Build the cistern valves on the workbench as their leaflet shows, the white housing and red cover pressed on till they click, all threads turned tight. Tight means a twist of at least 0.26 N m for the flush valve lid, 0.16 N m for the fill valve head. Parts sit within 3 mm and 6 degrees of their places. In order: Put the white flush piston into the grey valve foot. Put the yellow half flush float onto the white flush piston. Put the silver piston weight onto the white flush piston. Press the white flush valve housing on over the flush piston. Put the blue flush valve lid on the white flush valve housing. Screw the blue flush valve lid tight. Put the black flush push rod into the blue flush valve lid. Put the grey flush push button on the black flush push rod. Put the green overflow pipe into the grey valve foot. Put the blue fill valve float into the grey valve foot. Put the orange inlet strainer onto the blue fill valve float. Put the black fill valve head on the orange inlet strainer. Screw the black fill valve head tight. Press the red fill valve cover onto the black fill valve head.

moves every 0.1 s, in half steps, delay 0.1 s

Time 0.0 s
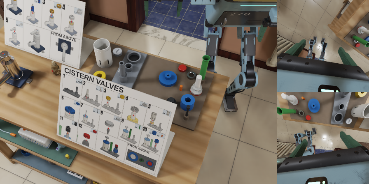C555 R520692477499600499400499504110e503653550 L625701445500600500400500503110e698664461

hold
B500501505
B501504518
B501509535
B502513550
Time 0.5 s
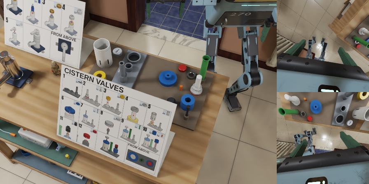C555 R522692475499600499400499502110e504653548 L627701445500600500400500501110e700664462

B502515560
B502516565
B502516565
B502515559
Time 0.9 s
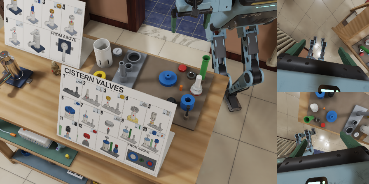C555 R548692454499600499402499482110e513653525 L656701446500600500402500481110e721664474

B501512549
B501508534
B500504517
hold
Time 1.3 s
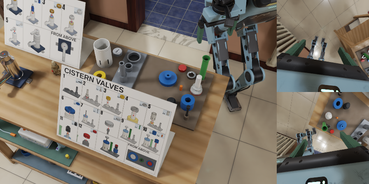C555 R566692444499600499405499470110e524653507 L675701450500600500405500468110e738664488

hold
hold
hold
hold
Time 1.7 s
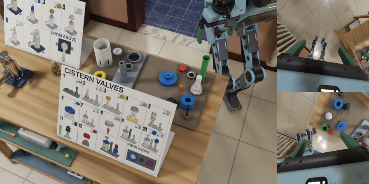C555 R566692444500600499405499470110e525653507 L674701450500600500405500468110e738664489

hold
hold
R495490494500500500460
R490486485500500500460
R482510474500500500460
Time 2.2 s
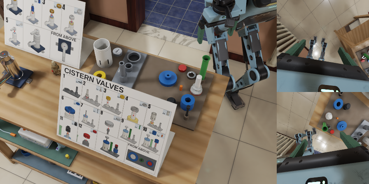C555 R566692443500600499405499470110e525653506 L675701450500600500405500468110e738664489

R473540463500500500460
R469570458502500499464
R470586460
R477594467
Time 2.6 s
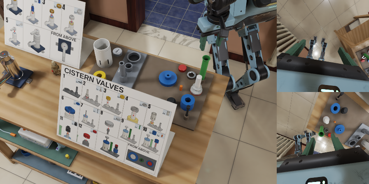C555 R561699436500600500405500470046e523657502 L675701450500600500405500468110e738664489

R483594475e482534481
R488584484
R493570491
R496548495
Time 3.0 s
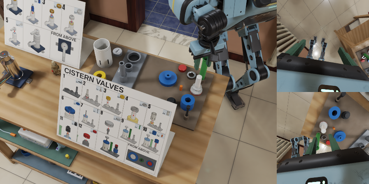C555 R556719430500600500405500470038e519665497 L675701450500600500405500468110e738664489

R499532498
R500514500
R500504500
hold
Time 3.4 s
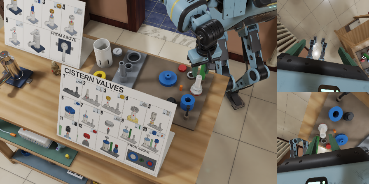C555 R556726429500600500405500470038e517668496 L675701450500600500405500468110e738664489

hold
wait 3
R501514502
R501530504
R501542504
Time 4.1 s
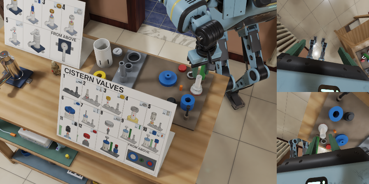C555 R556728430500600500405500470038e517668496 L675701450500600500405500468110e738664489

R501542502
R501540502
R500532500
R500518500
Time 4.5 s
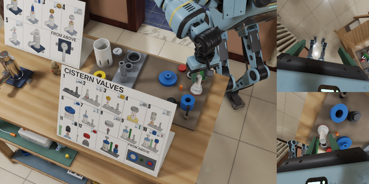C555 R556737430500600500405500470038e516672495 L675701450500600500405500468110e738664489

hold
hold
hold
R500500500500500500462
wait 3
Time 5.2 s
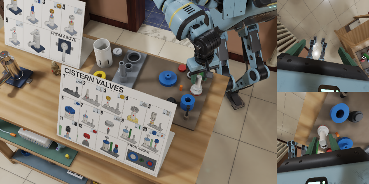C555 R556739430500600500405500470038e515672494 L675701450500600500405500468110e738664489

hold
hold
hold
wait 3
R500482500
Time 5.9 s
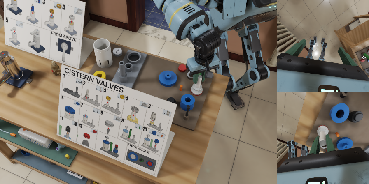C555 R556739430500600500405500470021e515672494 L675701450500600500405500468110e738664489

R494464502
R477448513
R460440527
R436444541
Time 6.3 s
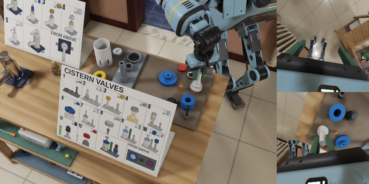C555 R554732431500600500405500470021e516670498 L675701450500600501405500468110e738664489

R416456554
R405466563
R403476564
R401486566
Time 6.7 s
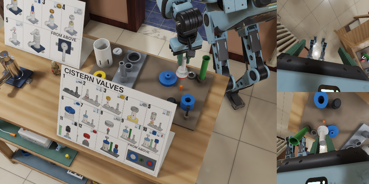C555 R538722442501600499405500470021e515667516 L675701450500600500405500468110e738664489

R400494567
R397498567
R399502565
R400508564e505522555
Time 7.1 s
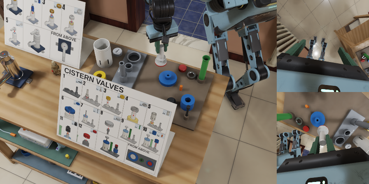C555 R516720457501600500405501470021e517668534 L675701450500600500405500468110e738664489

R405514563e496540547
R416522554501498502500e496538537
R432526544e500524528
R456524528
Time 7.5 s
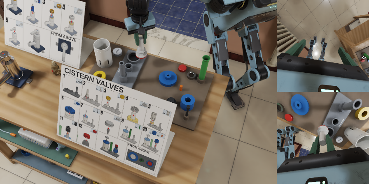C555 R496723470501600500405501469021e517675544 L675701450500600500405500468110e738664489

R476522514
R489514506
hold
hold
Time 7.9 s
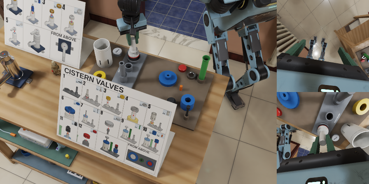C555 R490728474501600500405501469021e516677546 L675701450500600500405500468110e738664489

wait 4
R501502502
R501506502
R501510502
R501512502
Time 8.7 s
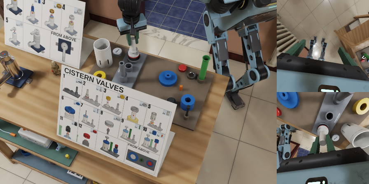C555 R490729475500600500405500469021e516677546 L675701450500600500405500468110e738664489

R501510502
R500510500
R500510500
R500510500
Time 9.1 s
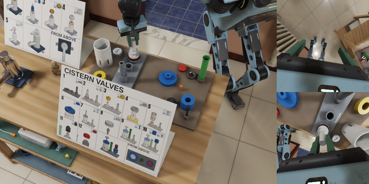C555 R490731475500600500405500469021e516678547 L675701450500600500405500468110e738664489

R500510500
R500510500
R502510499
R500510500
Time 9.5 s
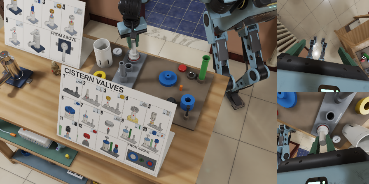C555 R490733475500600500405500469021e516679547 L675701450500600500405500468110e738664489

R500512500
R500512500
R500508500
hold
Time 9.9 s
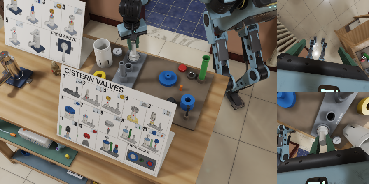C555 R490736475500600500405501469021e516679547 L675701450500600500405500468110e738664489

hold
R500502500500500500511
hold
hold
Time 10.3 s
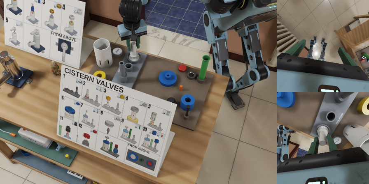C555 R490736475500600500405500469032e516679547 L675701450500600500405500468110e738664489

hold
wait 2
R500480500500500500538
R499458498
R489436493
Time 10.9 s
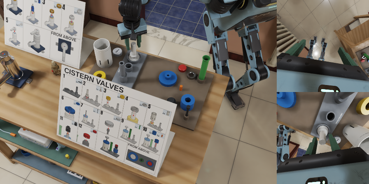C555 R490733475500600500405500469046e516679547 L675701450500600500405500468110e738664489

R475426482
R444444458498496501500
R416476436498494501500
R401508428500492500500
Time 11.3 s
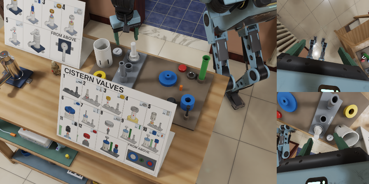C555 R482720469500600499405500468070e515675540 L675701450500600500405500468110e738664489

R400532426501492502500
R404554431500494503500
R415568438500494503500
R435576454
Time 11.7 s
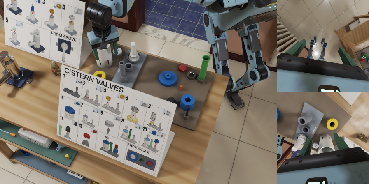C555 R461728454501600499407501463070e509682516 L675701450500600500405500468110e738664489

R454578468500498503500
R473562483
R489544493500498503500
R498522497
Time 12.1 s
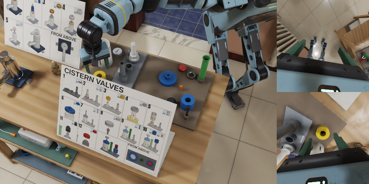C555 R453742448500600499408500462070e508691502 L675701450500600500405500468110e738664489

hold
hold
hold
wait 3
R501518502
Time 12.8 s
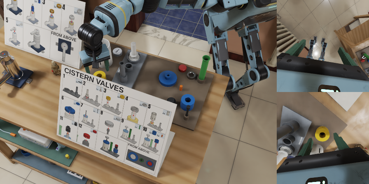C555 R453744448500600499408499461070e507692502 L675701450500600500405500468110e738664489

R502536503
R503540500
R503534500
R500520500
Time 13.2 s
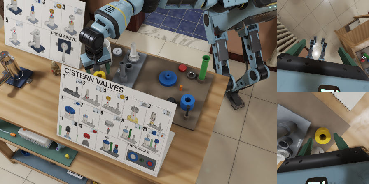C555 R453750448500600499408499461070e507693503 L675701450500600500405500468110e738664489

R498506501
hold
hold
R500500500500500500471
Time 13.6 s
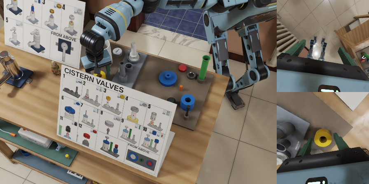C555 R453752448500600499408499461070e507694503 L675701450500600500405500468110e738664489

hold
hold
hold
hold
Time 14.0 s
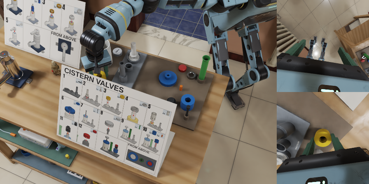C555 R453752448500600499408499461052e507694503 L675701450500600500405500468110e738664489

hold
R500482500
R500462500
R502436503
R508416504
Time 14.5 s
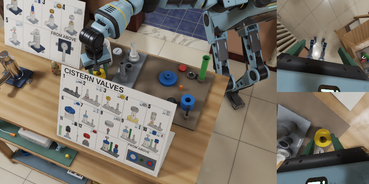C555 R453747448500600499408499461052e507693503 L675701450500600500405500468110e738664489

R517398512500498500500
R528390519500496500500
R542392530500494500500
R558406541499492498500
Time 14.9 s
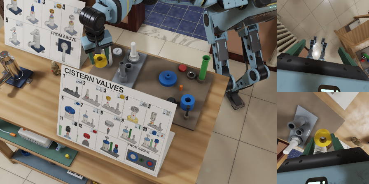C555 R458725451499600499409499459052e508685507 L675701450500600501405500468110e738664489

R574426554499490498500
R584448564500488497500e525452603
R593478569500488497500e531458606
R595506568500488497500e529482604
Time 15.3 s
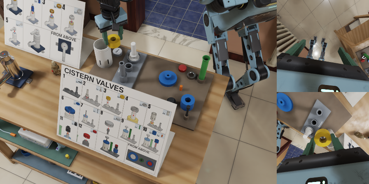C555 R474710463498600499412498452052e512675525 L675701450500600501405500468110e738664489

R579534557500490497500e517514586
R559548542500492497500e508530565
R534548524
R516538510500498497500
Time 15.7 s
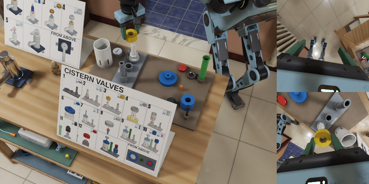C555 R489717474499600499416498446052e516676544 L675701450500600500405500468110e738664489

R505522503
hold
hold
hold
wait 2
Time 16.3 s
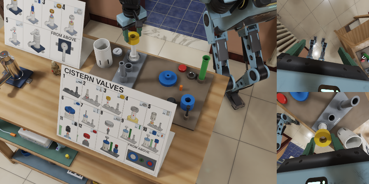C555 R490721475500600499416499446052e516678547 L675701450500600500405500468110e738664489

hold
R500508500
R502516499
R502518499
R500518500
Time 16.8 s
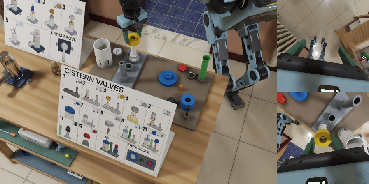C555 R490723475500600499416499446052e516679547 L675701450500600500405500468110e738664489

R500518500
R500518500
R500526500
R501532502
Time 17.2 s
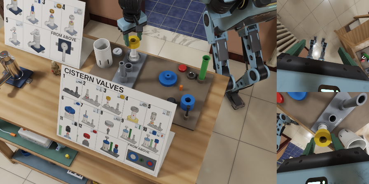C555 R490727475500600499416499446052e516680547 L675701450500600500405500468110e738664489

R500536500
R500538500
R500540500
R501536502
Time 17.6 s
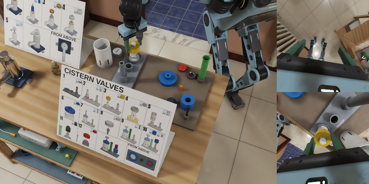C555 R490735475500600499416499446052e515682548 L675701450500600500405500468110e738664489

R500528500
R500520500
R500512500
hold
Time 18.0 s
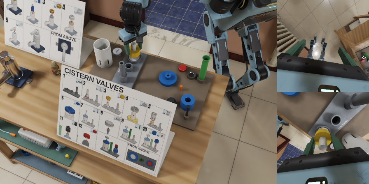C555 R490741475500600499416499446052e515684548 L675701450500600500405500468110e738664489

hold
R500500500500500500513
hold
hold
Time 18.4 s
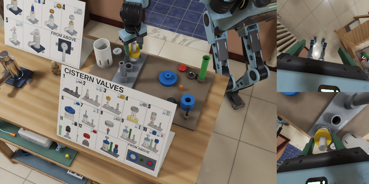C555 R490741475499600499416499446064e515684548 L675701450500600500405500468110e738664489

hold
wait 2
R500482500
R505462496
R528454475496498495500e497498490
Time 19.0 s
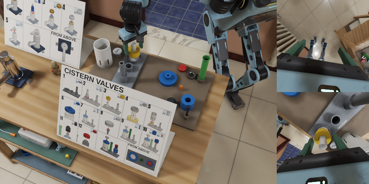C555 R490739475499600499416499446065e515683548 L675701450500600500405500468110e738664489

R555458451491494492500
R582472432487492490500
R601484427484492490500
R614494432483490488500
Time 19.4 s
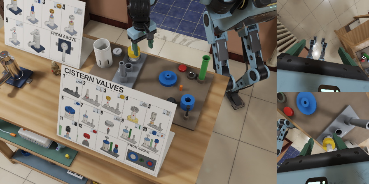C555 R504731464505600492418499442065e514683544 L675701450500600500405500468110e738664489

R621500440483490485500
R626506453482490484500
R629512463482490484500e488524482
R631520478483490485500e489524483
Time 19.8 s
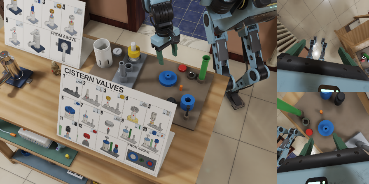C555 R530731452515597480423499437065e511685539 L675701450500600500405500468110e738664489

R622530487484490487500e490520485
R589550496488494489500
R551564500494496492500
R521558501
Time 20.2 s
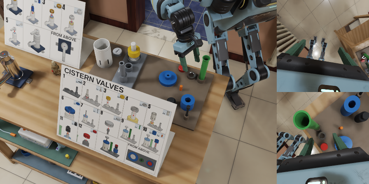C555 R552740449524593472426499432065e509689535 L675701450500600500405500468110e738664489

R506542501
R501522502
hold
hold
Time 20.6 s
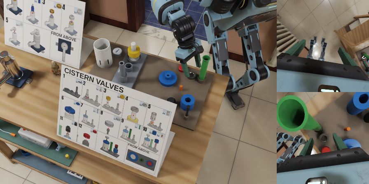C555 R554747449525593472427499432065e509690535 L675701450500600500405500468110e738664489

hold
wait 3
R497516500500500500490
R497532500
R497536500
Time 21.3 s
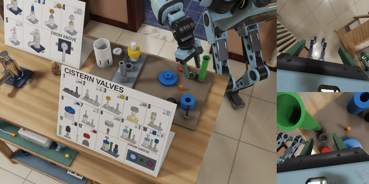C555 R553750449525593472427499432056e509690535 L675701450500600500405500468110e738664489

R500532500e498508494
R501518502
hold
hold
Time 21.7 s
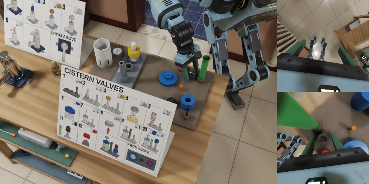C555 R553755449525593472427499432055e509691534 L675701450500600500405500468110e738664489

R500500500
R500500500500500500471
hold
R500500500
hold
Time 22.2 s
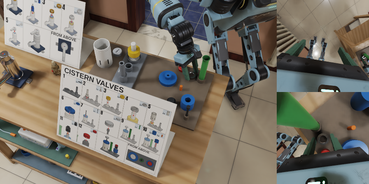C555 R553755449525593472427499432040e509690534 L675701450500600500405500468110e738664489

hold
hold
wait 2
R497482500
R494462502500502500500
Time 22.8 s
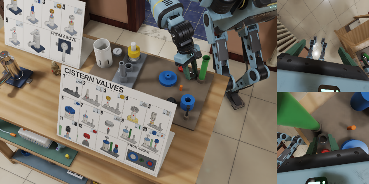C555 R553755449525593472427499432036e509690534 L675701450500600500405500468110e738664489

R479440506500508500500
R460426514500514500500
R435424524500524500500e520496561
R412426531500532500500
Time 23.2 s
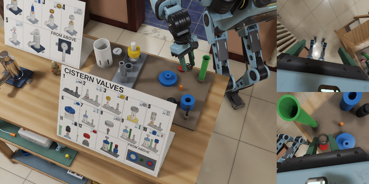C555 R547741451523593470422499438036e511689540 L675701450500600501405500468110e738664489

R401434536500536500500e527504566
R397444538500536500500e515538547
R390452539500538500500e502572532
R386460540500540500500e498578517
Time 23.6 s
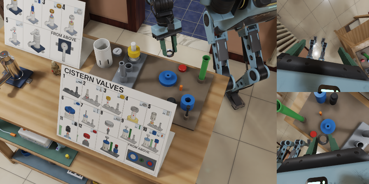C555 R525727460515592464408500461036e515692553 L675701450500600500405500468110e738664489

R386468543501542502500e499564508
R386474543501542502500e501538504
R399486537501536502500e505512509
R414500533501530502500e507500512
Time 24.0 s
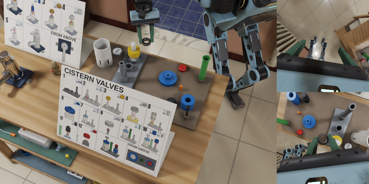C555 R501720469504592461401501490036e515705556 L675701450500600500405500468110e738664489

R441512522501522502500
R464518513501514502500
R484512505
hold
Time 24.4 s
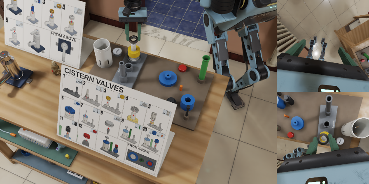C555 R490723474499592462400500504036e517706559 L675701450500600500405500468110e738664489

hold
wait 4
R502508499
R502518499
R500520500
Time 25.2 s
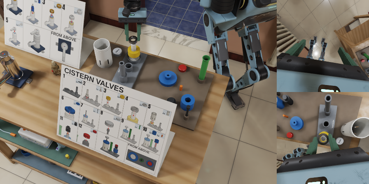C555 R490724474498592462400500504036e517706559 L675701450500600500405500468110e738664489

R500520500
R501520502
R501522502
R500530500
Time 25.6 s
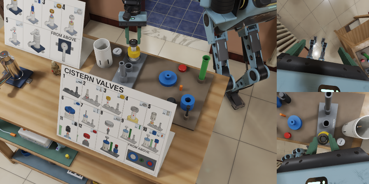C555 R490728474498592462400500504036e518708560 L675701450500600500405500468110e738664489

R500536500
R500532500e504522505
R500524500
R500512500
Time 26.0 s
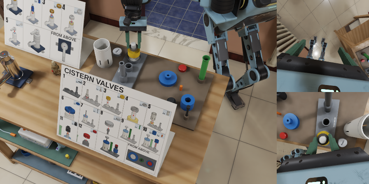C555 R490735474498592462400500504036e519711561 L675701450500600500405500468110e738664489

hold
R500502500
hold
R500502500500500500512
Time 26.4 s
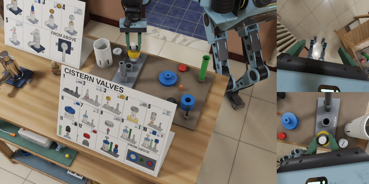C555 R490737474498592462400500504036e519712561 L675701450500600500405500468110e738664489

hold
hold
hold
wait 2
R500484500500500500540
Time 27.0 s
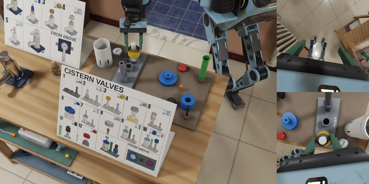C555 R490737474498592462400500504048e519712561 L675701450500600500405500468110e738664489

R497464500
R484446500504494499500
R466434499511484501500
R439434497520472502500
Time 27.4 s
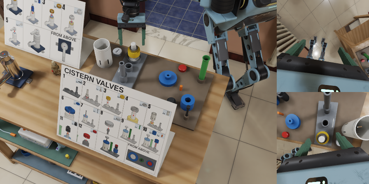C555 R488728474500593464400500501088e517708559 L675701450500600500405500468110e738664489

R418440496528464503500
R402458496532458508500
R398478497532456511500
R410504500529460510500e486452412
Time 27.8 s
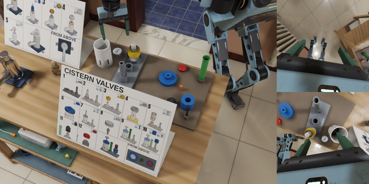C555 R470716473504599484404499472088e510694542 L675701450500600500405500468110e738664489

R429526500523468510500e497460438
R453534502515480509500e501474469
R476532502e501490492
R491520502501498504500
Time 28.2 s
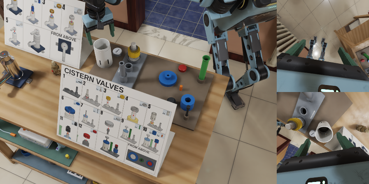C555 R457721473501600498411500454088e508686527 L675701450500600500405500468110e738664489

hold
R500500500
hold
hold
hold
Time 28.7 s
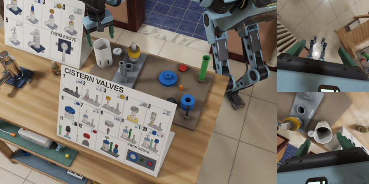C555 R457723473500600499412499453088e509686528 L675701450500600500405500468110e738664489

hold
R500518500
R498538501502500499500
R498548501
R500550500
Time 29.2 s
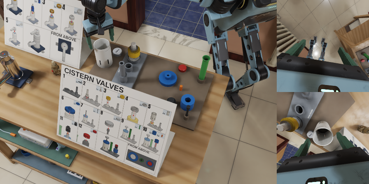C555 R457727473500600499412499453088e508687528 L675701450500600500405500468110e738664489

R500546500
R501538502
R501524502
hold
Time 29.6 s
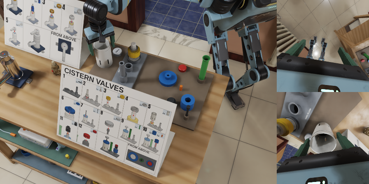C555 R457737473500600499412500453088e508691530 L675701450500600500405500468110e738664489

hold
hold
hold
R500500500500500500471
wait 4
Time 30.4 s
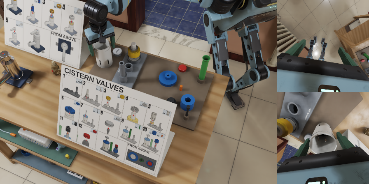C555 R457738473500600499412500453083e508691530 L675701450500600500405500468110e738664489

hold
hold
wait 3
R500484500
R501464502
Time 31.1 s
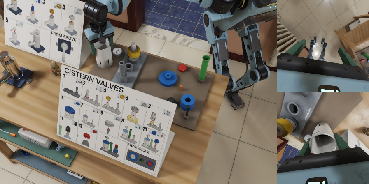C555 R457738473500600499412500453071e508691530 L675701450500600500405500468110e738664489

R505444506500498500500
R512428511500494500500
R525416521500488500500e516456520
R542410530500480500500e523446535
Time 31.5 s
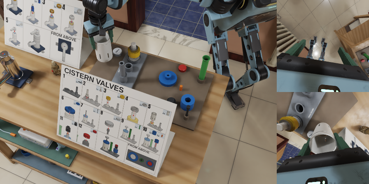C555 R458727475500600499413500451071e509687530 L675701450500600500405500468110e738664489

R562412533500472500500e526456548
R575424527500466500500e526466548
R587442510499462498500e521480542
R596460492500458497500
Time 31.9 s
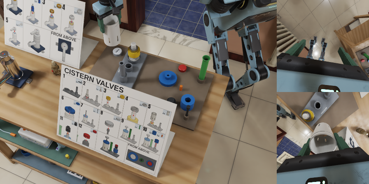C555 R470708481499600499424499435071e514677540 L675701450500600500405500468110e738664489

R585484476502462499500
R568504469500472500500
R543516474499482498500
R520520487499492498500
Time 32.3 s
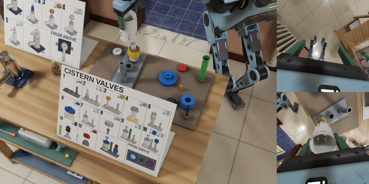C555 R488704477499600499443499418071e516676543 L675701450500600501405500468110e738664489

R508516494
hold
hold
R500500500500498500500
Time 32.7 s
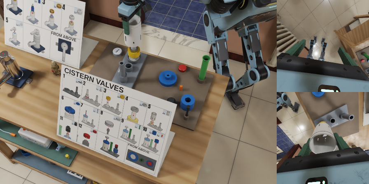C555 R490707475499600499446499416071e515678544 L675701450500600500405500468110e738664489

hold
hold
hold
R499518498
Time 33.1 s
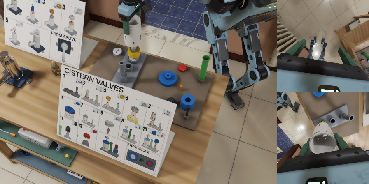C555 R490707475500600499447499415071e515678544 L675701450500600500405500468110e738664489

R500538497
R500552497
R500556500
R501558502
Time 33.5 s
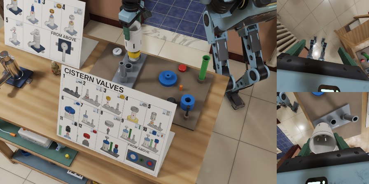C555 R490715475500600499447499415071e515681545 L675701450500600500405500468110e738664489

R501554502
R500546500
R500536500
R501520502
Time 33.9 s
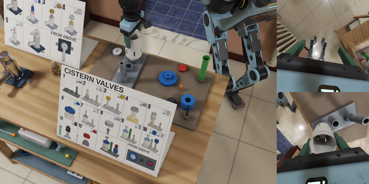C555 R490727475500600499447499415071e514685547 L675701450500600500405500468110e738664489

hold
hold
hold
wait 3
R499504498
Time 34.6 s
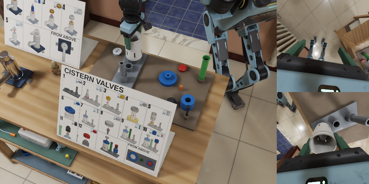C555 R490728475499600499447499415071e514685547 L675701450500600500405500468110e738664489

R499510498
R500512500
R500512500
R500512500
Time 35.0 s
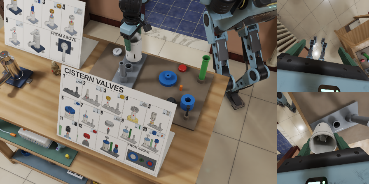C555 R490730475500600499447499415071e514686547 L675701450500600500405500468110e738664489

R500512500
R500512500
R500512500
R500512500
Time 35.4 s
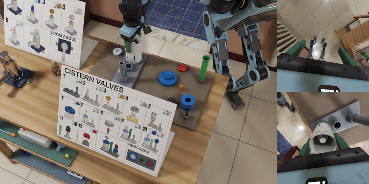C555 R490733475499600499447499415071e514687548 L675701450500600500405500468110e738664489

R502510499
R501510502
R501514502
R500518500
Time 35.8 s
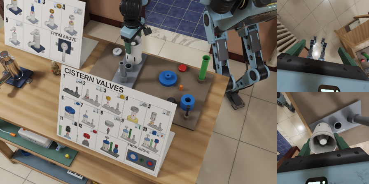C555 R490734475499600499447498415071e514687548 L675701450500600500405500468110e738664489

R500522500
R500528500
R500532500
hold
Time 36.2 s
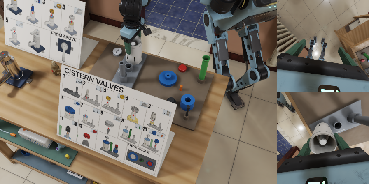C555 R490735475499600499447499415071e514687548 L675701450500600500405500468110e738664489

hold
R503524500
R503518500
R501512502
R501506502
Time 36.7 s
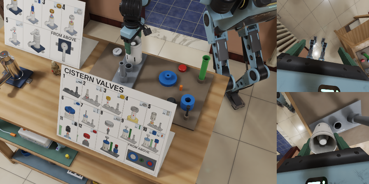C555 R490735475499600499447499416071e514687548 L675701450500600500405500468110e738664489

hold
R503504500
hold
hold
R500500500500500500500
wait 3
R500500500500500500511
hold
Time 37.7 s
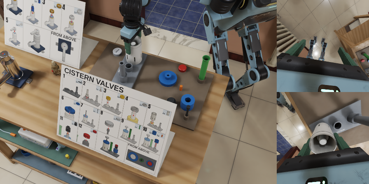C555 R490735475499600499447499416071e514687548 L675701450500600500405500468110e738664489

hold
hold
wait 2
R500484500500500500512
R503464500
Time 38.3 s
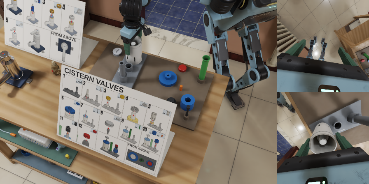C555 R490734475499600499447499416082e514687548 L675701450500600500405500468110e738664489

R506436498500498500500
R514422489502492499500
R547444460502476499500
R581480435500462500500
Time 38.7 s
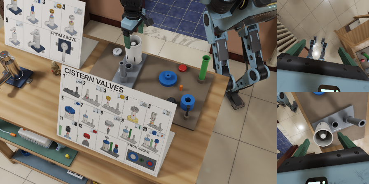C555 R493721473500600499450499413094e514683546 L675701450500600500405500468110e738664489

R595516424500456500500
R597540426502454499500
R592556429502456499500
R586564434499460498500e481528431
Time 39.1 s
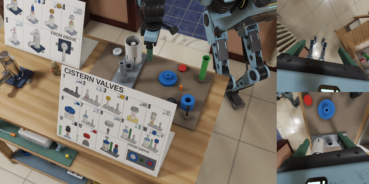C555 R513725457499600500481500402094e511683534 L675701450500600500405500468110e738664489

R567568446499468498500
R551568462499476498500
R531556478499486498500
R513540490500494500500
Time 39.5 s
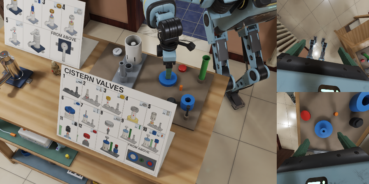C555 R526739446500600500503500400094e507688522 L675701450500600500405500468110e738664489

R503520498500498500500
hold
R500500500
hold
hold
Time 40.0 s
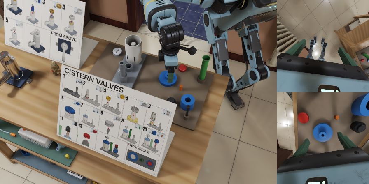C555 R527743446500600500505500400094e507688520 L675701450500600500405500468110e738664489

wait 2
R500514500
R498530501
R498542501
R498544501
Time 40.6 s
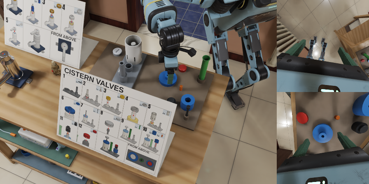C555 R527746446500600500504500400094e507688520 L675701450500600500405500468110e738664489

R500540500
R500532500
R500518500e497510500
Re498508501
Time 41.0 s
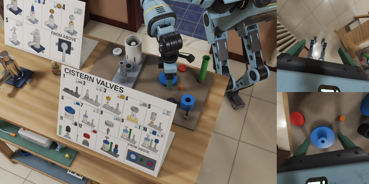C555 R526755446500600500504500400094e507689519 L675701450500600500405500468110e738664489

hold
hold
R500498500500500500471
hold
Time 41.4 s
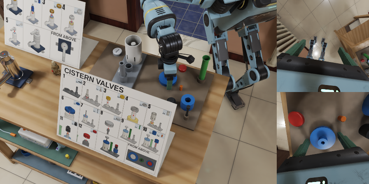C555 R527755446500600500504500400094e507690519 L675701450500600500405500468110e738664489

R500500500
hold
hold
hold
R500484500
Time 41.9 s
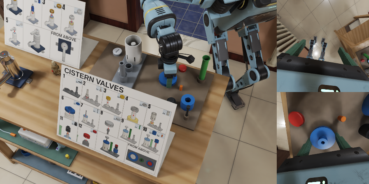C555 R527755446500600500504500400076e507690519 L675701450500600500405500468110e738664489

R498466501
R497444502500498500500
R491426505500494500500
R480410513500488500500
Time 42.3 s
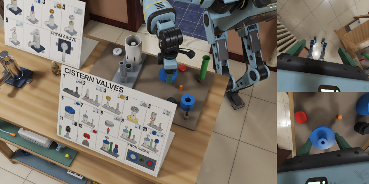C555 R526746446500600500506500400076e507689520 L675701450500600500405500468110e738664489

R467402523500484500500e502494529
R453406537500476500500e504496537
R441418547500468500500e512480547
R430434553500462500500e520466553
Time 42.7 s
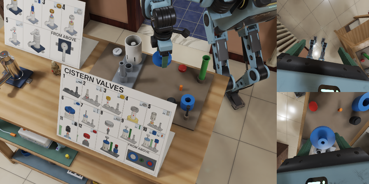C555 R518726453500600499521499402076e508687526 L675701450500600500405500468110e738664489

R424446558501458502500e525458557
R417462563501454502500e521476555
R419478565500454500500
R427498556500460500500
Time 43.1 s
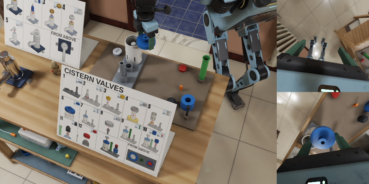C555 R501716466500600499551499414076e512680538 L675701450500600500405500468110e738664489

R441514545501468502500
R464522529501480502500
R483522514501490502500
R494514505
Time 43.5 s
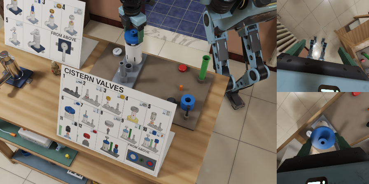C555 R491719474500600500567499426076e513684545 L675701450500600500405500468110e738664489

R498504501498498501500
R500500500
hold
hold
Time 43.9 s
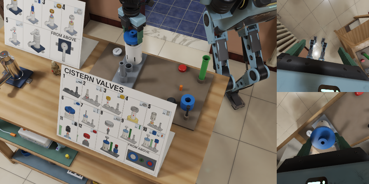C555 R490720475500600499568500427076e514685546 L675701450500600500405500468110e738664489

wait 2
R500502500
R500506500
R499508498
R500508500
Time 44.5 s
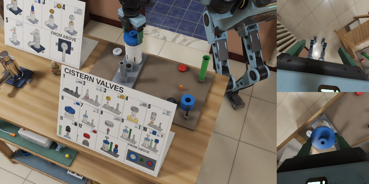C555 R490721475500600499568500427076e514685546 L675701450500600500405500468110e738664489

R500510500
R500510500
R500510500
R500510500
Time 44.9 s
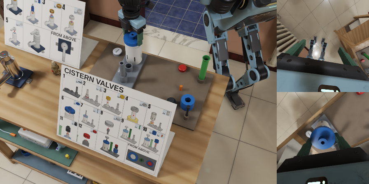C555 R490723475500600499568500427076e514686546 L675701450500600500405500468110e738664489

R500510500
R500510500
R500506500
hold
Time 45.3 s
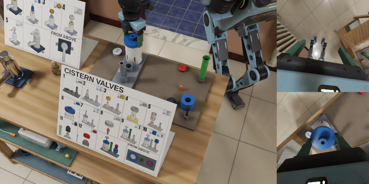C555 R490725475500600499568500427076e514686546 L675701450500600500405500468110e738664489

hold
R500502500500500500510
hold
hold
hold
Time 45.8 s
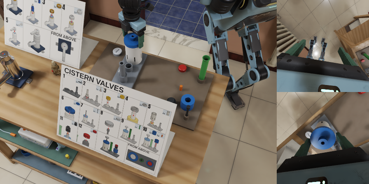C555 R490725475500600499568500427086e513686546 L675701450500600500405500468110e738664489

hold
hold
hold
R500498500
R500496500
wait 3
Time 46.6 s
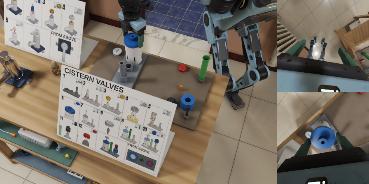C555 R490725475500600499568500427086e514686546 L675701450500600500405500468110e738664489

R500500500500500500460
R500500500500500500460
R500500500500500500460
R500500500500500500490
R500500500500500500490
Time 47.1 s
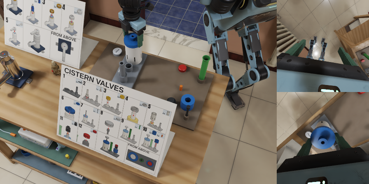C555 R490725475500600499568500427076e514686546 L675701450500600500405500468110e738664489

R500500500500500500490
R500502500500514500500
R500506500500540500500
R500508500500572500500
R500508500500600500500
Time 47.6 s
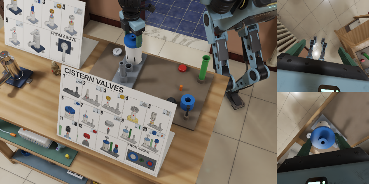C555 R490725475499600499552500415076e514685546 L675701450500600500405500468110e738664489

R500508500499614498500
R500508500499620498500
R500508500499620498500
R500508500499620498500e510476500
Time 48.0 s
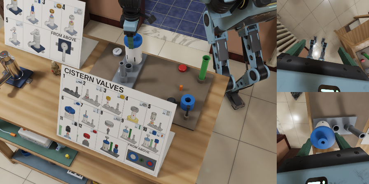C555 R490725475499600499471499404076e516679547 L675701450500600500405500468110e738664489

R500508500499620498500e510476500
R500508500499620498500
R500508500500620500500
R500508500500622500500
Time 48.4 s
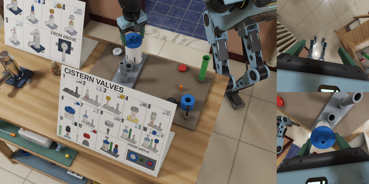C555 R490725475500600500408500462076e518673546 L675701450500600500405500468110e738664489

R498508501500620500500
R498508501500620500500
R498508501500622500500
R498508501500622500500
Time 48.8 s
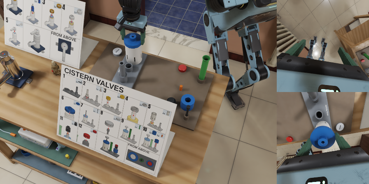C555 R490725475500600499412500548076e522665544 L675701450500600500405500468110e738664489

R498508501500620500500e517468486
R498508501500620500500e508486494
R498508501500620500500e502498499
R498508501500622500500e500502500
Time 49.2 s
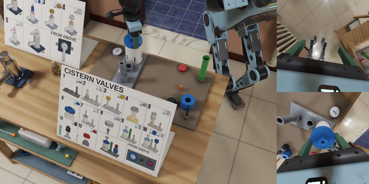C555 R490725474500600499482501598076e526658542 L675701450500600500405500468110e738664489

R498508501500620500500e498502501
R497508502500620500500e498502501
R497508502500622500500e498502501
R497508502500622500500e500502500
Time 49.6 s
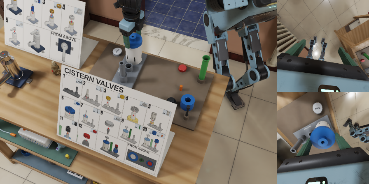C555 R490725474500600499565501576076e526658542 L675701450500600500405500468110e738664489

R498508501500608500500e500502500
R498508501500586500500e498502501
R498508504500558500500e498502501
R498508504500528500500e498502501
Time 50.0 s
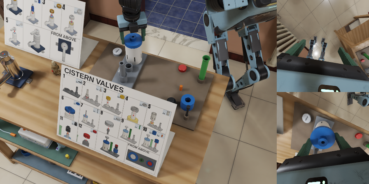C555 R490725474500600499599500515076e526658541 L675701450500600500405500468110e738664489

hold
hold
hold
R500506503500500500510
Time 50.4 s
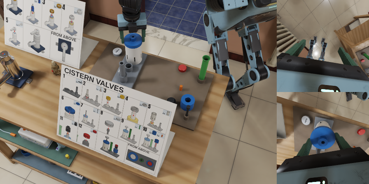C555 R490725474500600499600500508076e526658542 L675701450500600500405500468110e738664489

R500502503
hold
R500498500500496500500
R500498500500474500500e489518506
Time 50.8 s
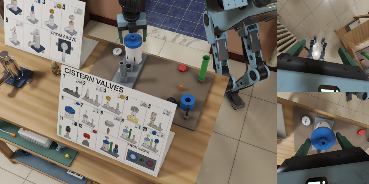C555 R490725475500600499600500508086e526658542 L675701450500600500405500468110e738664489

R499500498500448500500e472552520
R500500497500420500500e453596527
R499500498500402500500e455596521
R499500498500394500500
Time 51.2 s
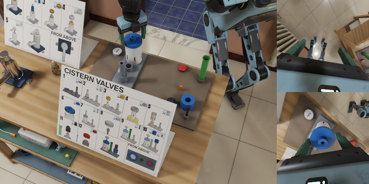C555 R490725475500600499590500543086e520669546 L675701450500600500405500468110e738664489

R502500499500390500500
R502500499500390500500e487534500
R500500500501392502500
R500500500500392500500
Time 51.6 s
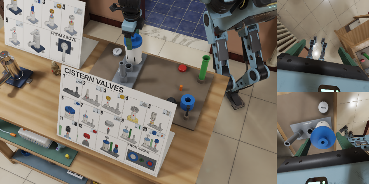C555 R490725475500600499522501598086e516680547 L675701450500600500405500468110e738664489

R500500500500392500500
R500500500500392500500
R500500500500392500500
R500500500501390502500
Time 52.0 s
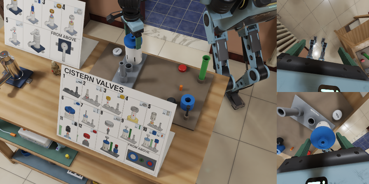C555 R490725475500600499444501583086e514685547 L675701450500600500405500468110e738664489

R502500499500390500500
R502500499500390500500
R499500498500392500500
R500500500500392500500e493524495
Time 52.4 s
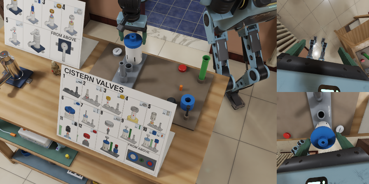C555 R490725475500600499401500516086e513688546 L675701450500600500405500468110e738664489

R500500500501392502500
R500498500501408502500e501494502
R500498500500430500500
R500498500500460500500
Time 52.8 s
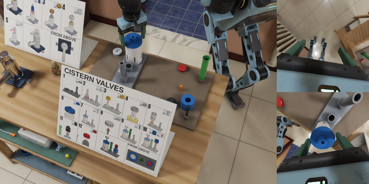C555 R490725475500600500416500447086e512691545 L675701450500600500405500468110e738664489

hold
R500500500
hold
R500500500500500500460
R500500500500500500460
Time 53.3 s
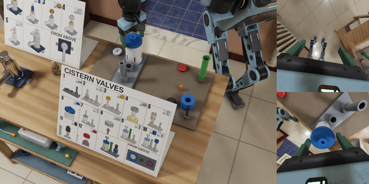C555 R490725475500600500422500437086e512690545 L675701450500600500405500468110e738664489

R500500500500500500460
R500500500500500500490
R500500500500500500490
R500500500500500500490
R500500500500504500500
R500504500500524500500
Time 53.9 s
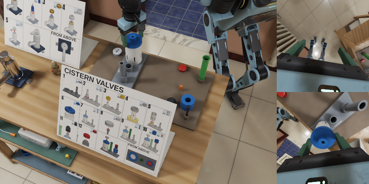C555 R490725475500600500423500437077e512690545 L675701450500600500405500468110e738664489

R500506500500548500500
R500508500500576500500
R500508500500598500500
R500508500500610500500
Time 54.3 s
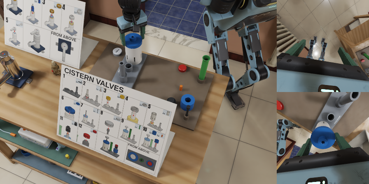C555 R490725475500600500406500466077e513688546 L675701450500600500405500468110e738664489

R500508500500610500500
R501508502500612500500
R501508502500610500500e508480504
R501508502500612500500
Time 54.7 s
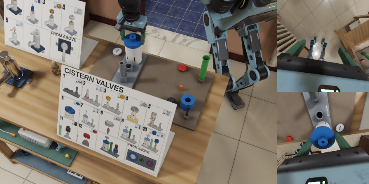C555 R490725475500600499410500544077e515682546 L675701450500600500405500468110e738664489

R501508502500610500500
R501508502502612499500
R501508502500610497500
R501508502499610498500e512474498
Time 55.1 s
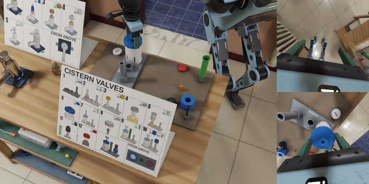C555 R490725475499600499472500596077e517676546 L675701450500600500405500468110e738664489

R501510502499612498500e513474497
R501510502499612498500e515470496
R501510502500610500500e515466493
R501510502500610500500
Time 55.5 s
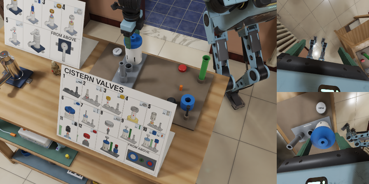C555 R490725475500600499551501586077e520669545 L675701450500600500405500468110e738664489

R501510502500608500500
R500510500500592500500e504492499
R500510500500570500500e497506502
R500508500500542500500e500502500
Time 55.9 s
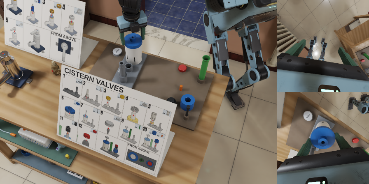C555 R490725475500600499596500527077e523664544 L675701450500600500405500468110e738664489

hold
hold
hold
R500506500500500500510
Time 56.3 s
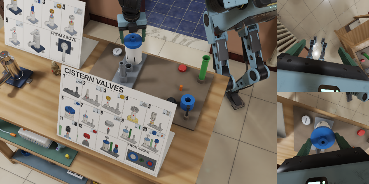C555 R490725475500600499600500509077e523664544 L675701450500600500405500468110e738664489

R500502500500500500508
hold
R500498500500496500500
R500500500500474500500
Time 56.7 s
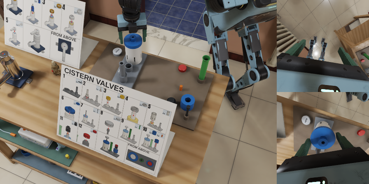C555 R490726475500600499600500510085e523664544 L675701450500600500405500468110e738664489

R500500500500446500500e482536509
R500500500500420500500e473554511
R499500498500402500500
R500500500500392500500
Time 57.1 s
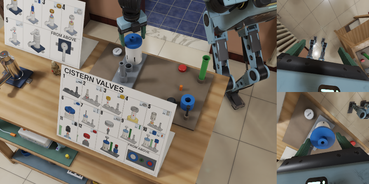C555 R490725475500600499585500553085e520670546 L675701450500600500405500468110e738664489

R500500500500386500500e485538504
R500500500500382500500
R500500500500382500500
R500500500500382500500
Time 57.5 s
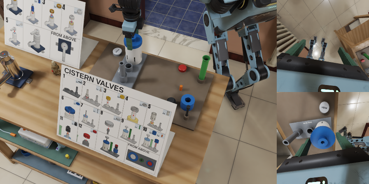C555 R490726475500600499516501599085e516678547 L675701450500600500405500468110e738664489

R502500499500382500500
R500500500501386502500
R500500500501392502500
R499500498500392500500
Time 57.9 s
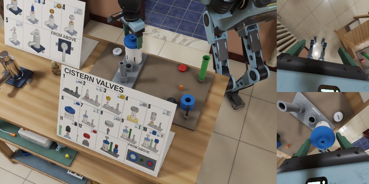C555 R490726475500600500436500577085e514683547 L675701450500600500405500468110e738664489

R500500500500386500500
R500500500500384500500
R502500499500384500500e492524496
R502500499500382500500
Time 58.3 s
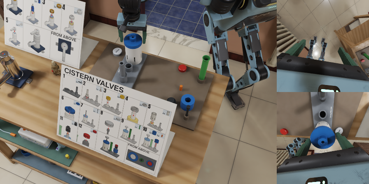C555 R490726475500600499400500502085e513688546 L675701450500600500405500468110e738664489

R500500500500384500500
R500498500501398502500
R500498500501416502500
R500498500500448500500
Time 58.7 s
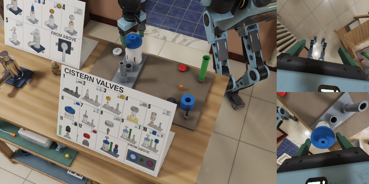C555 R490725475500600500428500430085e512692545 L675701450500600500405500468110e738664489

R500498500500478500500
hold
R500500500
R500500500500502500460
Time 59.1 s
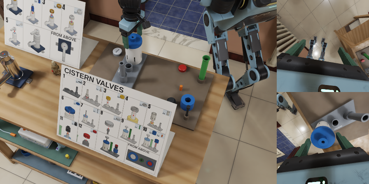C555 R490725475500600500441500419085e512692545 L675701450500600500405500468110e738664489

R500500500500500500460
R500500500500500500460
R500500500500500500490
R500500500500500500490
R500500500500500500490
hold
R500506500500516500500
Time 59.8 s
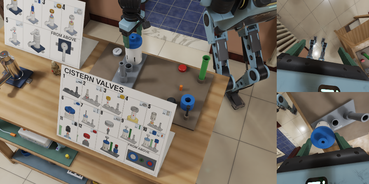C555 R490725475500600500441500419077e512692545 L675701450500600500405500468110e738664489

R500514500500540500500
R500518500500568500500
R498520501500592500500
R498520501499604498500
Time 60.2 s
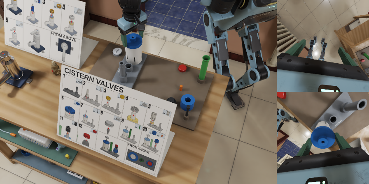C555 R490725475500600499416499446077e512690545 L675701450500600500405500468110e738664489

R500520500500608500500
R500520500502610499500e507486505
R500520500502610499500e505488503
R501520502502610499500e507484505
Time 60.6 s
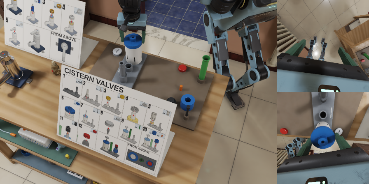C555 R490725475499600498402500522077e514686546 L675701450500600500405500468110e738664489

R501520502500608497500e507480502
R501520502502608496500e508478501
R501520502502610496500e508476501
R501520502500610497500e508476501
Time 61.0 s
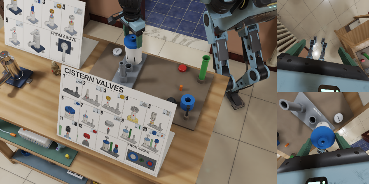C555 R490725475499600499448500586077e515681547 L675701450500600500405500468110e738664489

R501520502500610497500e510474500
R501520502500610497500e510476500
R501520502500608497500
R501520502500596497500e503496500
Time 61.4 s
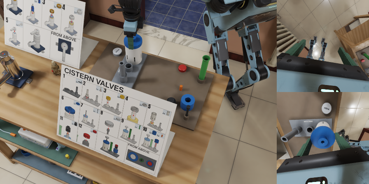C555 R490725475499600499527501596077e518674546 L675701450500600500405500468110e738664489

R500520500499576498500e497512502
R500520500499556498500e497508502
R500520500500540500500
R500520500502524499500
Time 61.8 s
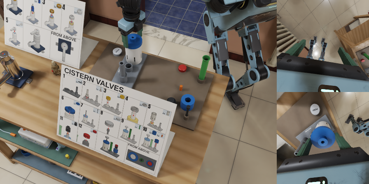C555 R490725475500600499570501572077e518673546 L675701450500600500405500468110e738664489

hold
hold
R500510500502504499512e497510502
R502504499e494514502
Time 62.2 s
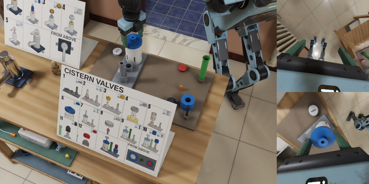C555 R490725475500600499574501567077e518673546 L675701450500600500405500468110e738664489

R500500500e497510502
hold
hold
hold
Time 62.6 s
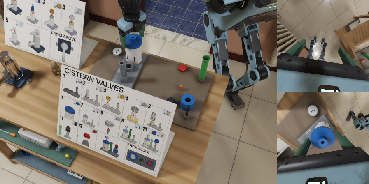C555 R490726475500600500575500566089e518675546 L675701450500600500405500468110e738664489

R499500498
hold
hold
hold
R500482500
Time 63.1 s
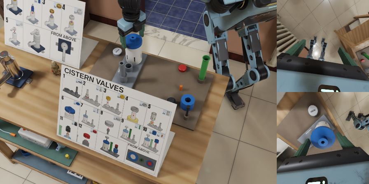C555 R490726475500600500575500566089e518674546 L675701450500600500405500468110e738664489

R502464496
R510450484500494500500
R524446466500488500500
R543460438500478500500
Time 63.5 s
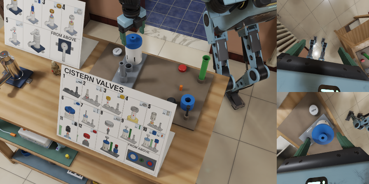C555 R491719473500600499574500567089e518672545 L675701450500600500405500468110e738664489

R560484411500468500500
R567500398500462500500
R569506397500462500500
R568510400500464500500e479518407
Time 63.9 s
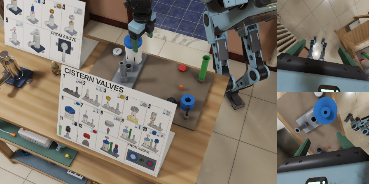C555 R502713456500600500558500582089e515670531 L675701450500600500405500468110e738664489

R568514400499464498500
R567516398499464498500
R565518402500464500500
R556518417498470501500
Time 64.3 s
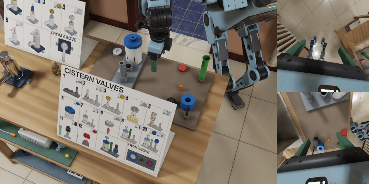C555 R517716434500600500533500594089e512675510 L675701450500600500405500468110e738664489

R544516434497476500500
R538512442499480498500
R536514443500480500500e519498444
R536518443500480500500e531464452
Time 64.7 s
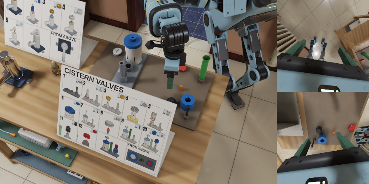C555 R527719418500600500514500599089e513681492 L675701450500600500405500468110e738664489

R539516443497478500500e540444458
R539518440497478500500e544454452
R540524438497478500500e543472445
R536530443497480500500
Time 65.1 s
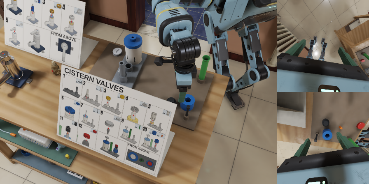C555 R536723406500600500498500600089e521672481 L675701450500600500405500468110e738664489

R526528462498486501500
R514522479500492500500
hold
hold
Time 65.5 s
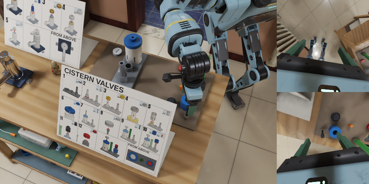C555 R542729397500600500487500599089e527671472 L675701450500600500405500468110e738664489

hold
hold
hold
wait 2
R504518499500500500460
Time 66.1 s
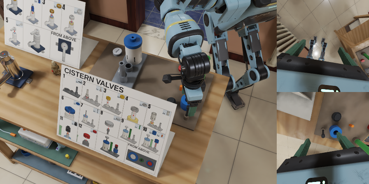C555 R542729397500600500487500599089e527671472 L675701450500600500405500468110e738664489

R507536499500500500460
R506542501500500500460
R503536500497500500461
R500522500
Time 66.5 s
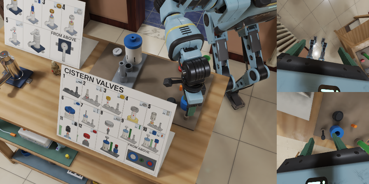C555 R543735397500600500487500599054e526673472 L675701450500600500405500468110e738664489

R500506500500500500500
R500500500
hold
R500500500500500500470
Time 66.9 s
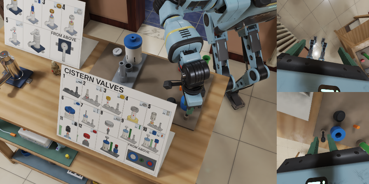C555 R543738396500600499487501599030e526674471 L675701450500600500405500468110e738664489

R500500500
hold
hold
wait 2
R500480500
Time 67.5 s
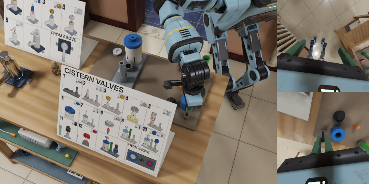C555 R543738397500600499487501599013e526674472 L675701450500600500405500468110e738664489

R498458501
R493434511500496500500
R483418527500490500500
R464414551500482500500
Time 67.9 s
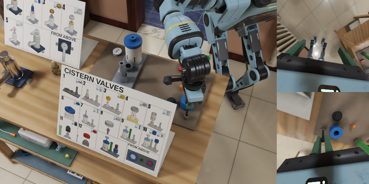C555 R542730397500600499485501599013e526672473 L675701450500600501405500468110e738664489

R450424573503474500500
R449442577503472500500e453536560
R452456571501474502500
R455462569501474502500e470524555
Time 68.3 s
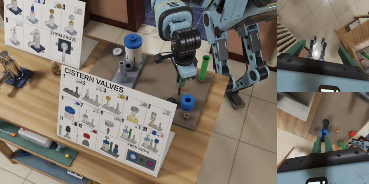C555 R533713411500600499469501595013e517675486 L675701450500600500405500468110e738664489

R452464571503474500500e483492565
R450466575503474500500e494464579
R444468583501470502500e504446592
R435466592501466502500e517436604
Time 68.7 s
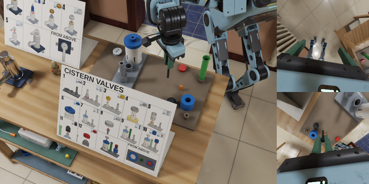C555 R523706426500600499452501588013e513675499 L675701450500600501405500468110e738664489

R429466603500466500500e519450605
R430468604500466500500e508486593
R430472604501462502500e500510584
R427478604503462500500
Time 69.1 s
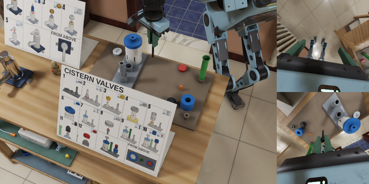C555 R508699448500600498431501573013e516666522 L675701450500600500405500468110e738664489

R432486598503464500500
R440494586501468502500
R454504565501476502500
R470512542501486502500
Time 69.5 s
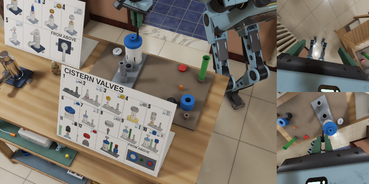C555 R496696467501600499416501555013e516671537 L675701450500600500405500468110e738664489

R485514520501492502500
R495508507
hold
hold
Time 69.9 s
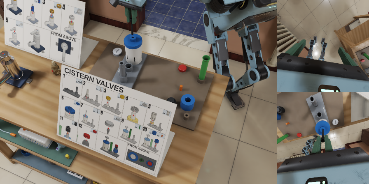C555 R490698475500600499411500546013e516674541 L675701450500600500405500468110e738664489

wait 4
R500502500
R502506499
R502510499
R502510499
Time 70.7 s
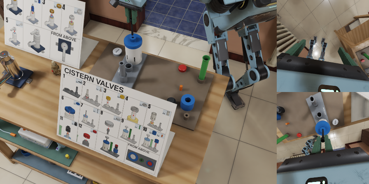C555 R490699475500600499411500546013e516674541 L675701450500600500405500468110e738664489

R502510499
R500512500
R500512500
R500512500
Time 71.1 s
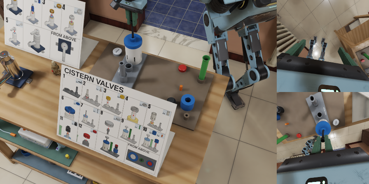C555 R491701475500600499411500546013e516675541 L675701450500600500405500468110e738664489

R500512500
R500512500
R500510500
R500510500
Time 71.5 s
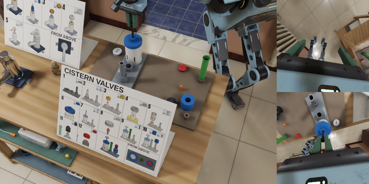C555 R490704475500600499411500546013e515676542 L675701450500600500405500468110e738664489

R500512500
R500512500
R500512500
R500510500
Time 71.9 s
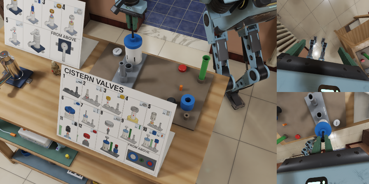C555 R490706475500600499411500546013e515677543 L675701450500600500405500468110e738664489

R500510500
R500512500
R500512500
R500512500
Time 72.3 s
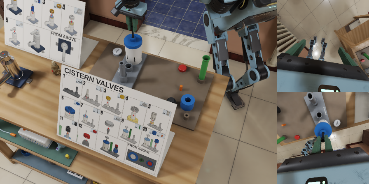C555 R490709475500600499411500546013e515678543 L675701450500600500405500468110e738664489

R500508500
hold
hold
R500500500500500500511
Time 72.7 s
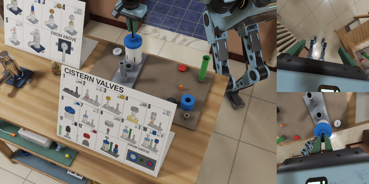C555 R490711475500600499411500546013e515679544 L675701450500600500405500468110e738664489

hold
hold
hold
hold
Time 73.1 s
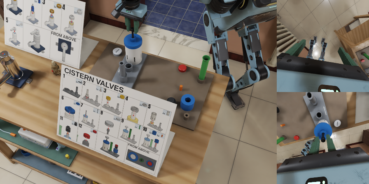C555 R490711475500600499411500546024e515679544 L675701450500600500405500468110e738664489

hold
hold
R500484500500500500536
R500468503500498500500
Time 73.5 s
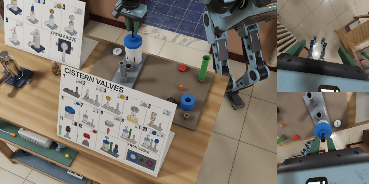C555 R490710475500600499411500546025e515679544 L675701450500600500405500468110e738664489

R496460521500482500500
R490468542500462500500
R476500557500440500500
R461536560500424500500
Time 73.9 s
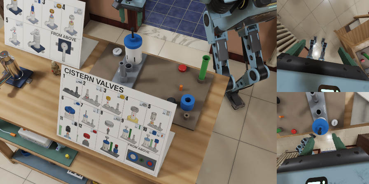C555 R489703481500600499404500527060e516677545 L675701450500600500405500468110e738664489

R447568540500420500500
R439588520501426502500
R444598504501438502500
R455598495500454500500
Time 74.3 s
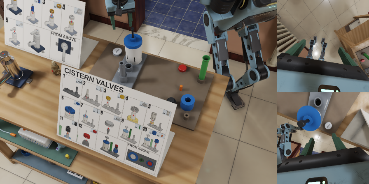C555 R477719488500600499404500473060e515688551 L675701450500600500405500468110e738664489

R468590492500470500500
R479576493500484503500e494536499
R489556496500492503500
R496536498
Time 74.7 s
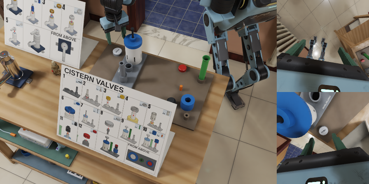C555 R471737487500600499411500454060e513697550 L675701450500600500405500468110e738664489

R500516500
hold
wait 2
R500500500
hold
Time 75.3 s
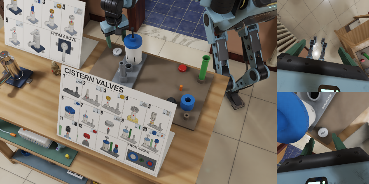C555 R471741487500600499411499454060e513699550 L675701450500600500405500468110e738664489

hold
R500518503
R498538504
R500550503
R500552500
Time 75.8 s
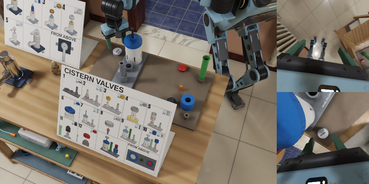C555 R471746487500600499411499454060e513700551 L675701450500600500405500468110e738664489

R500548500
R500540500
R500522500
hold
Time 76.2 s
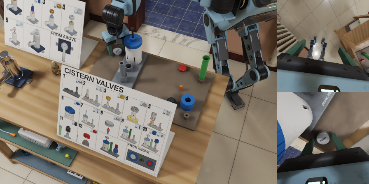C555 R471756487500600499411499454060e513704552 L675701450500600500405500468110e738664489

hold
hold
R500500500500500500472
hold
hold
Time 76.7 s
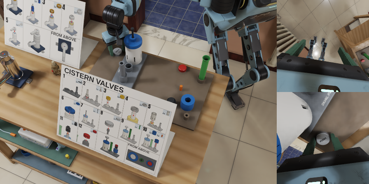C555 R471756487500600499411499454045e513704552 L675701450500600500405500468110e738664489

hold
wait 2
R500484500e500502500
R500464500
R502440499
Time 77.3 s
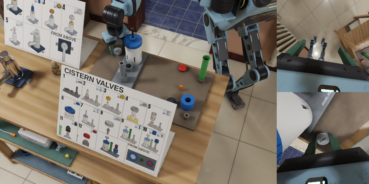C555 R471756487500600499411499454043e513704552 L675701450500600500405500468110e738664489

R503422498
R503404498
R506392495
R511388494e501442482
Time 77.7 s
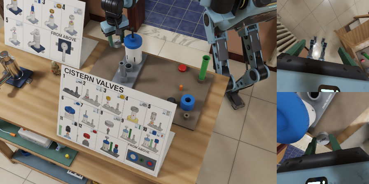C555 R471738487500600499411499454043e513698550 L675701450500600500405500468110e738664489

R515386490e504430476
R522388485e510426477
R529392479e516420475
R543404474
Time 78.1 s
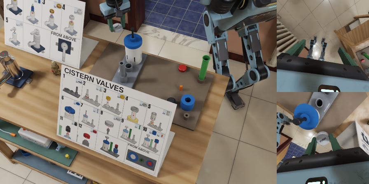C555 R475713485500600499412499453043e514684546 L675701450500600501405500468110e738664489

R557422465
R560462463
R555504466500500497500
R535526477
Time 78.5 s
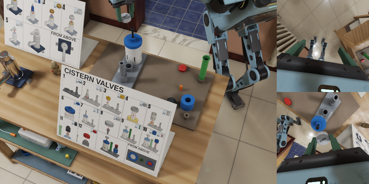C555 R486697478499600499412499453043e517673542 L675701450500600500405500468110e738664489

R515528490
R504518499
hold
hold
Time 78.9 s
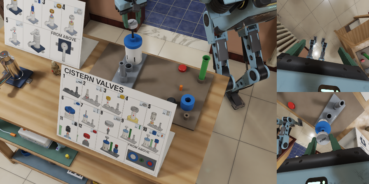C555 R490702475500600499412500453043e516675542 L675701450500600500405500468110e738664489

hold
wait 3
R499502498
R499508498
R499512498
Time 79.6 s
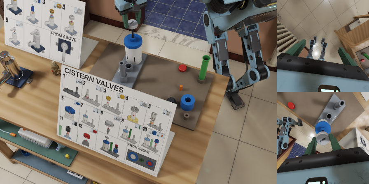C555 R490703475500600499412500453043e516675542 L675701450500600500405500468110e738664489

R500512500
R500510500
R500510500
R500512500
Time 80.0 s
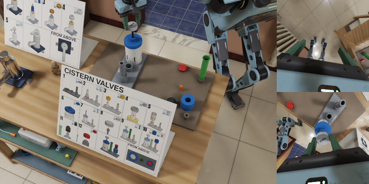C555 R490705475500600499411500453043e516676543 L675701450500600500405500468110e738664489

R500512500
R500510500
R500510500
R500508500
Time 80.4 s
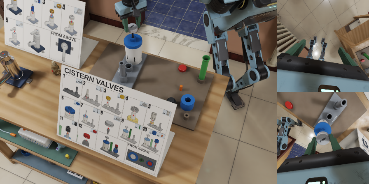C555 R490708475500600499412500453043e515677543 L675701450500600500405500468110e738664489

hold
hold
R501502502500500500511
hold
hold
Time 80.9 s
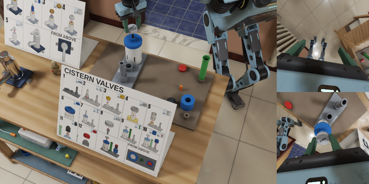C555 R490708475500600499411500453049e515677543 L675701450500600500405500468110e738664489

hold
hold
hold
R499482498
R503466498
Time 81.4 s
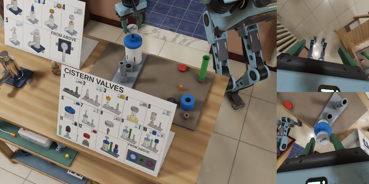C555 R490709475500600499411500453054e515678544 L675701450500600500405500468110e738664489

R528460488
R558466477
R585476466
R602488457
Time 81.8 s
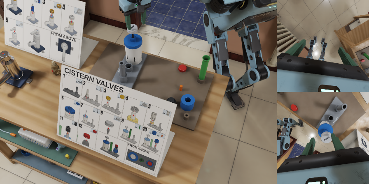C555 R496701472500600499412500453054e516674541 L675701450500600500405500468110e738664489

R608498455
R612504454
R612508454
R612514454e503474452
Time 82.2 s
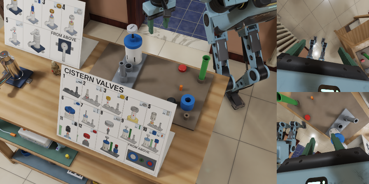C555 R519700463499600499412499453054e516669536 L675701450500600500405500468110e738664489

R609518454e506472447
R608522455
R606528457
R600534459
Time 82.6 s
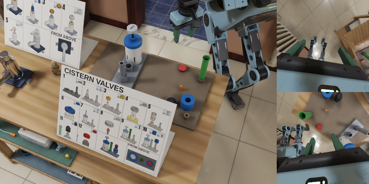C555 R542703453499600499412499453054e518664524 L675701450500600501405500468110e738664489

R585540466
R567542472
R542538482
R518530491
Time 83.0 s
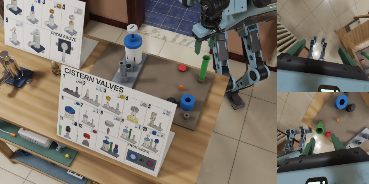C555 R561711445499600499412499453054e519660510 L675701450500600500405500468110e738664489

R506518498
R502506499
hold
hold
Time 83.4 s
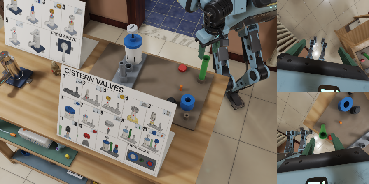C555 R563715444500600499412499453054e519661508 L675701450500600500405500468110e738664489

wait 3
R500512500502500499493e500498500
R499526498
R497534500
R500536500
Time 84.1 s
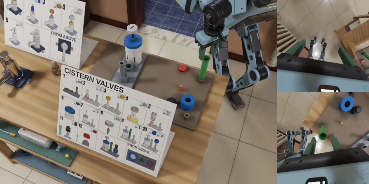C555 R563718444500600499412500453047e519661507 L675701450500600500405500468110e738664489

R500532500
R501526502
R500514500
hold
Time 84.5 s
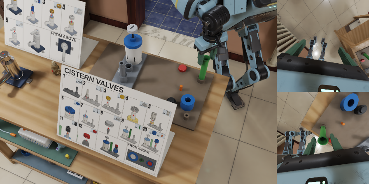C555 R563725444500600500412500453047e518663506 L675701450500600500405500468110e738664489

hold
hold
R500500500500500500471
hold
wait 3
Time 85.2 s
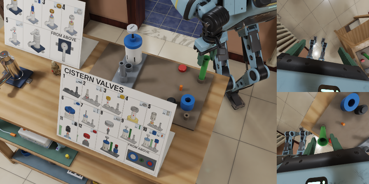C555 R563725444500600499412500453045e518663506 L675701450500600500405500468110e738664489

hold
hold
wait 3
R500482500
R497464500
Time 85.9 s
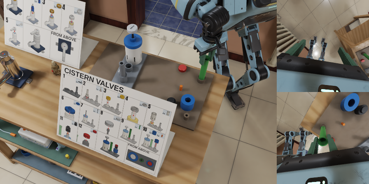C555 R563725444500600499412500453029e518663506 L675701450500600500405500468110e738664489

R479448496
R454442493
R421452491
R394466492
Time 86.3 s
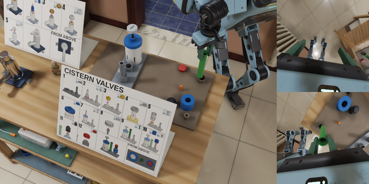C555 R558715443501600499412500453029e518662509 L675701450500600500405500468110e738664489

R382476497e491512537
R377480503500500503500
R378484510
R378490518
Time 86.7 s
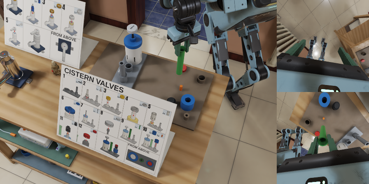C555 R534709443501600499412501453029e516665517 L675701450500600500405500468110e738664489

R379494525
R380496532
R383500539
R390506544
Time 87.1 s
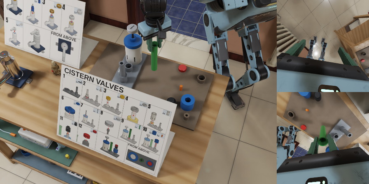C555 R509707448501600499412501453029e514669523 L675701450500600500405500468110e738664489

R407512544
R422516539
R450520527
R471520515
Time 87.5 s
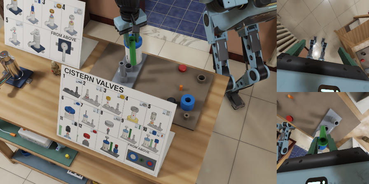C555 R488710457501600499412501453029e513672528 L675701450500600500405500468110e738664489

R489514506
hold
R500500500
hold
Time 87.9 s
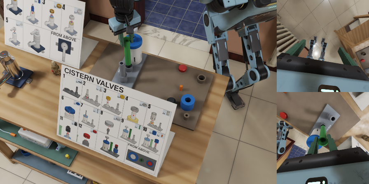C555 R485713459501600499412500453029e513673529 L675701450500600500405500468110e738664489

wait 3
R500502500
R502506499
R502510499
R500510497
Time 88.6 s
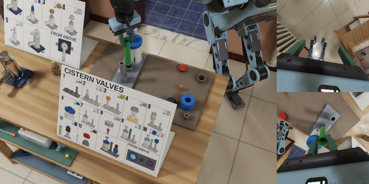C555 R485713459500600499412500453029e513673529 L675701450500600500405500468110e738664489

R499510498
R500510500
R500510500
R500510500
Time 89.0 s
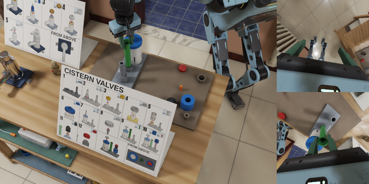C555 R485716459501600499412500453029e513674529 L675701450500600500405500468110e738664489

R500510500
R500510500
R500510500
R500510500
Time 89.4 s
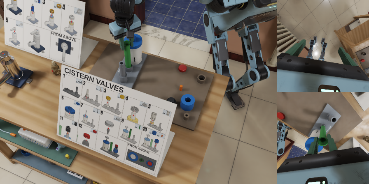C555 R485718459500600499412500453029e513675530 L675701450500600500405500468110e738664489

R500510500
R500510500
R500510500
R503510500
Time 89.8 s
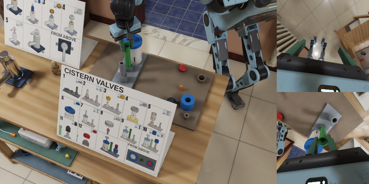C555 R484720459500600499412500453029e512676530 L675701450500600500405500468110e738664489

R503510500
R500510500
R498508501
R500504500
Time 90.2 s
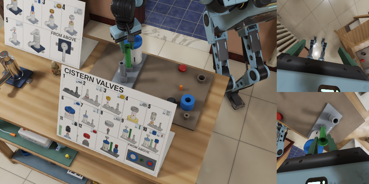C555 R485722459500600499412500453029e512676530 L675701450500600500405500468110e738664489

hold
hold
R500502500500500500512
hold
hold
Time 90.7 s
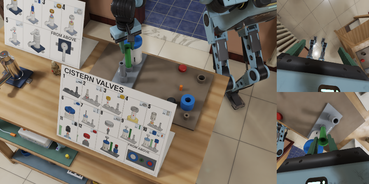C555 R485723459500600499412500453038e512676530 L675701450500600500405500468110e738664489

hold
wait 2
R500482500500500500529
R502464496
R517454486
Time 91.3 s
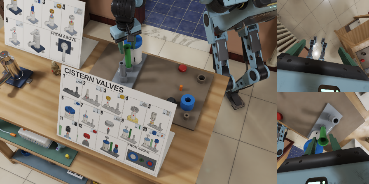C555 R485721459500600499412500453050e512676530 L675701450500600500405500468110e738664489

R538452470500498500500
R563466450
R583486434500496500500
R594500428
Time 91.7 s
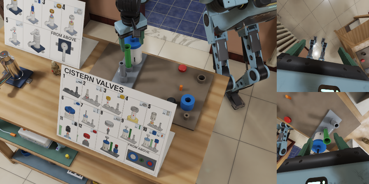C555 R492712453500600499412500453070e513673525 L675701450500600500405500468110e738664489

R595506427500496500500e500494442
R594512428500496500500e502498435
R592516426499496498500e501506428
R592522426499496498500e503514423
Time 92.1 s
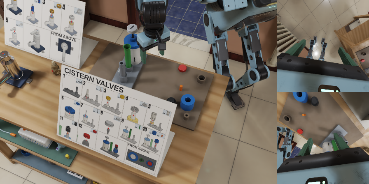C555 R513713437499600500413499450070e513672513 L675701450500600500405500468110e738664489

R589524429e506514421
R584530436499496498500e510514426
R577532439e518504432
R567538446499498498500
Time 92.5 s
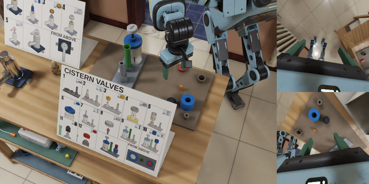C555 R532718422500600500415500448070e514674496 L675701450500600500405500468110e738663489

R556542455
R538540470499498498500
R520534484
R507520492
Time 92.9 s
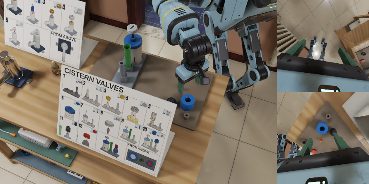C555 R544726412500600500416500446070e518674485 L675701450500600500405500468110e738664489

hold
hold
R500500500
hold
hold
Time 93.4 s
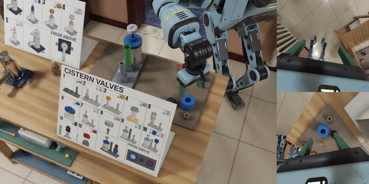C555 R545729411501600499416500446070e518675484 L675701450500600500405500468110e738664489

hold
R498518501
R498536504
R498548504
R500550503
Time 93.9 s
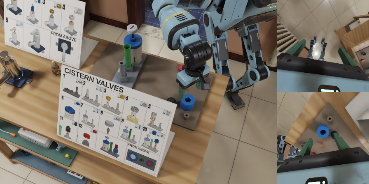C555 R545733411500600499416500446070e517677484 L675701450500600500405500468110e738664489

R500550500
R500550500
R500544500
R500538500
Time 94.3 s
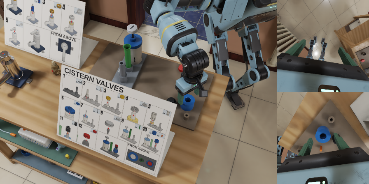C555 R545744411500600499416500446070e516682483 L675701450500600500405500468110e738664489

R500522500
hold
hold
hold
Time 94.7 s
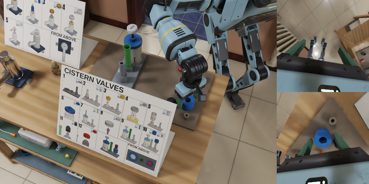C555 R545749411500600499416500446070e515684482 L675701450500600500405500468110e738664489

R500500500500500500471
hold
hold
hold
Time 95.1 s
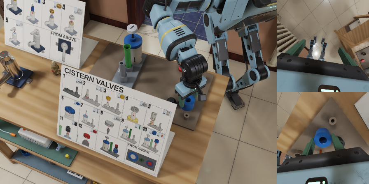C555 R545749411500600499416500446053e515684482 L675701450500600500405500468110e738664489

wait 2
R500482500
R497462502e503478508
R487440506
R473424511
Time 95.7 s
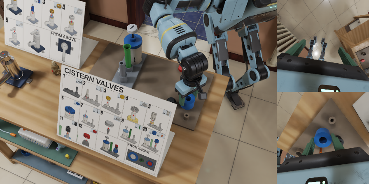C555 R545746411500600499416500446053e516682483 L675701450500600500405500468110e738664489

R450418524501502502500
R429420533
R417428540500504500500
R408438545
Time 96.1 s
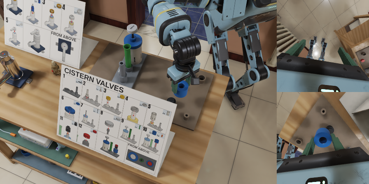C555 R534728417500600499415500447053e514678491 L675701450500600500405500468110e738664489

R401448549501504502500
R398456548501504502500
R395462551501504502500
R395470551501504502500
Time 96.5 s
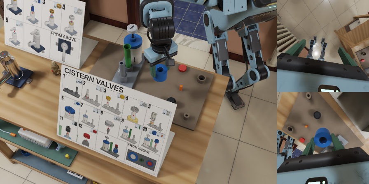C555 R514716427501600499414500449053e512674503 L675701450500600500405500468110e738664489

R393478552501504502500
R395486551501504502500e501494527
R407496544
R423504535500504503500
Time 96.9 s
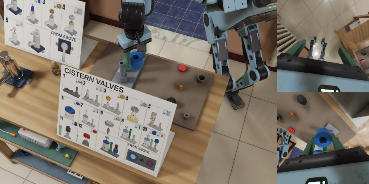C555 R491711438501600499412500452053e512673511 L675701450500600500405500468110e738664489

R449514523
R472518512
R488514507
hold
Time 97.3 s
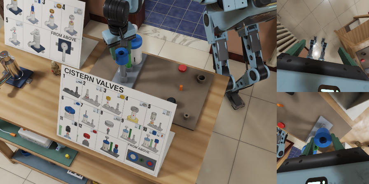C555 R479714444500600499411500453053e511674513 L675701450500600500405500468110e738664489

R500500500
hold
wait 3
R500502500
R502506499
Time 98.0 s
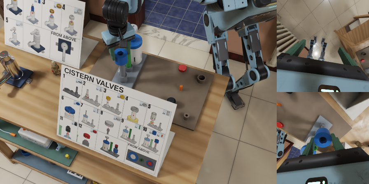C555 R479714444500600499411499454053e511675513 L675701450500600500405500468110e738664489

R502510499
R502510499
R500510500
R500510500
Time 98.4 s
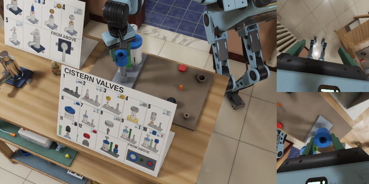C555 R479716444500600499411499453053e511675513 L675701450500600500405500468110e738664489

R500510500
R500508500
R500508500
R500510500
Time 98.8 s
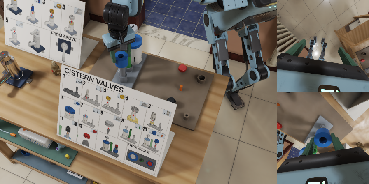C555 R479718444500600499411499453053e511676513 L675701450500600500405500468110e738664489

R500508500
hold
hold
hold
R500512500
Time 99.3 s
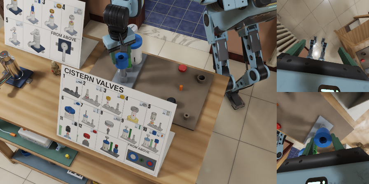C555 R479720444500600499411499454053e511676514 L675701450500600500405500468110e738664489

R500526500
R500534500
R500536500
R501538502
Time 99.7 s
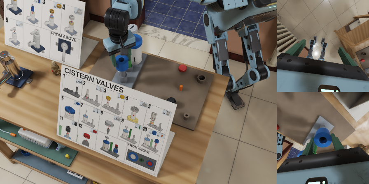C555 R479724444500600499411499454053e510678514 L675701450500600500405500468110e738664489

R501538502
R500536500
R502534499
R500526500
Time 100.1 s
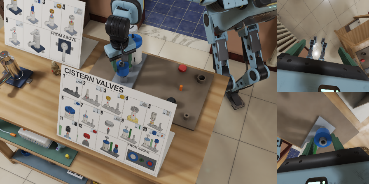C555 R479732444500600499411499454053e510680515 L675701450500600500405500468110e738664489

R501518502
R500508500
R500504500
hold
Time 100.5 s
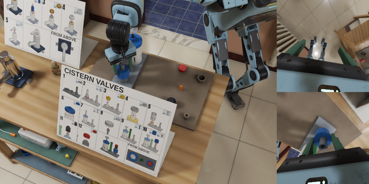C555 R479737444500600499411499454053e509680515 L675701450500600500405500468110e738664489

hold
R500502500500500500511
hold
hold
hold
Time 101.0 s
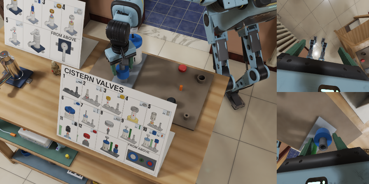C555 R479737444500600499411499454064e509681515 L675701450500600500405500468110e738664489

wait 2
R500480500
R503464495
R520458474500496500500
R540462450502492499500
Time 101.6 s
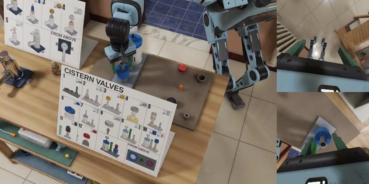C555 R479733444500600499411499454064e509680515 L675701450500600500405500468110e738664489

R565476430502486499500
R584492423500484500500
R602504432500482500500
R610512448500480500500
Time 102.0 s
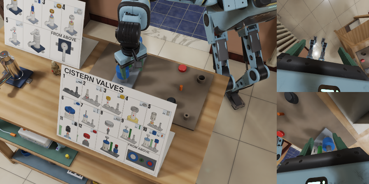C555 R492727430500600499416500446064e510682505 L675701450500600500405500468110e738664489

R617520473500480500500
R619526495499482498500
R615532516499482498500
R609538531499484498500
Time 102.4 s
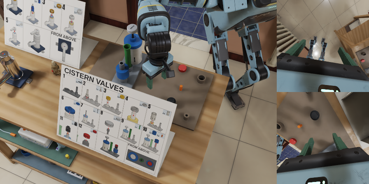C555 R517731423500600500425499434064e510685500 L675701450500600501405500468110e738664489

R592542539499486498500
R570544536500490497500
R541540526502494499500
R520534515
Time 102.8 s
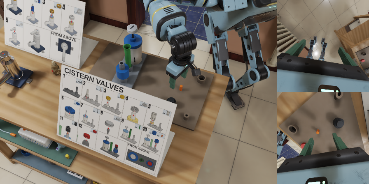C555 R537740430500600499432499427064e509683502 L675701450500600500405500468110e738664489

R507518505
R501506502
hold
hold
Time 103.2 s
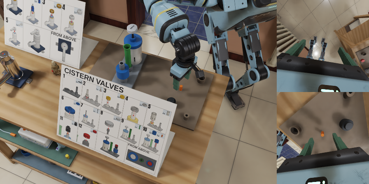C555 R539745432500600499433499426064e509683502 L675701450500600500405500468110e738664489

hold
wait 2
R502514499499500498464
R503528500
R501532502
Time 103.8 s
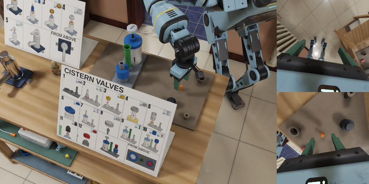C555 R539747432500600499433499426048e509683503 L675701450500600500405500468110e738664489

R500528500
R500516500
hold
R500500500
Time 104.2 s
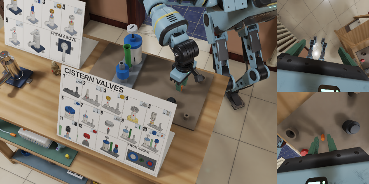C555 R540751432500600499433500426028e509684502 L675701450500600500405500468110e738664489

hold
R500500500500500500472
R500500500
hold
hold
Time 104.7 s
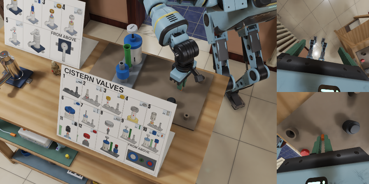C555 R540751432500600499433499426011e509684502 L675701450500600500405500468110e738664489

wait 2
R500482500
R496462501
R480442503500496500500
R464428506500492500500
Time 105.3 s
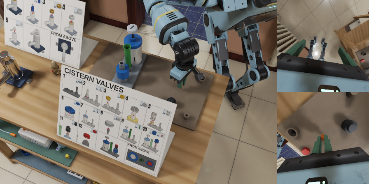C555 R539747432500600499433499426011e509683503 L675701450500600500405500468110e738664489

R439420510501488502500
R419422514501484502500
R404430518500480500500
R398438520500478500500
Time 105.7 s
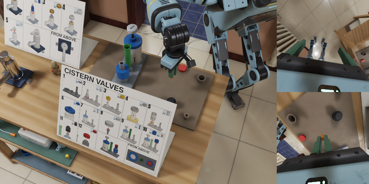C555 R527731434500600499439499420011e510678509 L675701450500600500405500468110e738664489

R391444520501478502500
R391454520500478503500
R388462520500476503500
R389470522501476502500
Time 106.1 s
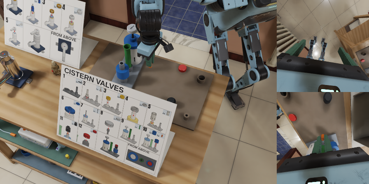C555 R504719439501600499453499412011e511676515 L675701450500600500405500468110e738664489

R400482519501480502500
R417496515500484503500
R443508509500488503500
R468516505501492502500
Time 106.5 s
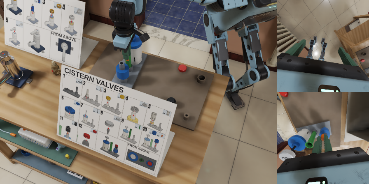C555 R483714443501600499467499406011e510678513 L675701450500600500405500468110e738664489

R486514501
hold
hold
hold
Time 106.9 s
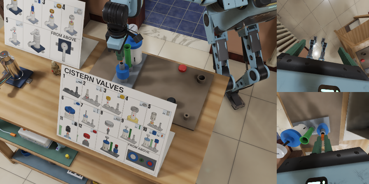C555 R479717444500600500471500404011e510679512 L675701450500600500405500468110e738664489

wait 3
R500502500
R502506499
R502510499
R500512500
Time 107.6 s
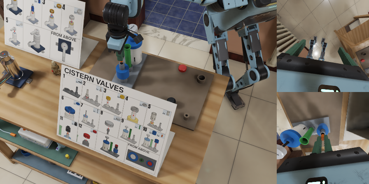C555 R479717444500600500470500404011e510679512 L675701450500600500405500468110e738664489

R500510500
R500510500
R500510500
R500510500
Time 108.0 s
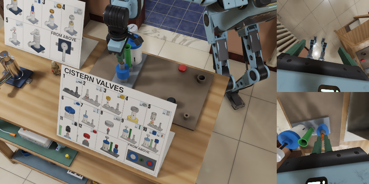C555 R479720444500600500470500404011e509680513 L675701450500600500405500468110e738664489

R501510502
R500512500
R500510500
R500510500
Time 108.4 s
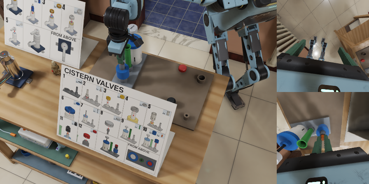C555 R479722444500600500470500404011e509680514 L675701450500600500405500468110e738664489

R500510500
R500510500
R500508500
hold
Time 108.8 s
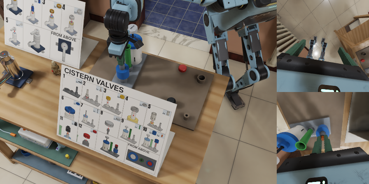C555 R479724444500600500470500404011e509681514 L675701450500600500405500468110e738664489

hold
R500500500
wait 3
R500500500500500500512
hold
hold
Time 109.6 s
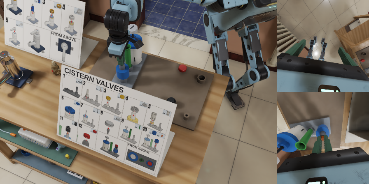C555 R479724444500600500470500404011e509681514 L675701450500600500405500468110e738664489

hold
hold
hold
R502484499500500500530
R506468495500498500500
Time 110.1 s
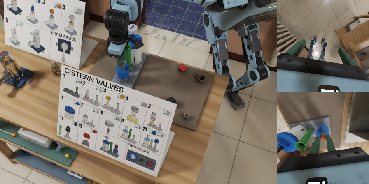C555 R479724444500600500470500404024e509681514 L675701450500600500405500468110e738664489

R531462481500492500500
R558466464500486500500
R583476447499480498500
R598488437499476498500e507492464
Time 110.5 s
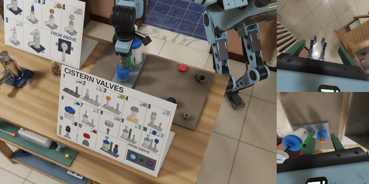C555 R488716439500600499478499403053e510679511 L675701450500600500405500468110e738664489

R603500436500474500500e510486458
R604508438500474500500e509498450
R604516435499474498500e507514441
R598524437499474498500e507524435
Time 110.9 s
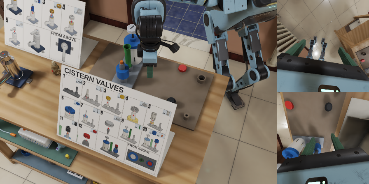C555 R510716425500600499497499400053e511678501 L675701450500600500405500468110e738664489

R584530448499478498500e509518444
R569532458499482498500
R544528472499490498500
R523526484500494500500
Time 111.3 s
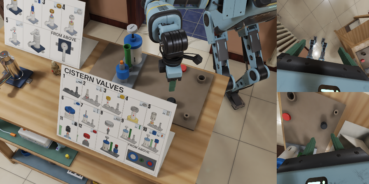C555 R527722414500600499512499401053e513682490 L675701450500600500405500468110e738664489

R508516494
R502506499
hold
hold
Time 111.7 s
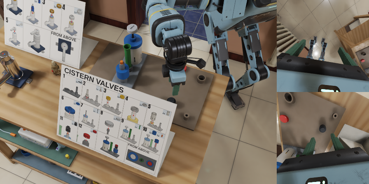C555 R529725413500600499514499401053e514682487 L675701450500600500405500468110e738664489

hold
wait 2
R498516501
R498532501
R500544500
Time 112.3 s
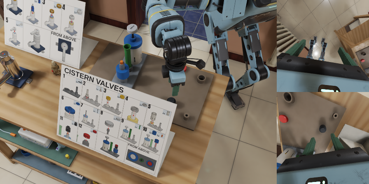C555 R528727413500600500514500401053e513683488 L675701450500600500405500468110e738664489

R500544500
R500546500
R500546500
R501546502
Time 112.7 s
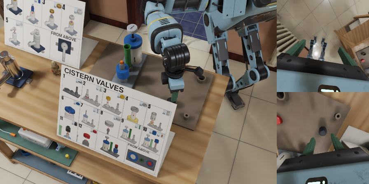C555 R528737413500600499514499401053e512688488 L675701450500600500405500468110e738664489

R500546500
R500546500
R500544500
R500540500
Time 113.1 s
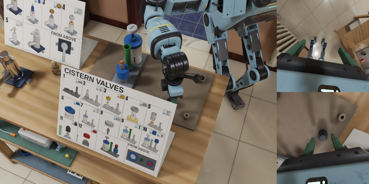C555 R528746413500600500514500401053e511691488 L675701450500600500405500468110e738664489

R500534500
R500518500
R500506500
hold
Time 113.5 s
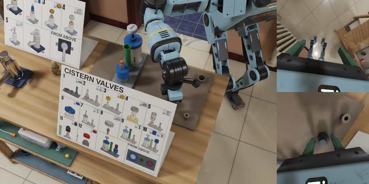C555 R528753413500600499514499401053e511692488 L675701450500600500405500468110e738664489

hold
R500500500500500500471
hold
hold
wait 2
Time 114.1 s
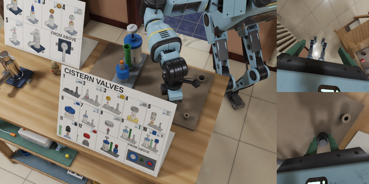C555 R528753413500600499514499401035e511692488 L675701450500600500405500468110e738664489

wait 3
R498482501
R496462501500498500500
R480440501499496498500
R463428504500492500500
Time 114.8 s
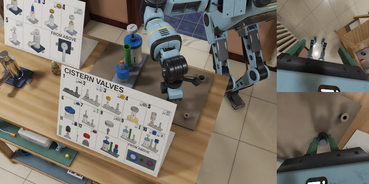C555 R528749413500600499514499401035e511691488 L675701450500600500405500468110e738664489

R439420510500488500500
R422420518500484500500
R409422527500482500500
R406430536501480502500
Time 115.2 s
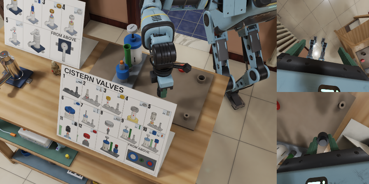C555 R516733415501600499523499403035e511685492 L675701450500600500405500468110e738664489

R408440545501478502500
R410446554500476503500
R411454568498476501500
R420462576500478500500
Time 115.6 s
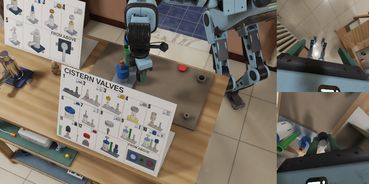C555 R496719425501600499538499408035e511679499 L675701450500600500405500468110e738664489

R433476574501480502500
R450490565501482502500
R468504546501488502500
R483514527500494500500
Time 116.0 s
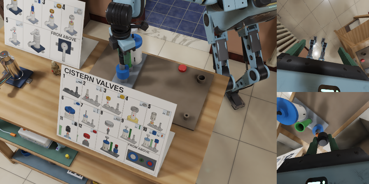C555 R481714441500600499552499414035e511677510 L675701450500600500405500468110e738664489

R493512511
hold
hold
hold
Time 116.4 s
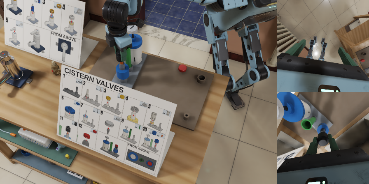C555 R479716444501600499554499416035e510678513 L675701450500600500405500468110e738664489

R500500500
hold
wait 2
Re492522496
Re488538494
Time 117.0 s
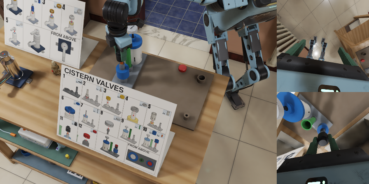C555 R479716444500600499554499416035e510678513 L675701450500600500405500468110e738664489

Re488540492
R500500500501500502500e490538490
R502498499e491538489
Re493536488
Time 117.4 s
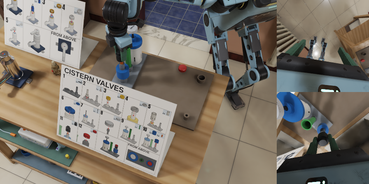C555 R479716444500600499554499416035e508686512 L675701450500600500405500468110e738664489

Re494528487
hold
hold
hold
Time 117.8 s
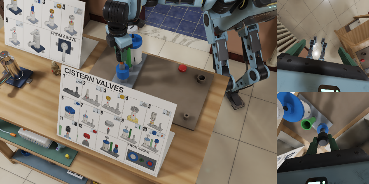C555 R479716444500600499554499416035e507692510 L675701450500600500405500468110e738664489

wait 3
R500502500
R500506500
R500510500e502492509
R501512502e502486512
R500512503e502488512
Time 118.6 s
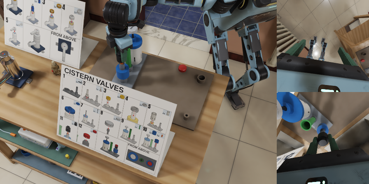C555 R479717444500600499554499416035e507691510 L675701450500600500405500468110e738664489

R498512501e501490507
R500512500e501490504
R500510500e502490506
R500510500e502490506
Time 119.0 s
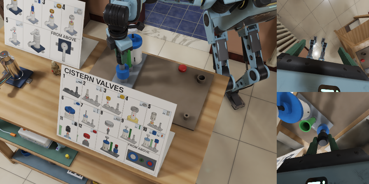C555 R479719445500600499554499416035e507689512 L675701450500600500405500468110e738664489

R500512500e502490506
R500512500e502490506
R500512500e502490506
R500510500e501494504
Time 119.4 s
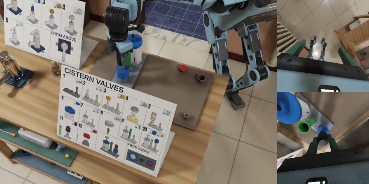C555 R479722444500600499554499416035e508686514 L675701450500600500405500468110e738664489

R500512500e501498504
R500508500
R500506500
hold
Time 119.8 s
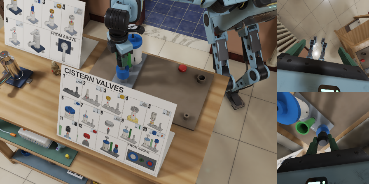C555 R479724444500600499554499416035e508686514 L675701450500600500405500468110e738664489

hold
R500506500500526500500
R500506500500556500500
R500506500499586498500
R498506501499606498500
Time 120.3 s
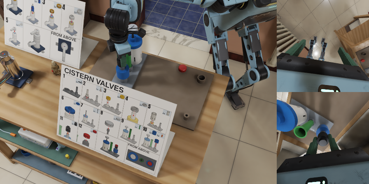C555 R479724444500600499529499404035e508685514 L675701450500600500405500468110e738664489

R498506501499616498500
R500506503499618498500
R500506503499620498500
R500506503499618498500
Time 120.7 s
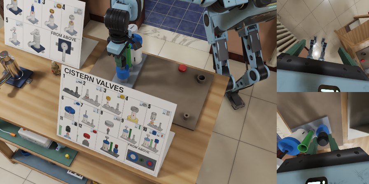C555 R479724444500600499447499415035e509683514 L675701450500600500405500468110e738664489

R498506501500618500500
R500506503502618499500
R500506503502618499500
R500506503502618499500
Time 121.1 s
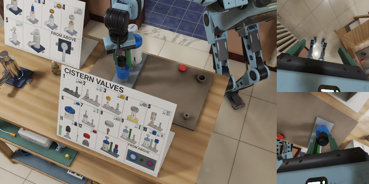C555 R479724444500600499401500485035e510679514 L675701450500600500405500468110e738664489

R500506503502618499500
R500506503500618497500
R500506503500618497500
R501506502499620498500
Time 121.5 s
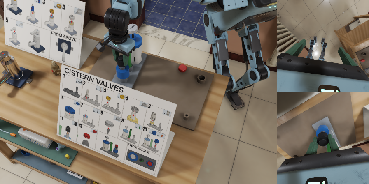C555 R479724444500600499426500567035e511676514 L675701450500600500405500468110e738664489

R501506502499618498500
R501506502499618498500
R501506502499618498500e513472494
R500506503499620498500
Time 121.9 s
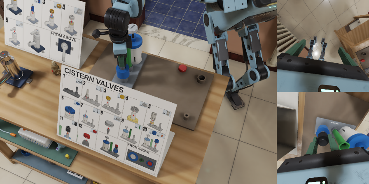C555 R479724444500600499503501600035e513671514 L675701450500600500405500468110e738664489

R500506503499620498500
R498506501499618498500
R498506501500616500500
R498506501500614500500
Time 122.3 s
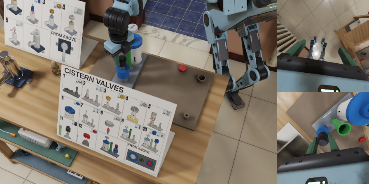C555 R479724444500600499578500562035e516665512 L675701450500600500405500468110e738664489

R498506501500598500500
R498506501500572500500
R498506501500540500500
R498506501500516500500
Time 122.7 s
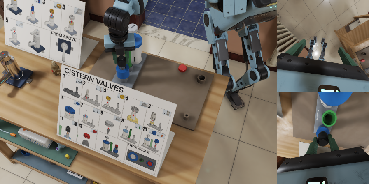C555 R479724444500600499600500504035e519660510 L675701450500600500405500468110e738664489

hold
hold
R498504501500500500510
R498504501500500500509
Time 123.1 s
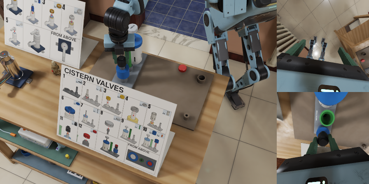C555 R479724444500600499600500500035e520660509 L675701450500600500405500468110e738664489

hold
R500500500500496500500
R500498500500474500500e497500500
R500500500500448500500
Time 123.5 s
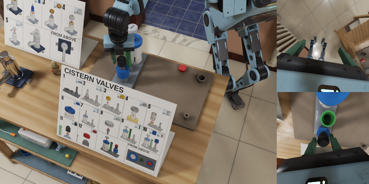C555 R479724445500600499600500504044e519660510 L675701450500600500405500468110e738664489

R500500500500422500500
R502502499500402500500
R500500497500392500500
R502500499500390500500
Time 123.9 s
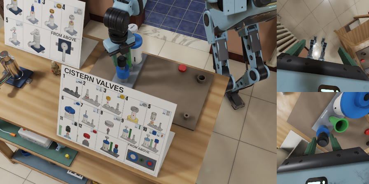C555 R479724445500600499579500561044e517663512 L675701450500600500405500468110e738664489

R500500500500390500500
R500500500500390500500
R500500500500390500500
R500500500500390500500
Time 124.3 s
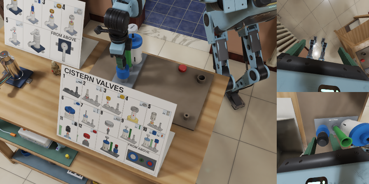C555 R479724445500600499509501600044e514670513 L675701450500600500405500468110e738664489

R500500500500390500500
R499500498500390500500
R502500499500390500500
R502500499500390500500
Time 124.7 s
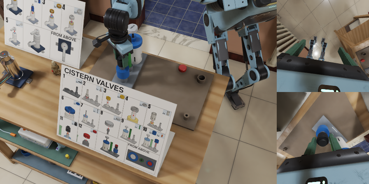C555 R479724444500600499433501574044e511675514 L675701450500600500405500468110e738664489

R500500500500390500500
R500500500500390500500
R500500500498392501500
R500500500498392501500
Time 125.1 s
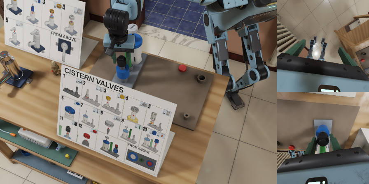C555 R479724444501600499400501502044e510679515 L675701450500600500405500468110e738664489

R500500500500390500500
R499500498501390502500
R500500500501388502500
R500500500500392500500
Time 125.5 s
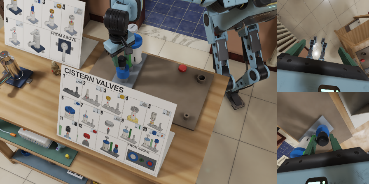C555 R479724444500600499430500429044e509682514 L675701450500600500405500468110e738664489

R500498500500410500500
R502498499500434500500
R502498499500464500500
hold
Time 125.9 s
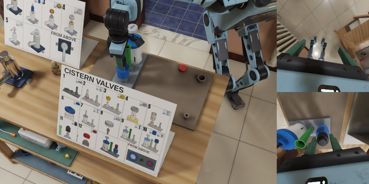C555 R479724444500600499479499402044e508684514 L675701450500600500405500468110e738664489

hold
hold
R498500501500500500460
R500500500500500500460
R500500500500500500460
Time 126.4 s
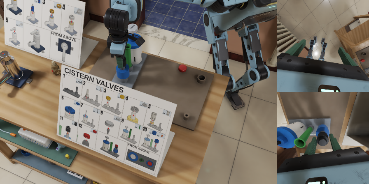C555 R479724445500600499484500401036e508684514 L675701450500600500405500468110e738664489

R500500500500500500490
R500500500500500500490
R500500500500500500490
R500502500500514500500
R500504500500538500500
R500504500500564500500
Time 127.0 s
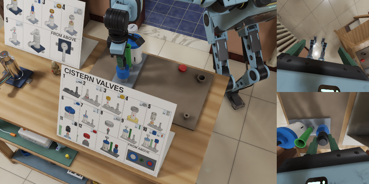C555 R479724445500600499480499402035e508684514 L675701450500600500405500468110e738664489

R500506500500590500500
R500506500500606500500
R500506500500612500500
R500506500500610500500
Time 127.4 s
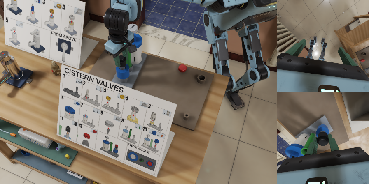C555 R479724445500600499428500431035e509682514 L675701450500600500405500468110e738664489

R500506500500610500500
R500506500500610500500
R500506500502612499500
R500506500502612499500
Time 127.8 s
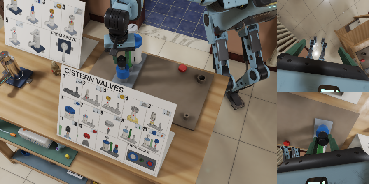C555 R479724444500600499400500506035e510679515 L675701450500600500405500468110e738664489

R500506500500612500500e510476500
R500506500502610499500
R498506501502610499500
R498506501500612500500
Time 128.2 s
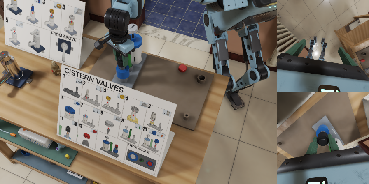C555 R479724444500600499436501577035e511675514 L675701450500600500405500468110e738664489

R498506501500612500500
R498506501502612499500
R498506501502612499500
R500506503500612500500
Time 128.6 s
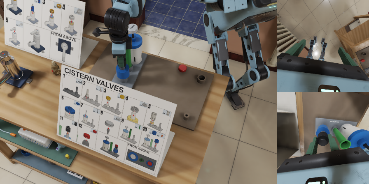C555 R479724444500600499513501599035e513670513 L675701450500600500405500468110e738664489

R500506503500610500500
R498506501499610498500e517470489
R498506501500612500500
R500506503502600499500
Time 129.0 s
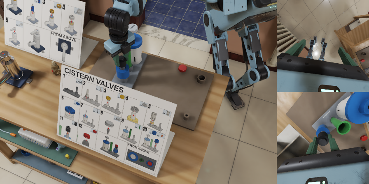C555 R479724444500600499581501558035e517664512 L675701450500600500405500468110e738664489

R498506504502580499500
R498506504502554499500
hold
R500506503500506500500
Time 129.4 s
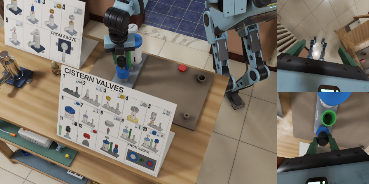C555 R479724444500600499600500503035e519660509 L675701450500600500405500468110e738664489

hold
hold
R500504503502500499510
R500504503502500499509
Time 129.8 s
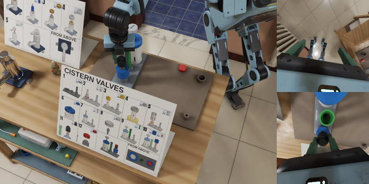C555 R479724444500600499600500500036e520660510 L675701450500600500405500468110e738664489

R498502501
R500500500500496500500
R500500500500474500500
R500500500500448500500
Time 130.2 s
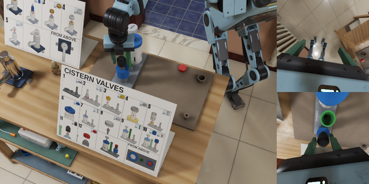C555 R479724445500600499600500504044e519660509 L675701450500600500405500468110e738664489

R499500498500420500500
R500500497498398501500
R502500499498390501500
R501500502500388500500
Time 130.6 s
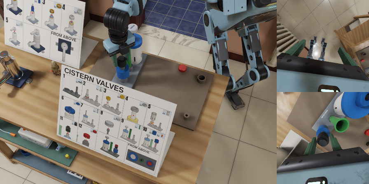C555 R479724444500600499578501562044e517664512 L675701450500600500405500468110e738664489

R500500500500388500500
R500500497500390500500
R502500499500388500500
R500500500500388500500
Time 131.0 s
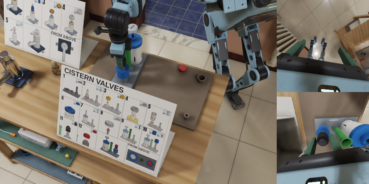C555 R479724444500600499507501600044e513670514 L675701450500600500405500468110e738664489

R500500500500386500500
R500500500500388500500
R500500500500388500500
R500500500501388502500
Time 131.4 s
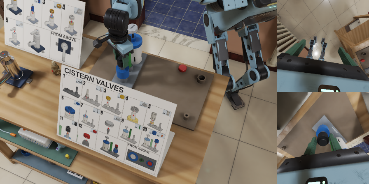C555 R479724445501600499430501572044e511676515 L675701450500600500405500468110e738664489

R502500499501388502500
R502500499500388500500
R500500500500390500500
R500500500500388500500
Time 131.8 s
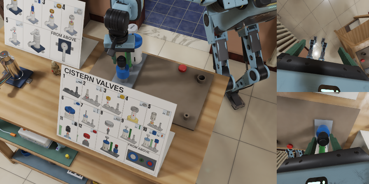C555 R479724444500600499400500496044e509680515 L675701450500600500405500468110e738664489

R500500500500386500500
R500500500500388500500
R500500500498388501500
R500500500498392501500
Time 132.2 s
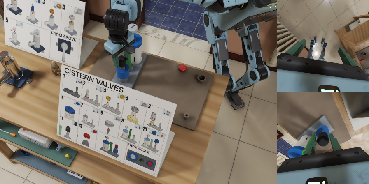C555 R479724444501600499436500423044e508683514 L675701450500600500405500468110e738664489

R500498500500410500500
R499498498500432500500
R499498498500462500500
hold
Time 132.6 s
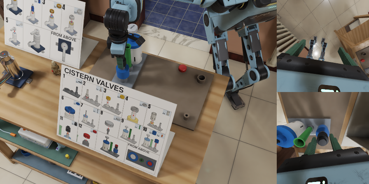C555 R479724444501600499492499400044e508685514 L675701450500600500405500468110e738664489

hold
R500500500500502500460
R500500500500500500460
R500500500500500500460
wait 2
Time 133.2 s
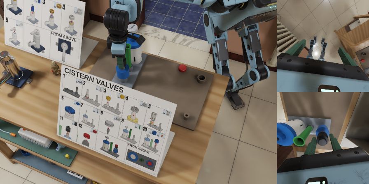C555 R479724444501600499494499400044e508685514 L675701450500600500405500468110e738664489

hold
R500500500500500500460
R500500500500500500490
R500500500500500500490
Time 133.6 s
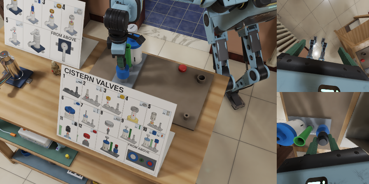C555 R479724444501600499494499400035e508685514 L675701450500600500405500468110e738664489

R500500500500500500490
R500500500500504500500
R500502500500526500500
R500504500500552500500
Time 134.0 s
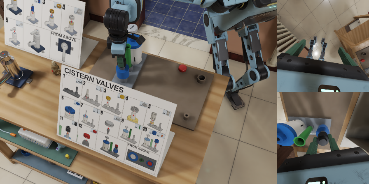C555 R479724444501600499490499400035e508685514 L675701450500600500405500468110e738664489

R500504500500580500500
R500504500500602500500
R500506500500612500500
R500506500500612500500
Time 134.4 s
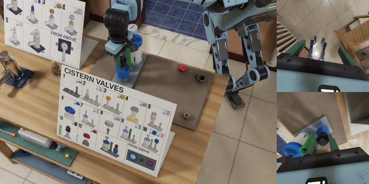C555 R479724444500600499433499426035e508683514 L675701450500600500405500468110e738664489

R500506500502612499500
R501506502502614499500
R501506502502614499500
R501506502502612499500
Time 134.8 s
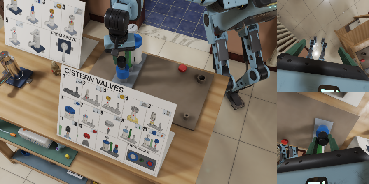C555 R479724444500600499400500500035e509680515 L675701450500600500405500468110e738664489

R501506502502614499500
R501506502502612499500e509476498
R501506502502612499500
R501506502500614497500
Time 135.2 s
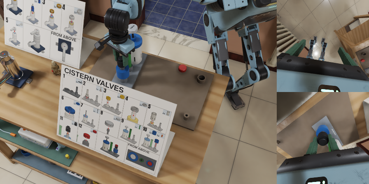C555 R479724444500600499433501574035e511676514 L675701450500600500405500468110e738664489

R501506502500612497500
R501506502500614497500
R501506502500614497500
R500506503499614498500
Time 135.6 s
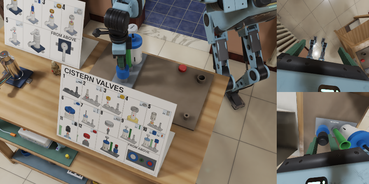C555 R479724444500600499510501599035e513671514 L675701450500600500405500468110e738664489

R500506503500614500500
R500506503500612500500
R500506503500612500500e518470491
R500506503500610500500
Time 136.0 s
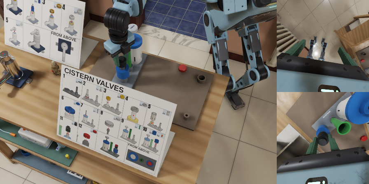C555 R479724444500600499574501567035e515666512 L675701450500600500405500468110e738664489

R500506503500592500500
R500506503500568500500
R500506503500540500500
hold
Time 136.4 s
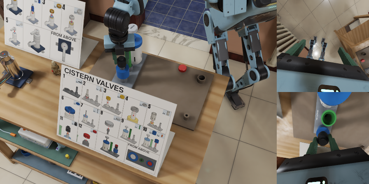C555 R479724444500600499600500502035e519661510 L675701450500600500405500468110e738664489

hold
R500504503500500500510
R498504501500500500509
R498502501
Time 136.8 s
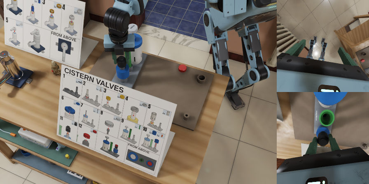C555 R479724444500600499600500499044e519661510 L675701450500600500405500468110e738664489

R500500500500494500500
R500500500500472500500
R502500499500446500500
R500500500500416500500
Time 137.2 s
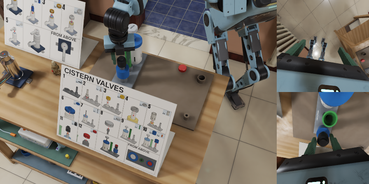C555 R479724444500600499599500513044e518661510 L675701450500600500405500468110e738664489

R500500500500394500500
R500500500500384500500
R502500499500382500500
R502500499500382500500
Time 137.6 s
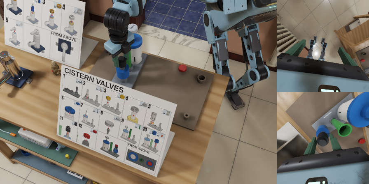C555 R479724445500600499561501579044e515667513 L675701450500600500405500468110e738664489

R500500500500384500500
R500500500500384500500e491518502
R500500500500384500500
R499500498500382500500
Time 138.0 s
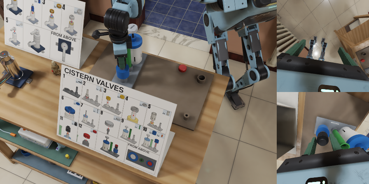C555 R479724445500600499479501598044e512672514 L675701450500600500405500468110e738664489

R499500498500382500500
R500500500500384500500
R500500500500384500500
R502500499500382500500
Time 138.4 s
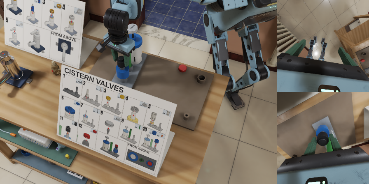C555 R479724445501600499412501547044e510677514 L675701450500600500405500468110e738664489

R502500499498382501500
R500500500498384501500
R500500500500384500500
R500500500501384502500
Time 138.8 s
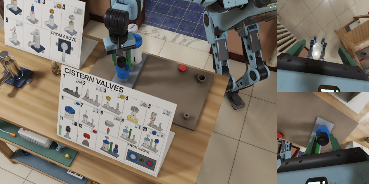C555 R479724444501600499408500462044e509681515 L675701450500600500405500468110e738664489

R500500500500382500500
R500500500500384500500
R500500500500386500500
R500500500498404501500
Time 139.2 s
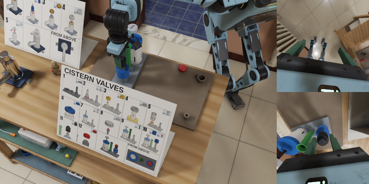C555 R479724445501600499469500405044e508684514 L675701450500600500405500468110e738664489

R500498500498428501500
R500498500500460500500
hold
hold
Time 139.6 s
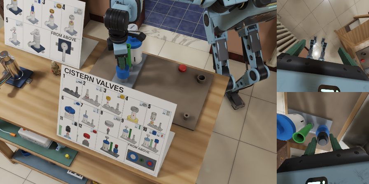C555 R479724444501600499513499401044e508685514 L675701450500600500405500468110e738664489

hold
R500500500500500500460
R500500500500500500460
R500500500500500500462
hold
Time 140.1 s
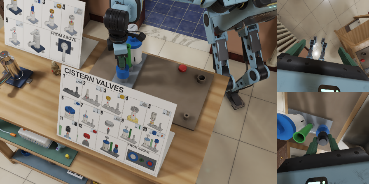C555 R479724445501600499513499401035e508685514 L675701450500600500405500468110e738664489

hold
hold
R500504500500514500500
R500510500500538500500
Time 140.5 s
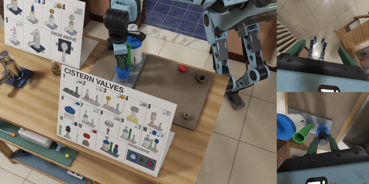C555 R479724445501600499513499401035e508685514 L675701450500600500405500468110e738664489

R500514500500566500500
R500514500500590500500
R500514500500604500500
R500514500502612499500
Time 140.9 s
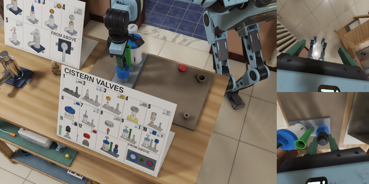C555 R479724444500600499469499405035e508684514 L675701450500600500405500468110e738664489

R500514500502612499500
R500514500502610499500
R500514500502610499500
R501514502502610499500
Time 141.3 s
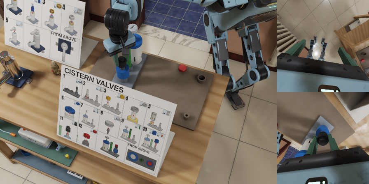C555 R479724444500600499409499458035e509681515 L675701450500600500405500468110e738664489

R501514502502610499500
R501514502502612499500
R501514502500610497500
R501514502500612497500
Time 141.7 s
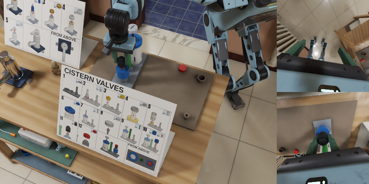C555 R479724444499600499407500537035e510678515 L675701450500600500405500468110e738664489

R501514502500610497500
R501514502500612497500
R501514502500612497500
R501514502500610497500
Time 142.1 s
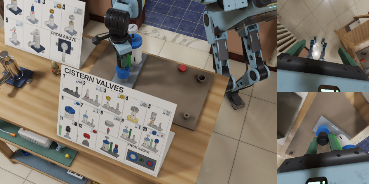C555 R479724444499600499464501593035e512674514 L675701450500600500405500468110e738664489

R501514502500612497500
R500514503500612497500
R500514503500600497500
R500514503502580499500
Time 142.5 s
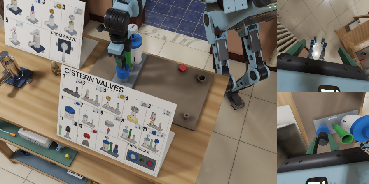C555 R479724444500600499544501590035e514669513 L675701450500600500405500468110e738664489

R500514503502560499500
R500514503502542499500
R500514503502524499500
R500514503502512499500
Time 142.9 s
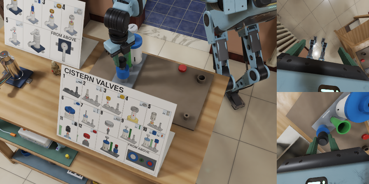C555 R479724444500600499579501561035e515667512 L675701450500600500405500468110e738664489

hold
hold
R500508503502502499512
R500504503
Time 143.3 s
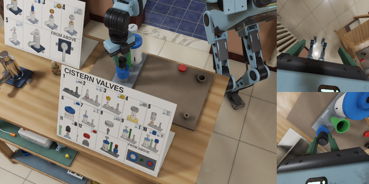C555 R479724444500600499582501558035e516666512 L675701450500600500405500468110e738664489

R500502503
hold
hold
hold
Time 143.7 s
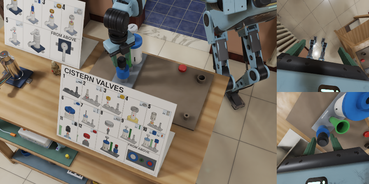C555 R479725445500600499582500557047e515666512 L675701450500600500405500468110e738664489

R499500498
hold
hold
hold
R500482500500500500505
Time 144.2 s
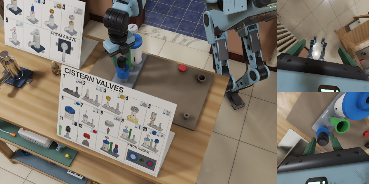C555 R479724444500600499582500557047e516666512 L675701450500600500405500468110e738664489

R503464500e509484498
R514444504500496500500e515472503
R532438508500492500500
R568460515500486500500
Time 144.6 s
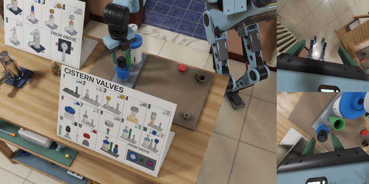C555 R480718445500600499582500558052e517663512 L675701450500600500405500468110e738664489

R600490523500480500500
R614516527500476500500e504502566
R615530529499476498500e487528561
R611540527500476497500e485534548
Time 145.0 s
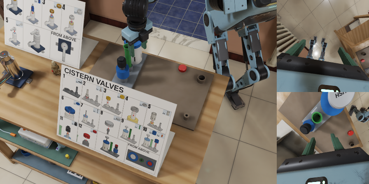C555 R499714449500600499573501568052e520659523 L675701450500600501405500468110e738664489

R608546526502476499500e492522535
R607556525502476499500
R603560523499478498500
R596568524499480498500
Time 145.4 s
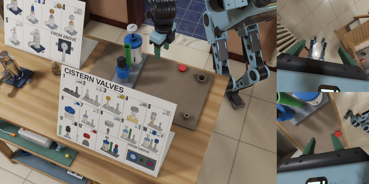C555 R522724455500600500560501580052e519663531 L675701450500600501405500468110e738664489

R587576523502482499500
R568576518500486497500
R548570513500490497500e485516478
R526554507499494498500e488516482
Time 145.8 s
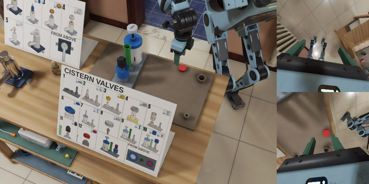C555 R540739459500600499549501587052e518664530 L675701450500600500405500468110e738664489

R510536503
R503518500500498500500
hold
R500500500
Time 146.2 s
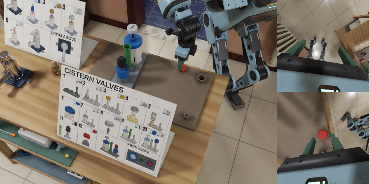C555 R544748460500600499546501589052e516667527 L675701450500600500405500468110e738664489

R500500500
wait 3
R499516498
R499530498
R500536500
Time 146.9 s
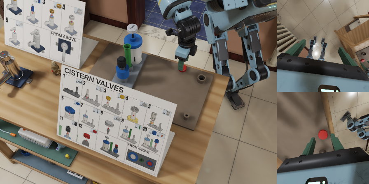C555 R544749460500600499546501589052e516667526 L675701450500600500405500468110e738664489

R500532500
R501518502
R500504500
R500500500
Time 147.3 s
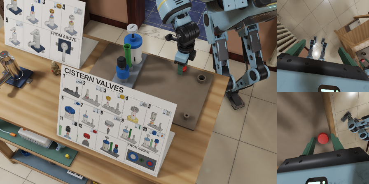C555 R544756459500600499546500589052e515668523 L675701450500600500405500468110e738664489

hold
R500500500500500500471
hold
hold
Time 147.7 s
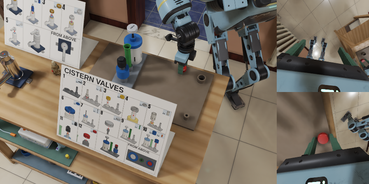C555 R544756459500600499546501589037e515668523 L675701450500600500405500468110e738664489

hold
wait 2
R500484500
R498464497
R490440490e505496522
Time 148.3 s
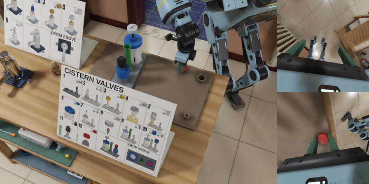C555 R544754459500600499546501589034e515668524 L675701450500600500405500468110e738664489

R476426483
R458418472
R442416462
R427422456
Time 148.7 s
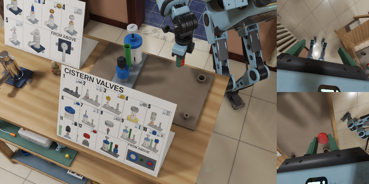C555 R539739456500600499546501589034e516666528 L675701450500600500405500468110e738664489

R415428455
R408438461e494506477
R400444464e493508472
R394452472e494508469
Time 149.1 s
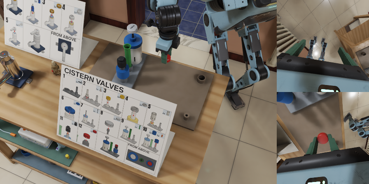C555 R521723447501600499546500589034e516666524 L675701450500600500405500468110e738664489

R391458479e494508469
R386466489
R389474496
R398486504
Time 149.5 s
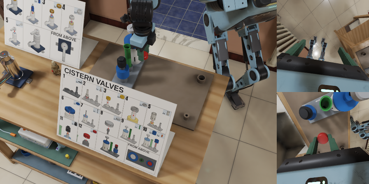C555 R501714443502600499546500589034e514668518 L675701450500600500405500468110e738664489

R418500506
R442510508
R467516503
R486512501
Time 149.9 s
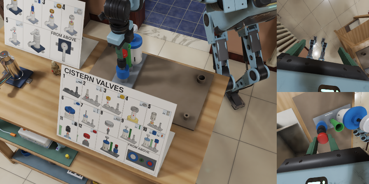C555 R481712444502600499546500589034e513671513 L675701450500600500405500468110e738664489

hold
hold
hold
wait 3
R503506500
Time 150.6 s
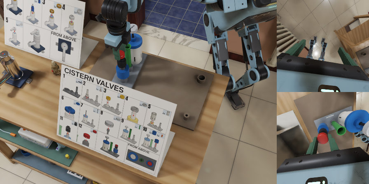C555 R479714444501600499546500589034e513672512 L675701450500600500405500468110e738664489

R504510499
R503512500
R502512499
R500512500
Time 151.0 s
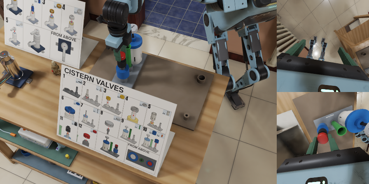C555 R479716444501600499546500589034e513672513 L675701450500600500405500468110e738664489

R500514500
R500512500
R500512500
R500512500
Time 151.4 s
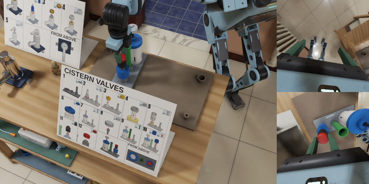C555 R479718444501600499546500589034e512673513 L675701450500600500405500468110e738664489

R500514500
R500516500
R500522500
R500526500503500500500
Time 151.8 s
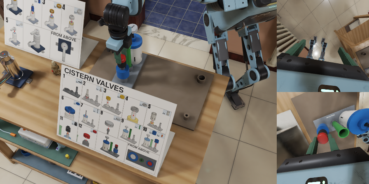C555 R479719444500600498546501589034e512673514 L675701450500600500405500468110e738664489

R500530500
hold
hold
R500524500
R500518500
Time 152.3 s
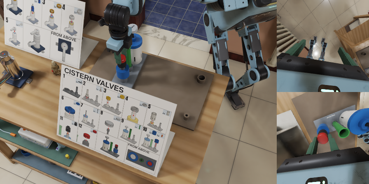C555 R479719444499600498546502589034e512673514 L675701450500600500405500468110e738664489

R500512500
R500508500
R500506500
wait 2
R500504500502500499512
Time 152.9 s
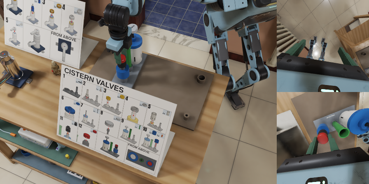C555 R479719444500600499546501589034e512673514 L675701450500600500405500468110e738664489

hold
hold
hold
R501498502
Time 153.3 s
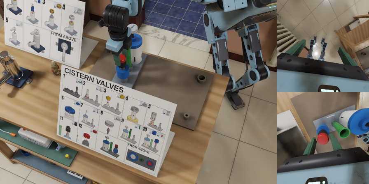C555 R479720444500600499546500589046e512673514 L675701450500600500405500468110e738664489

hold
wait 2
R500480500
R498456501
R497434502
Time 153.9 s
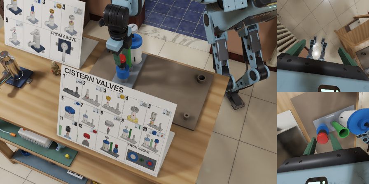C555 R479718444500600500546500589046e512673513 L675701450500600500405500468110e738664489

R494420505
R484414512
R473418521
R461432534
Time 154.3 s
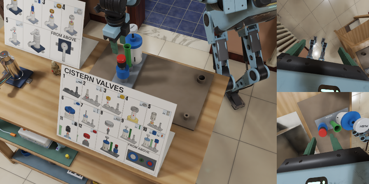C555 R478702446500600499546500589046e515668510 L675701450500600500405500468110e738664489

R451448544e519470485
R454468542e516476488
R465484530
R481496515
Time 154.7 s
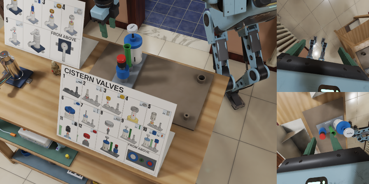C555 R469690454501600499546501589046e518663507 L675701450500600500405500468110e738664489

hold
R498500501
hold
hold
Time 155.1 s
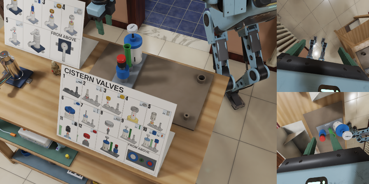C555 R467690456501600499546500589046e518663506 L675701450500600500405500468110e738664489

hold
hold
hold
hold
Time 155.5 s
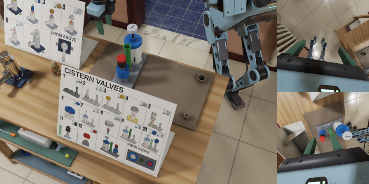C555 R466690456501600499546500589046e518663506 L675701450500600500405500468110e738664489

hold
hold
hold
hold
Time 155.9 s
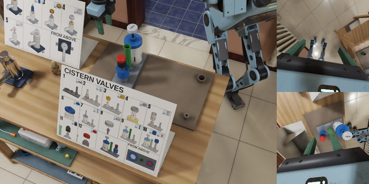C555 R466690456501600499546500589046e518663506 L675701450500600500405500468110e738664489

done
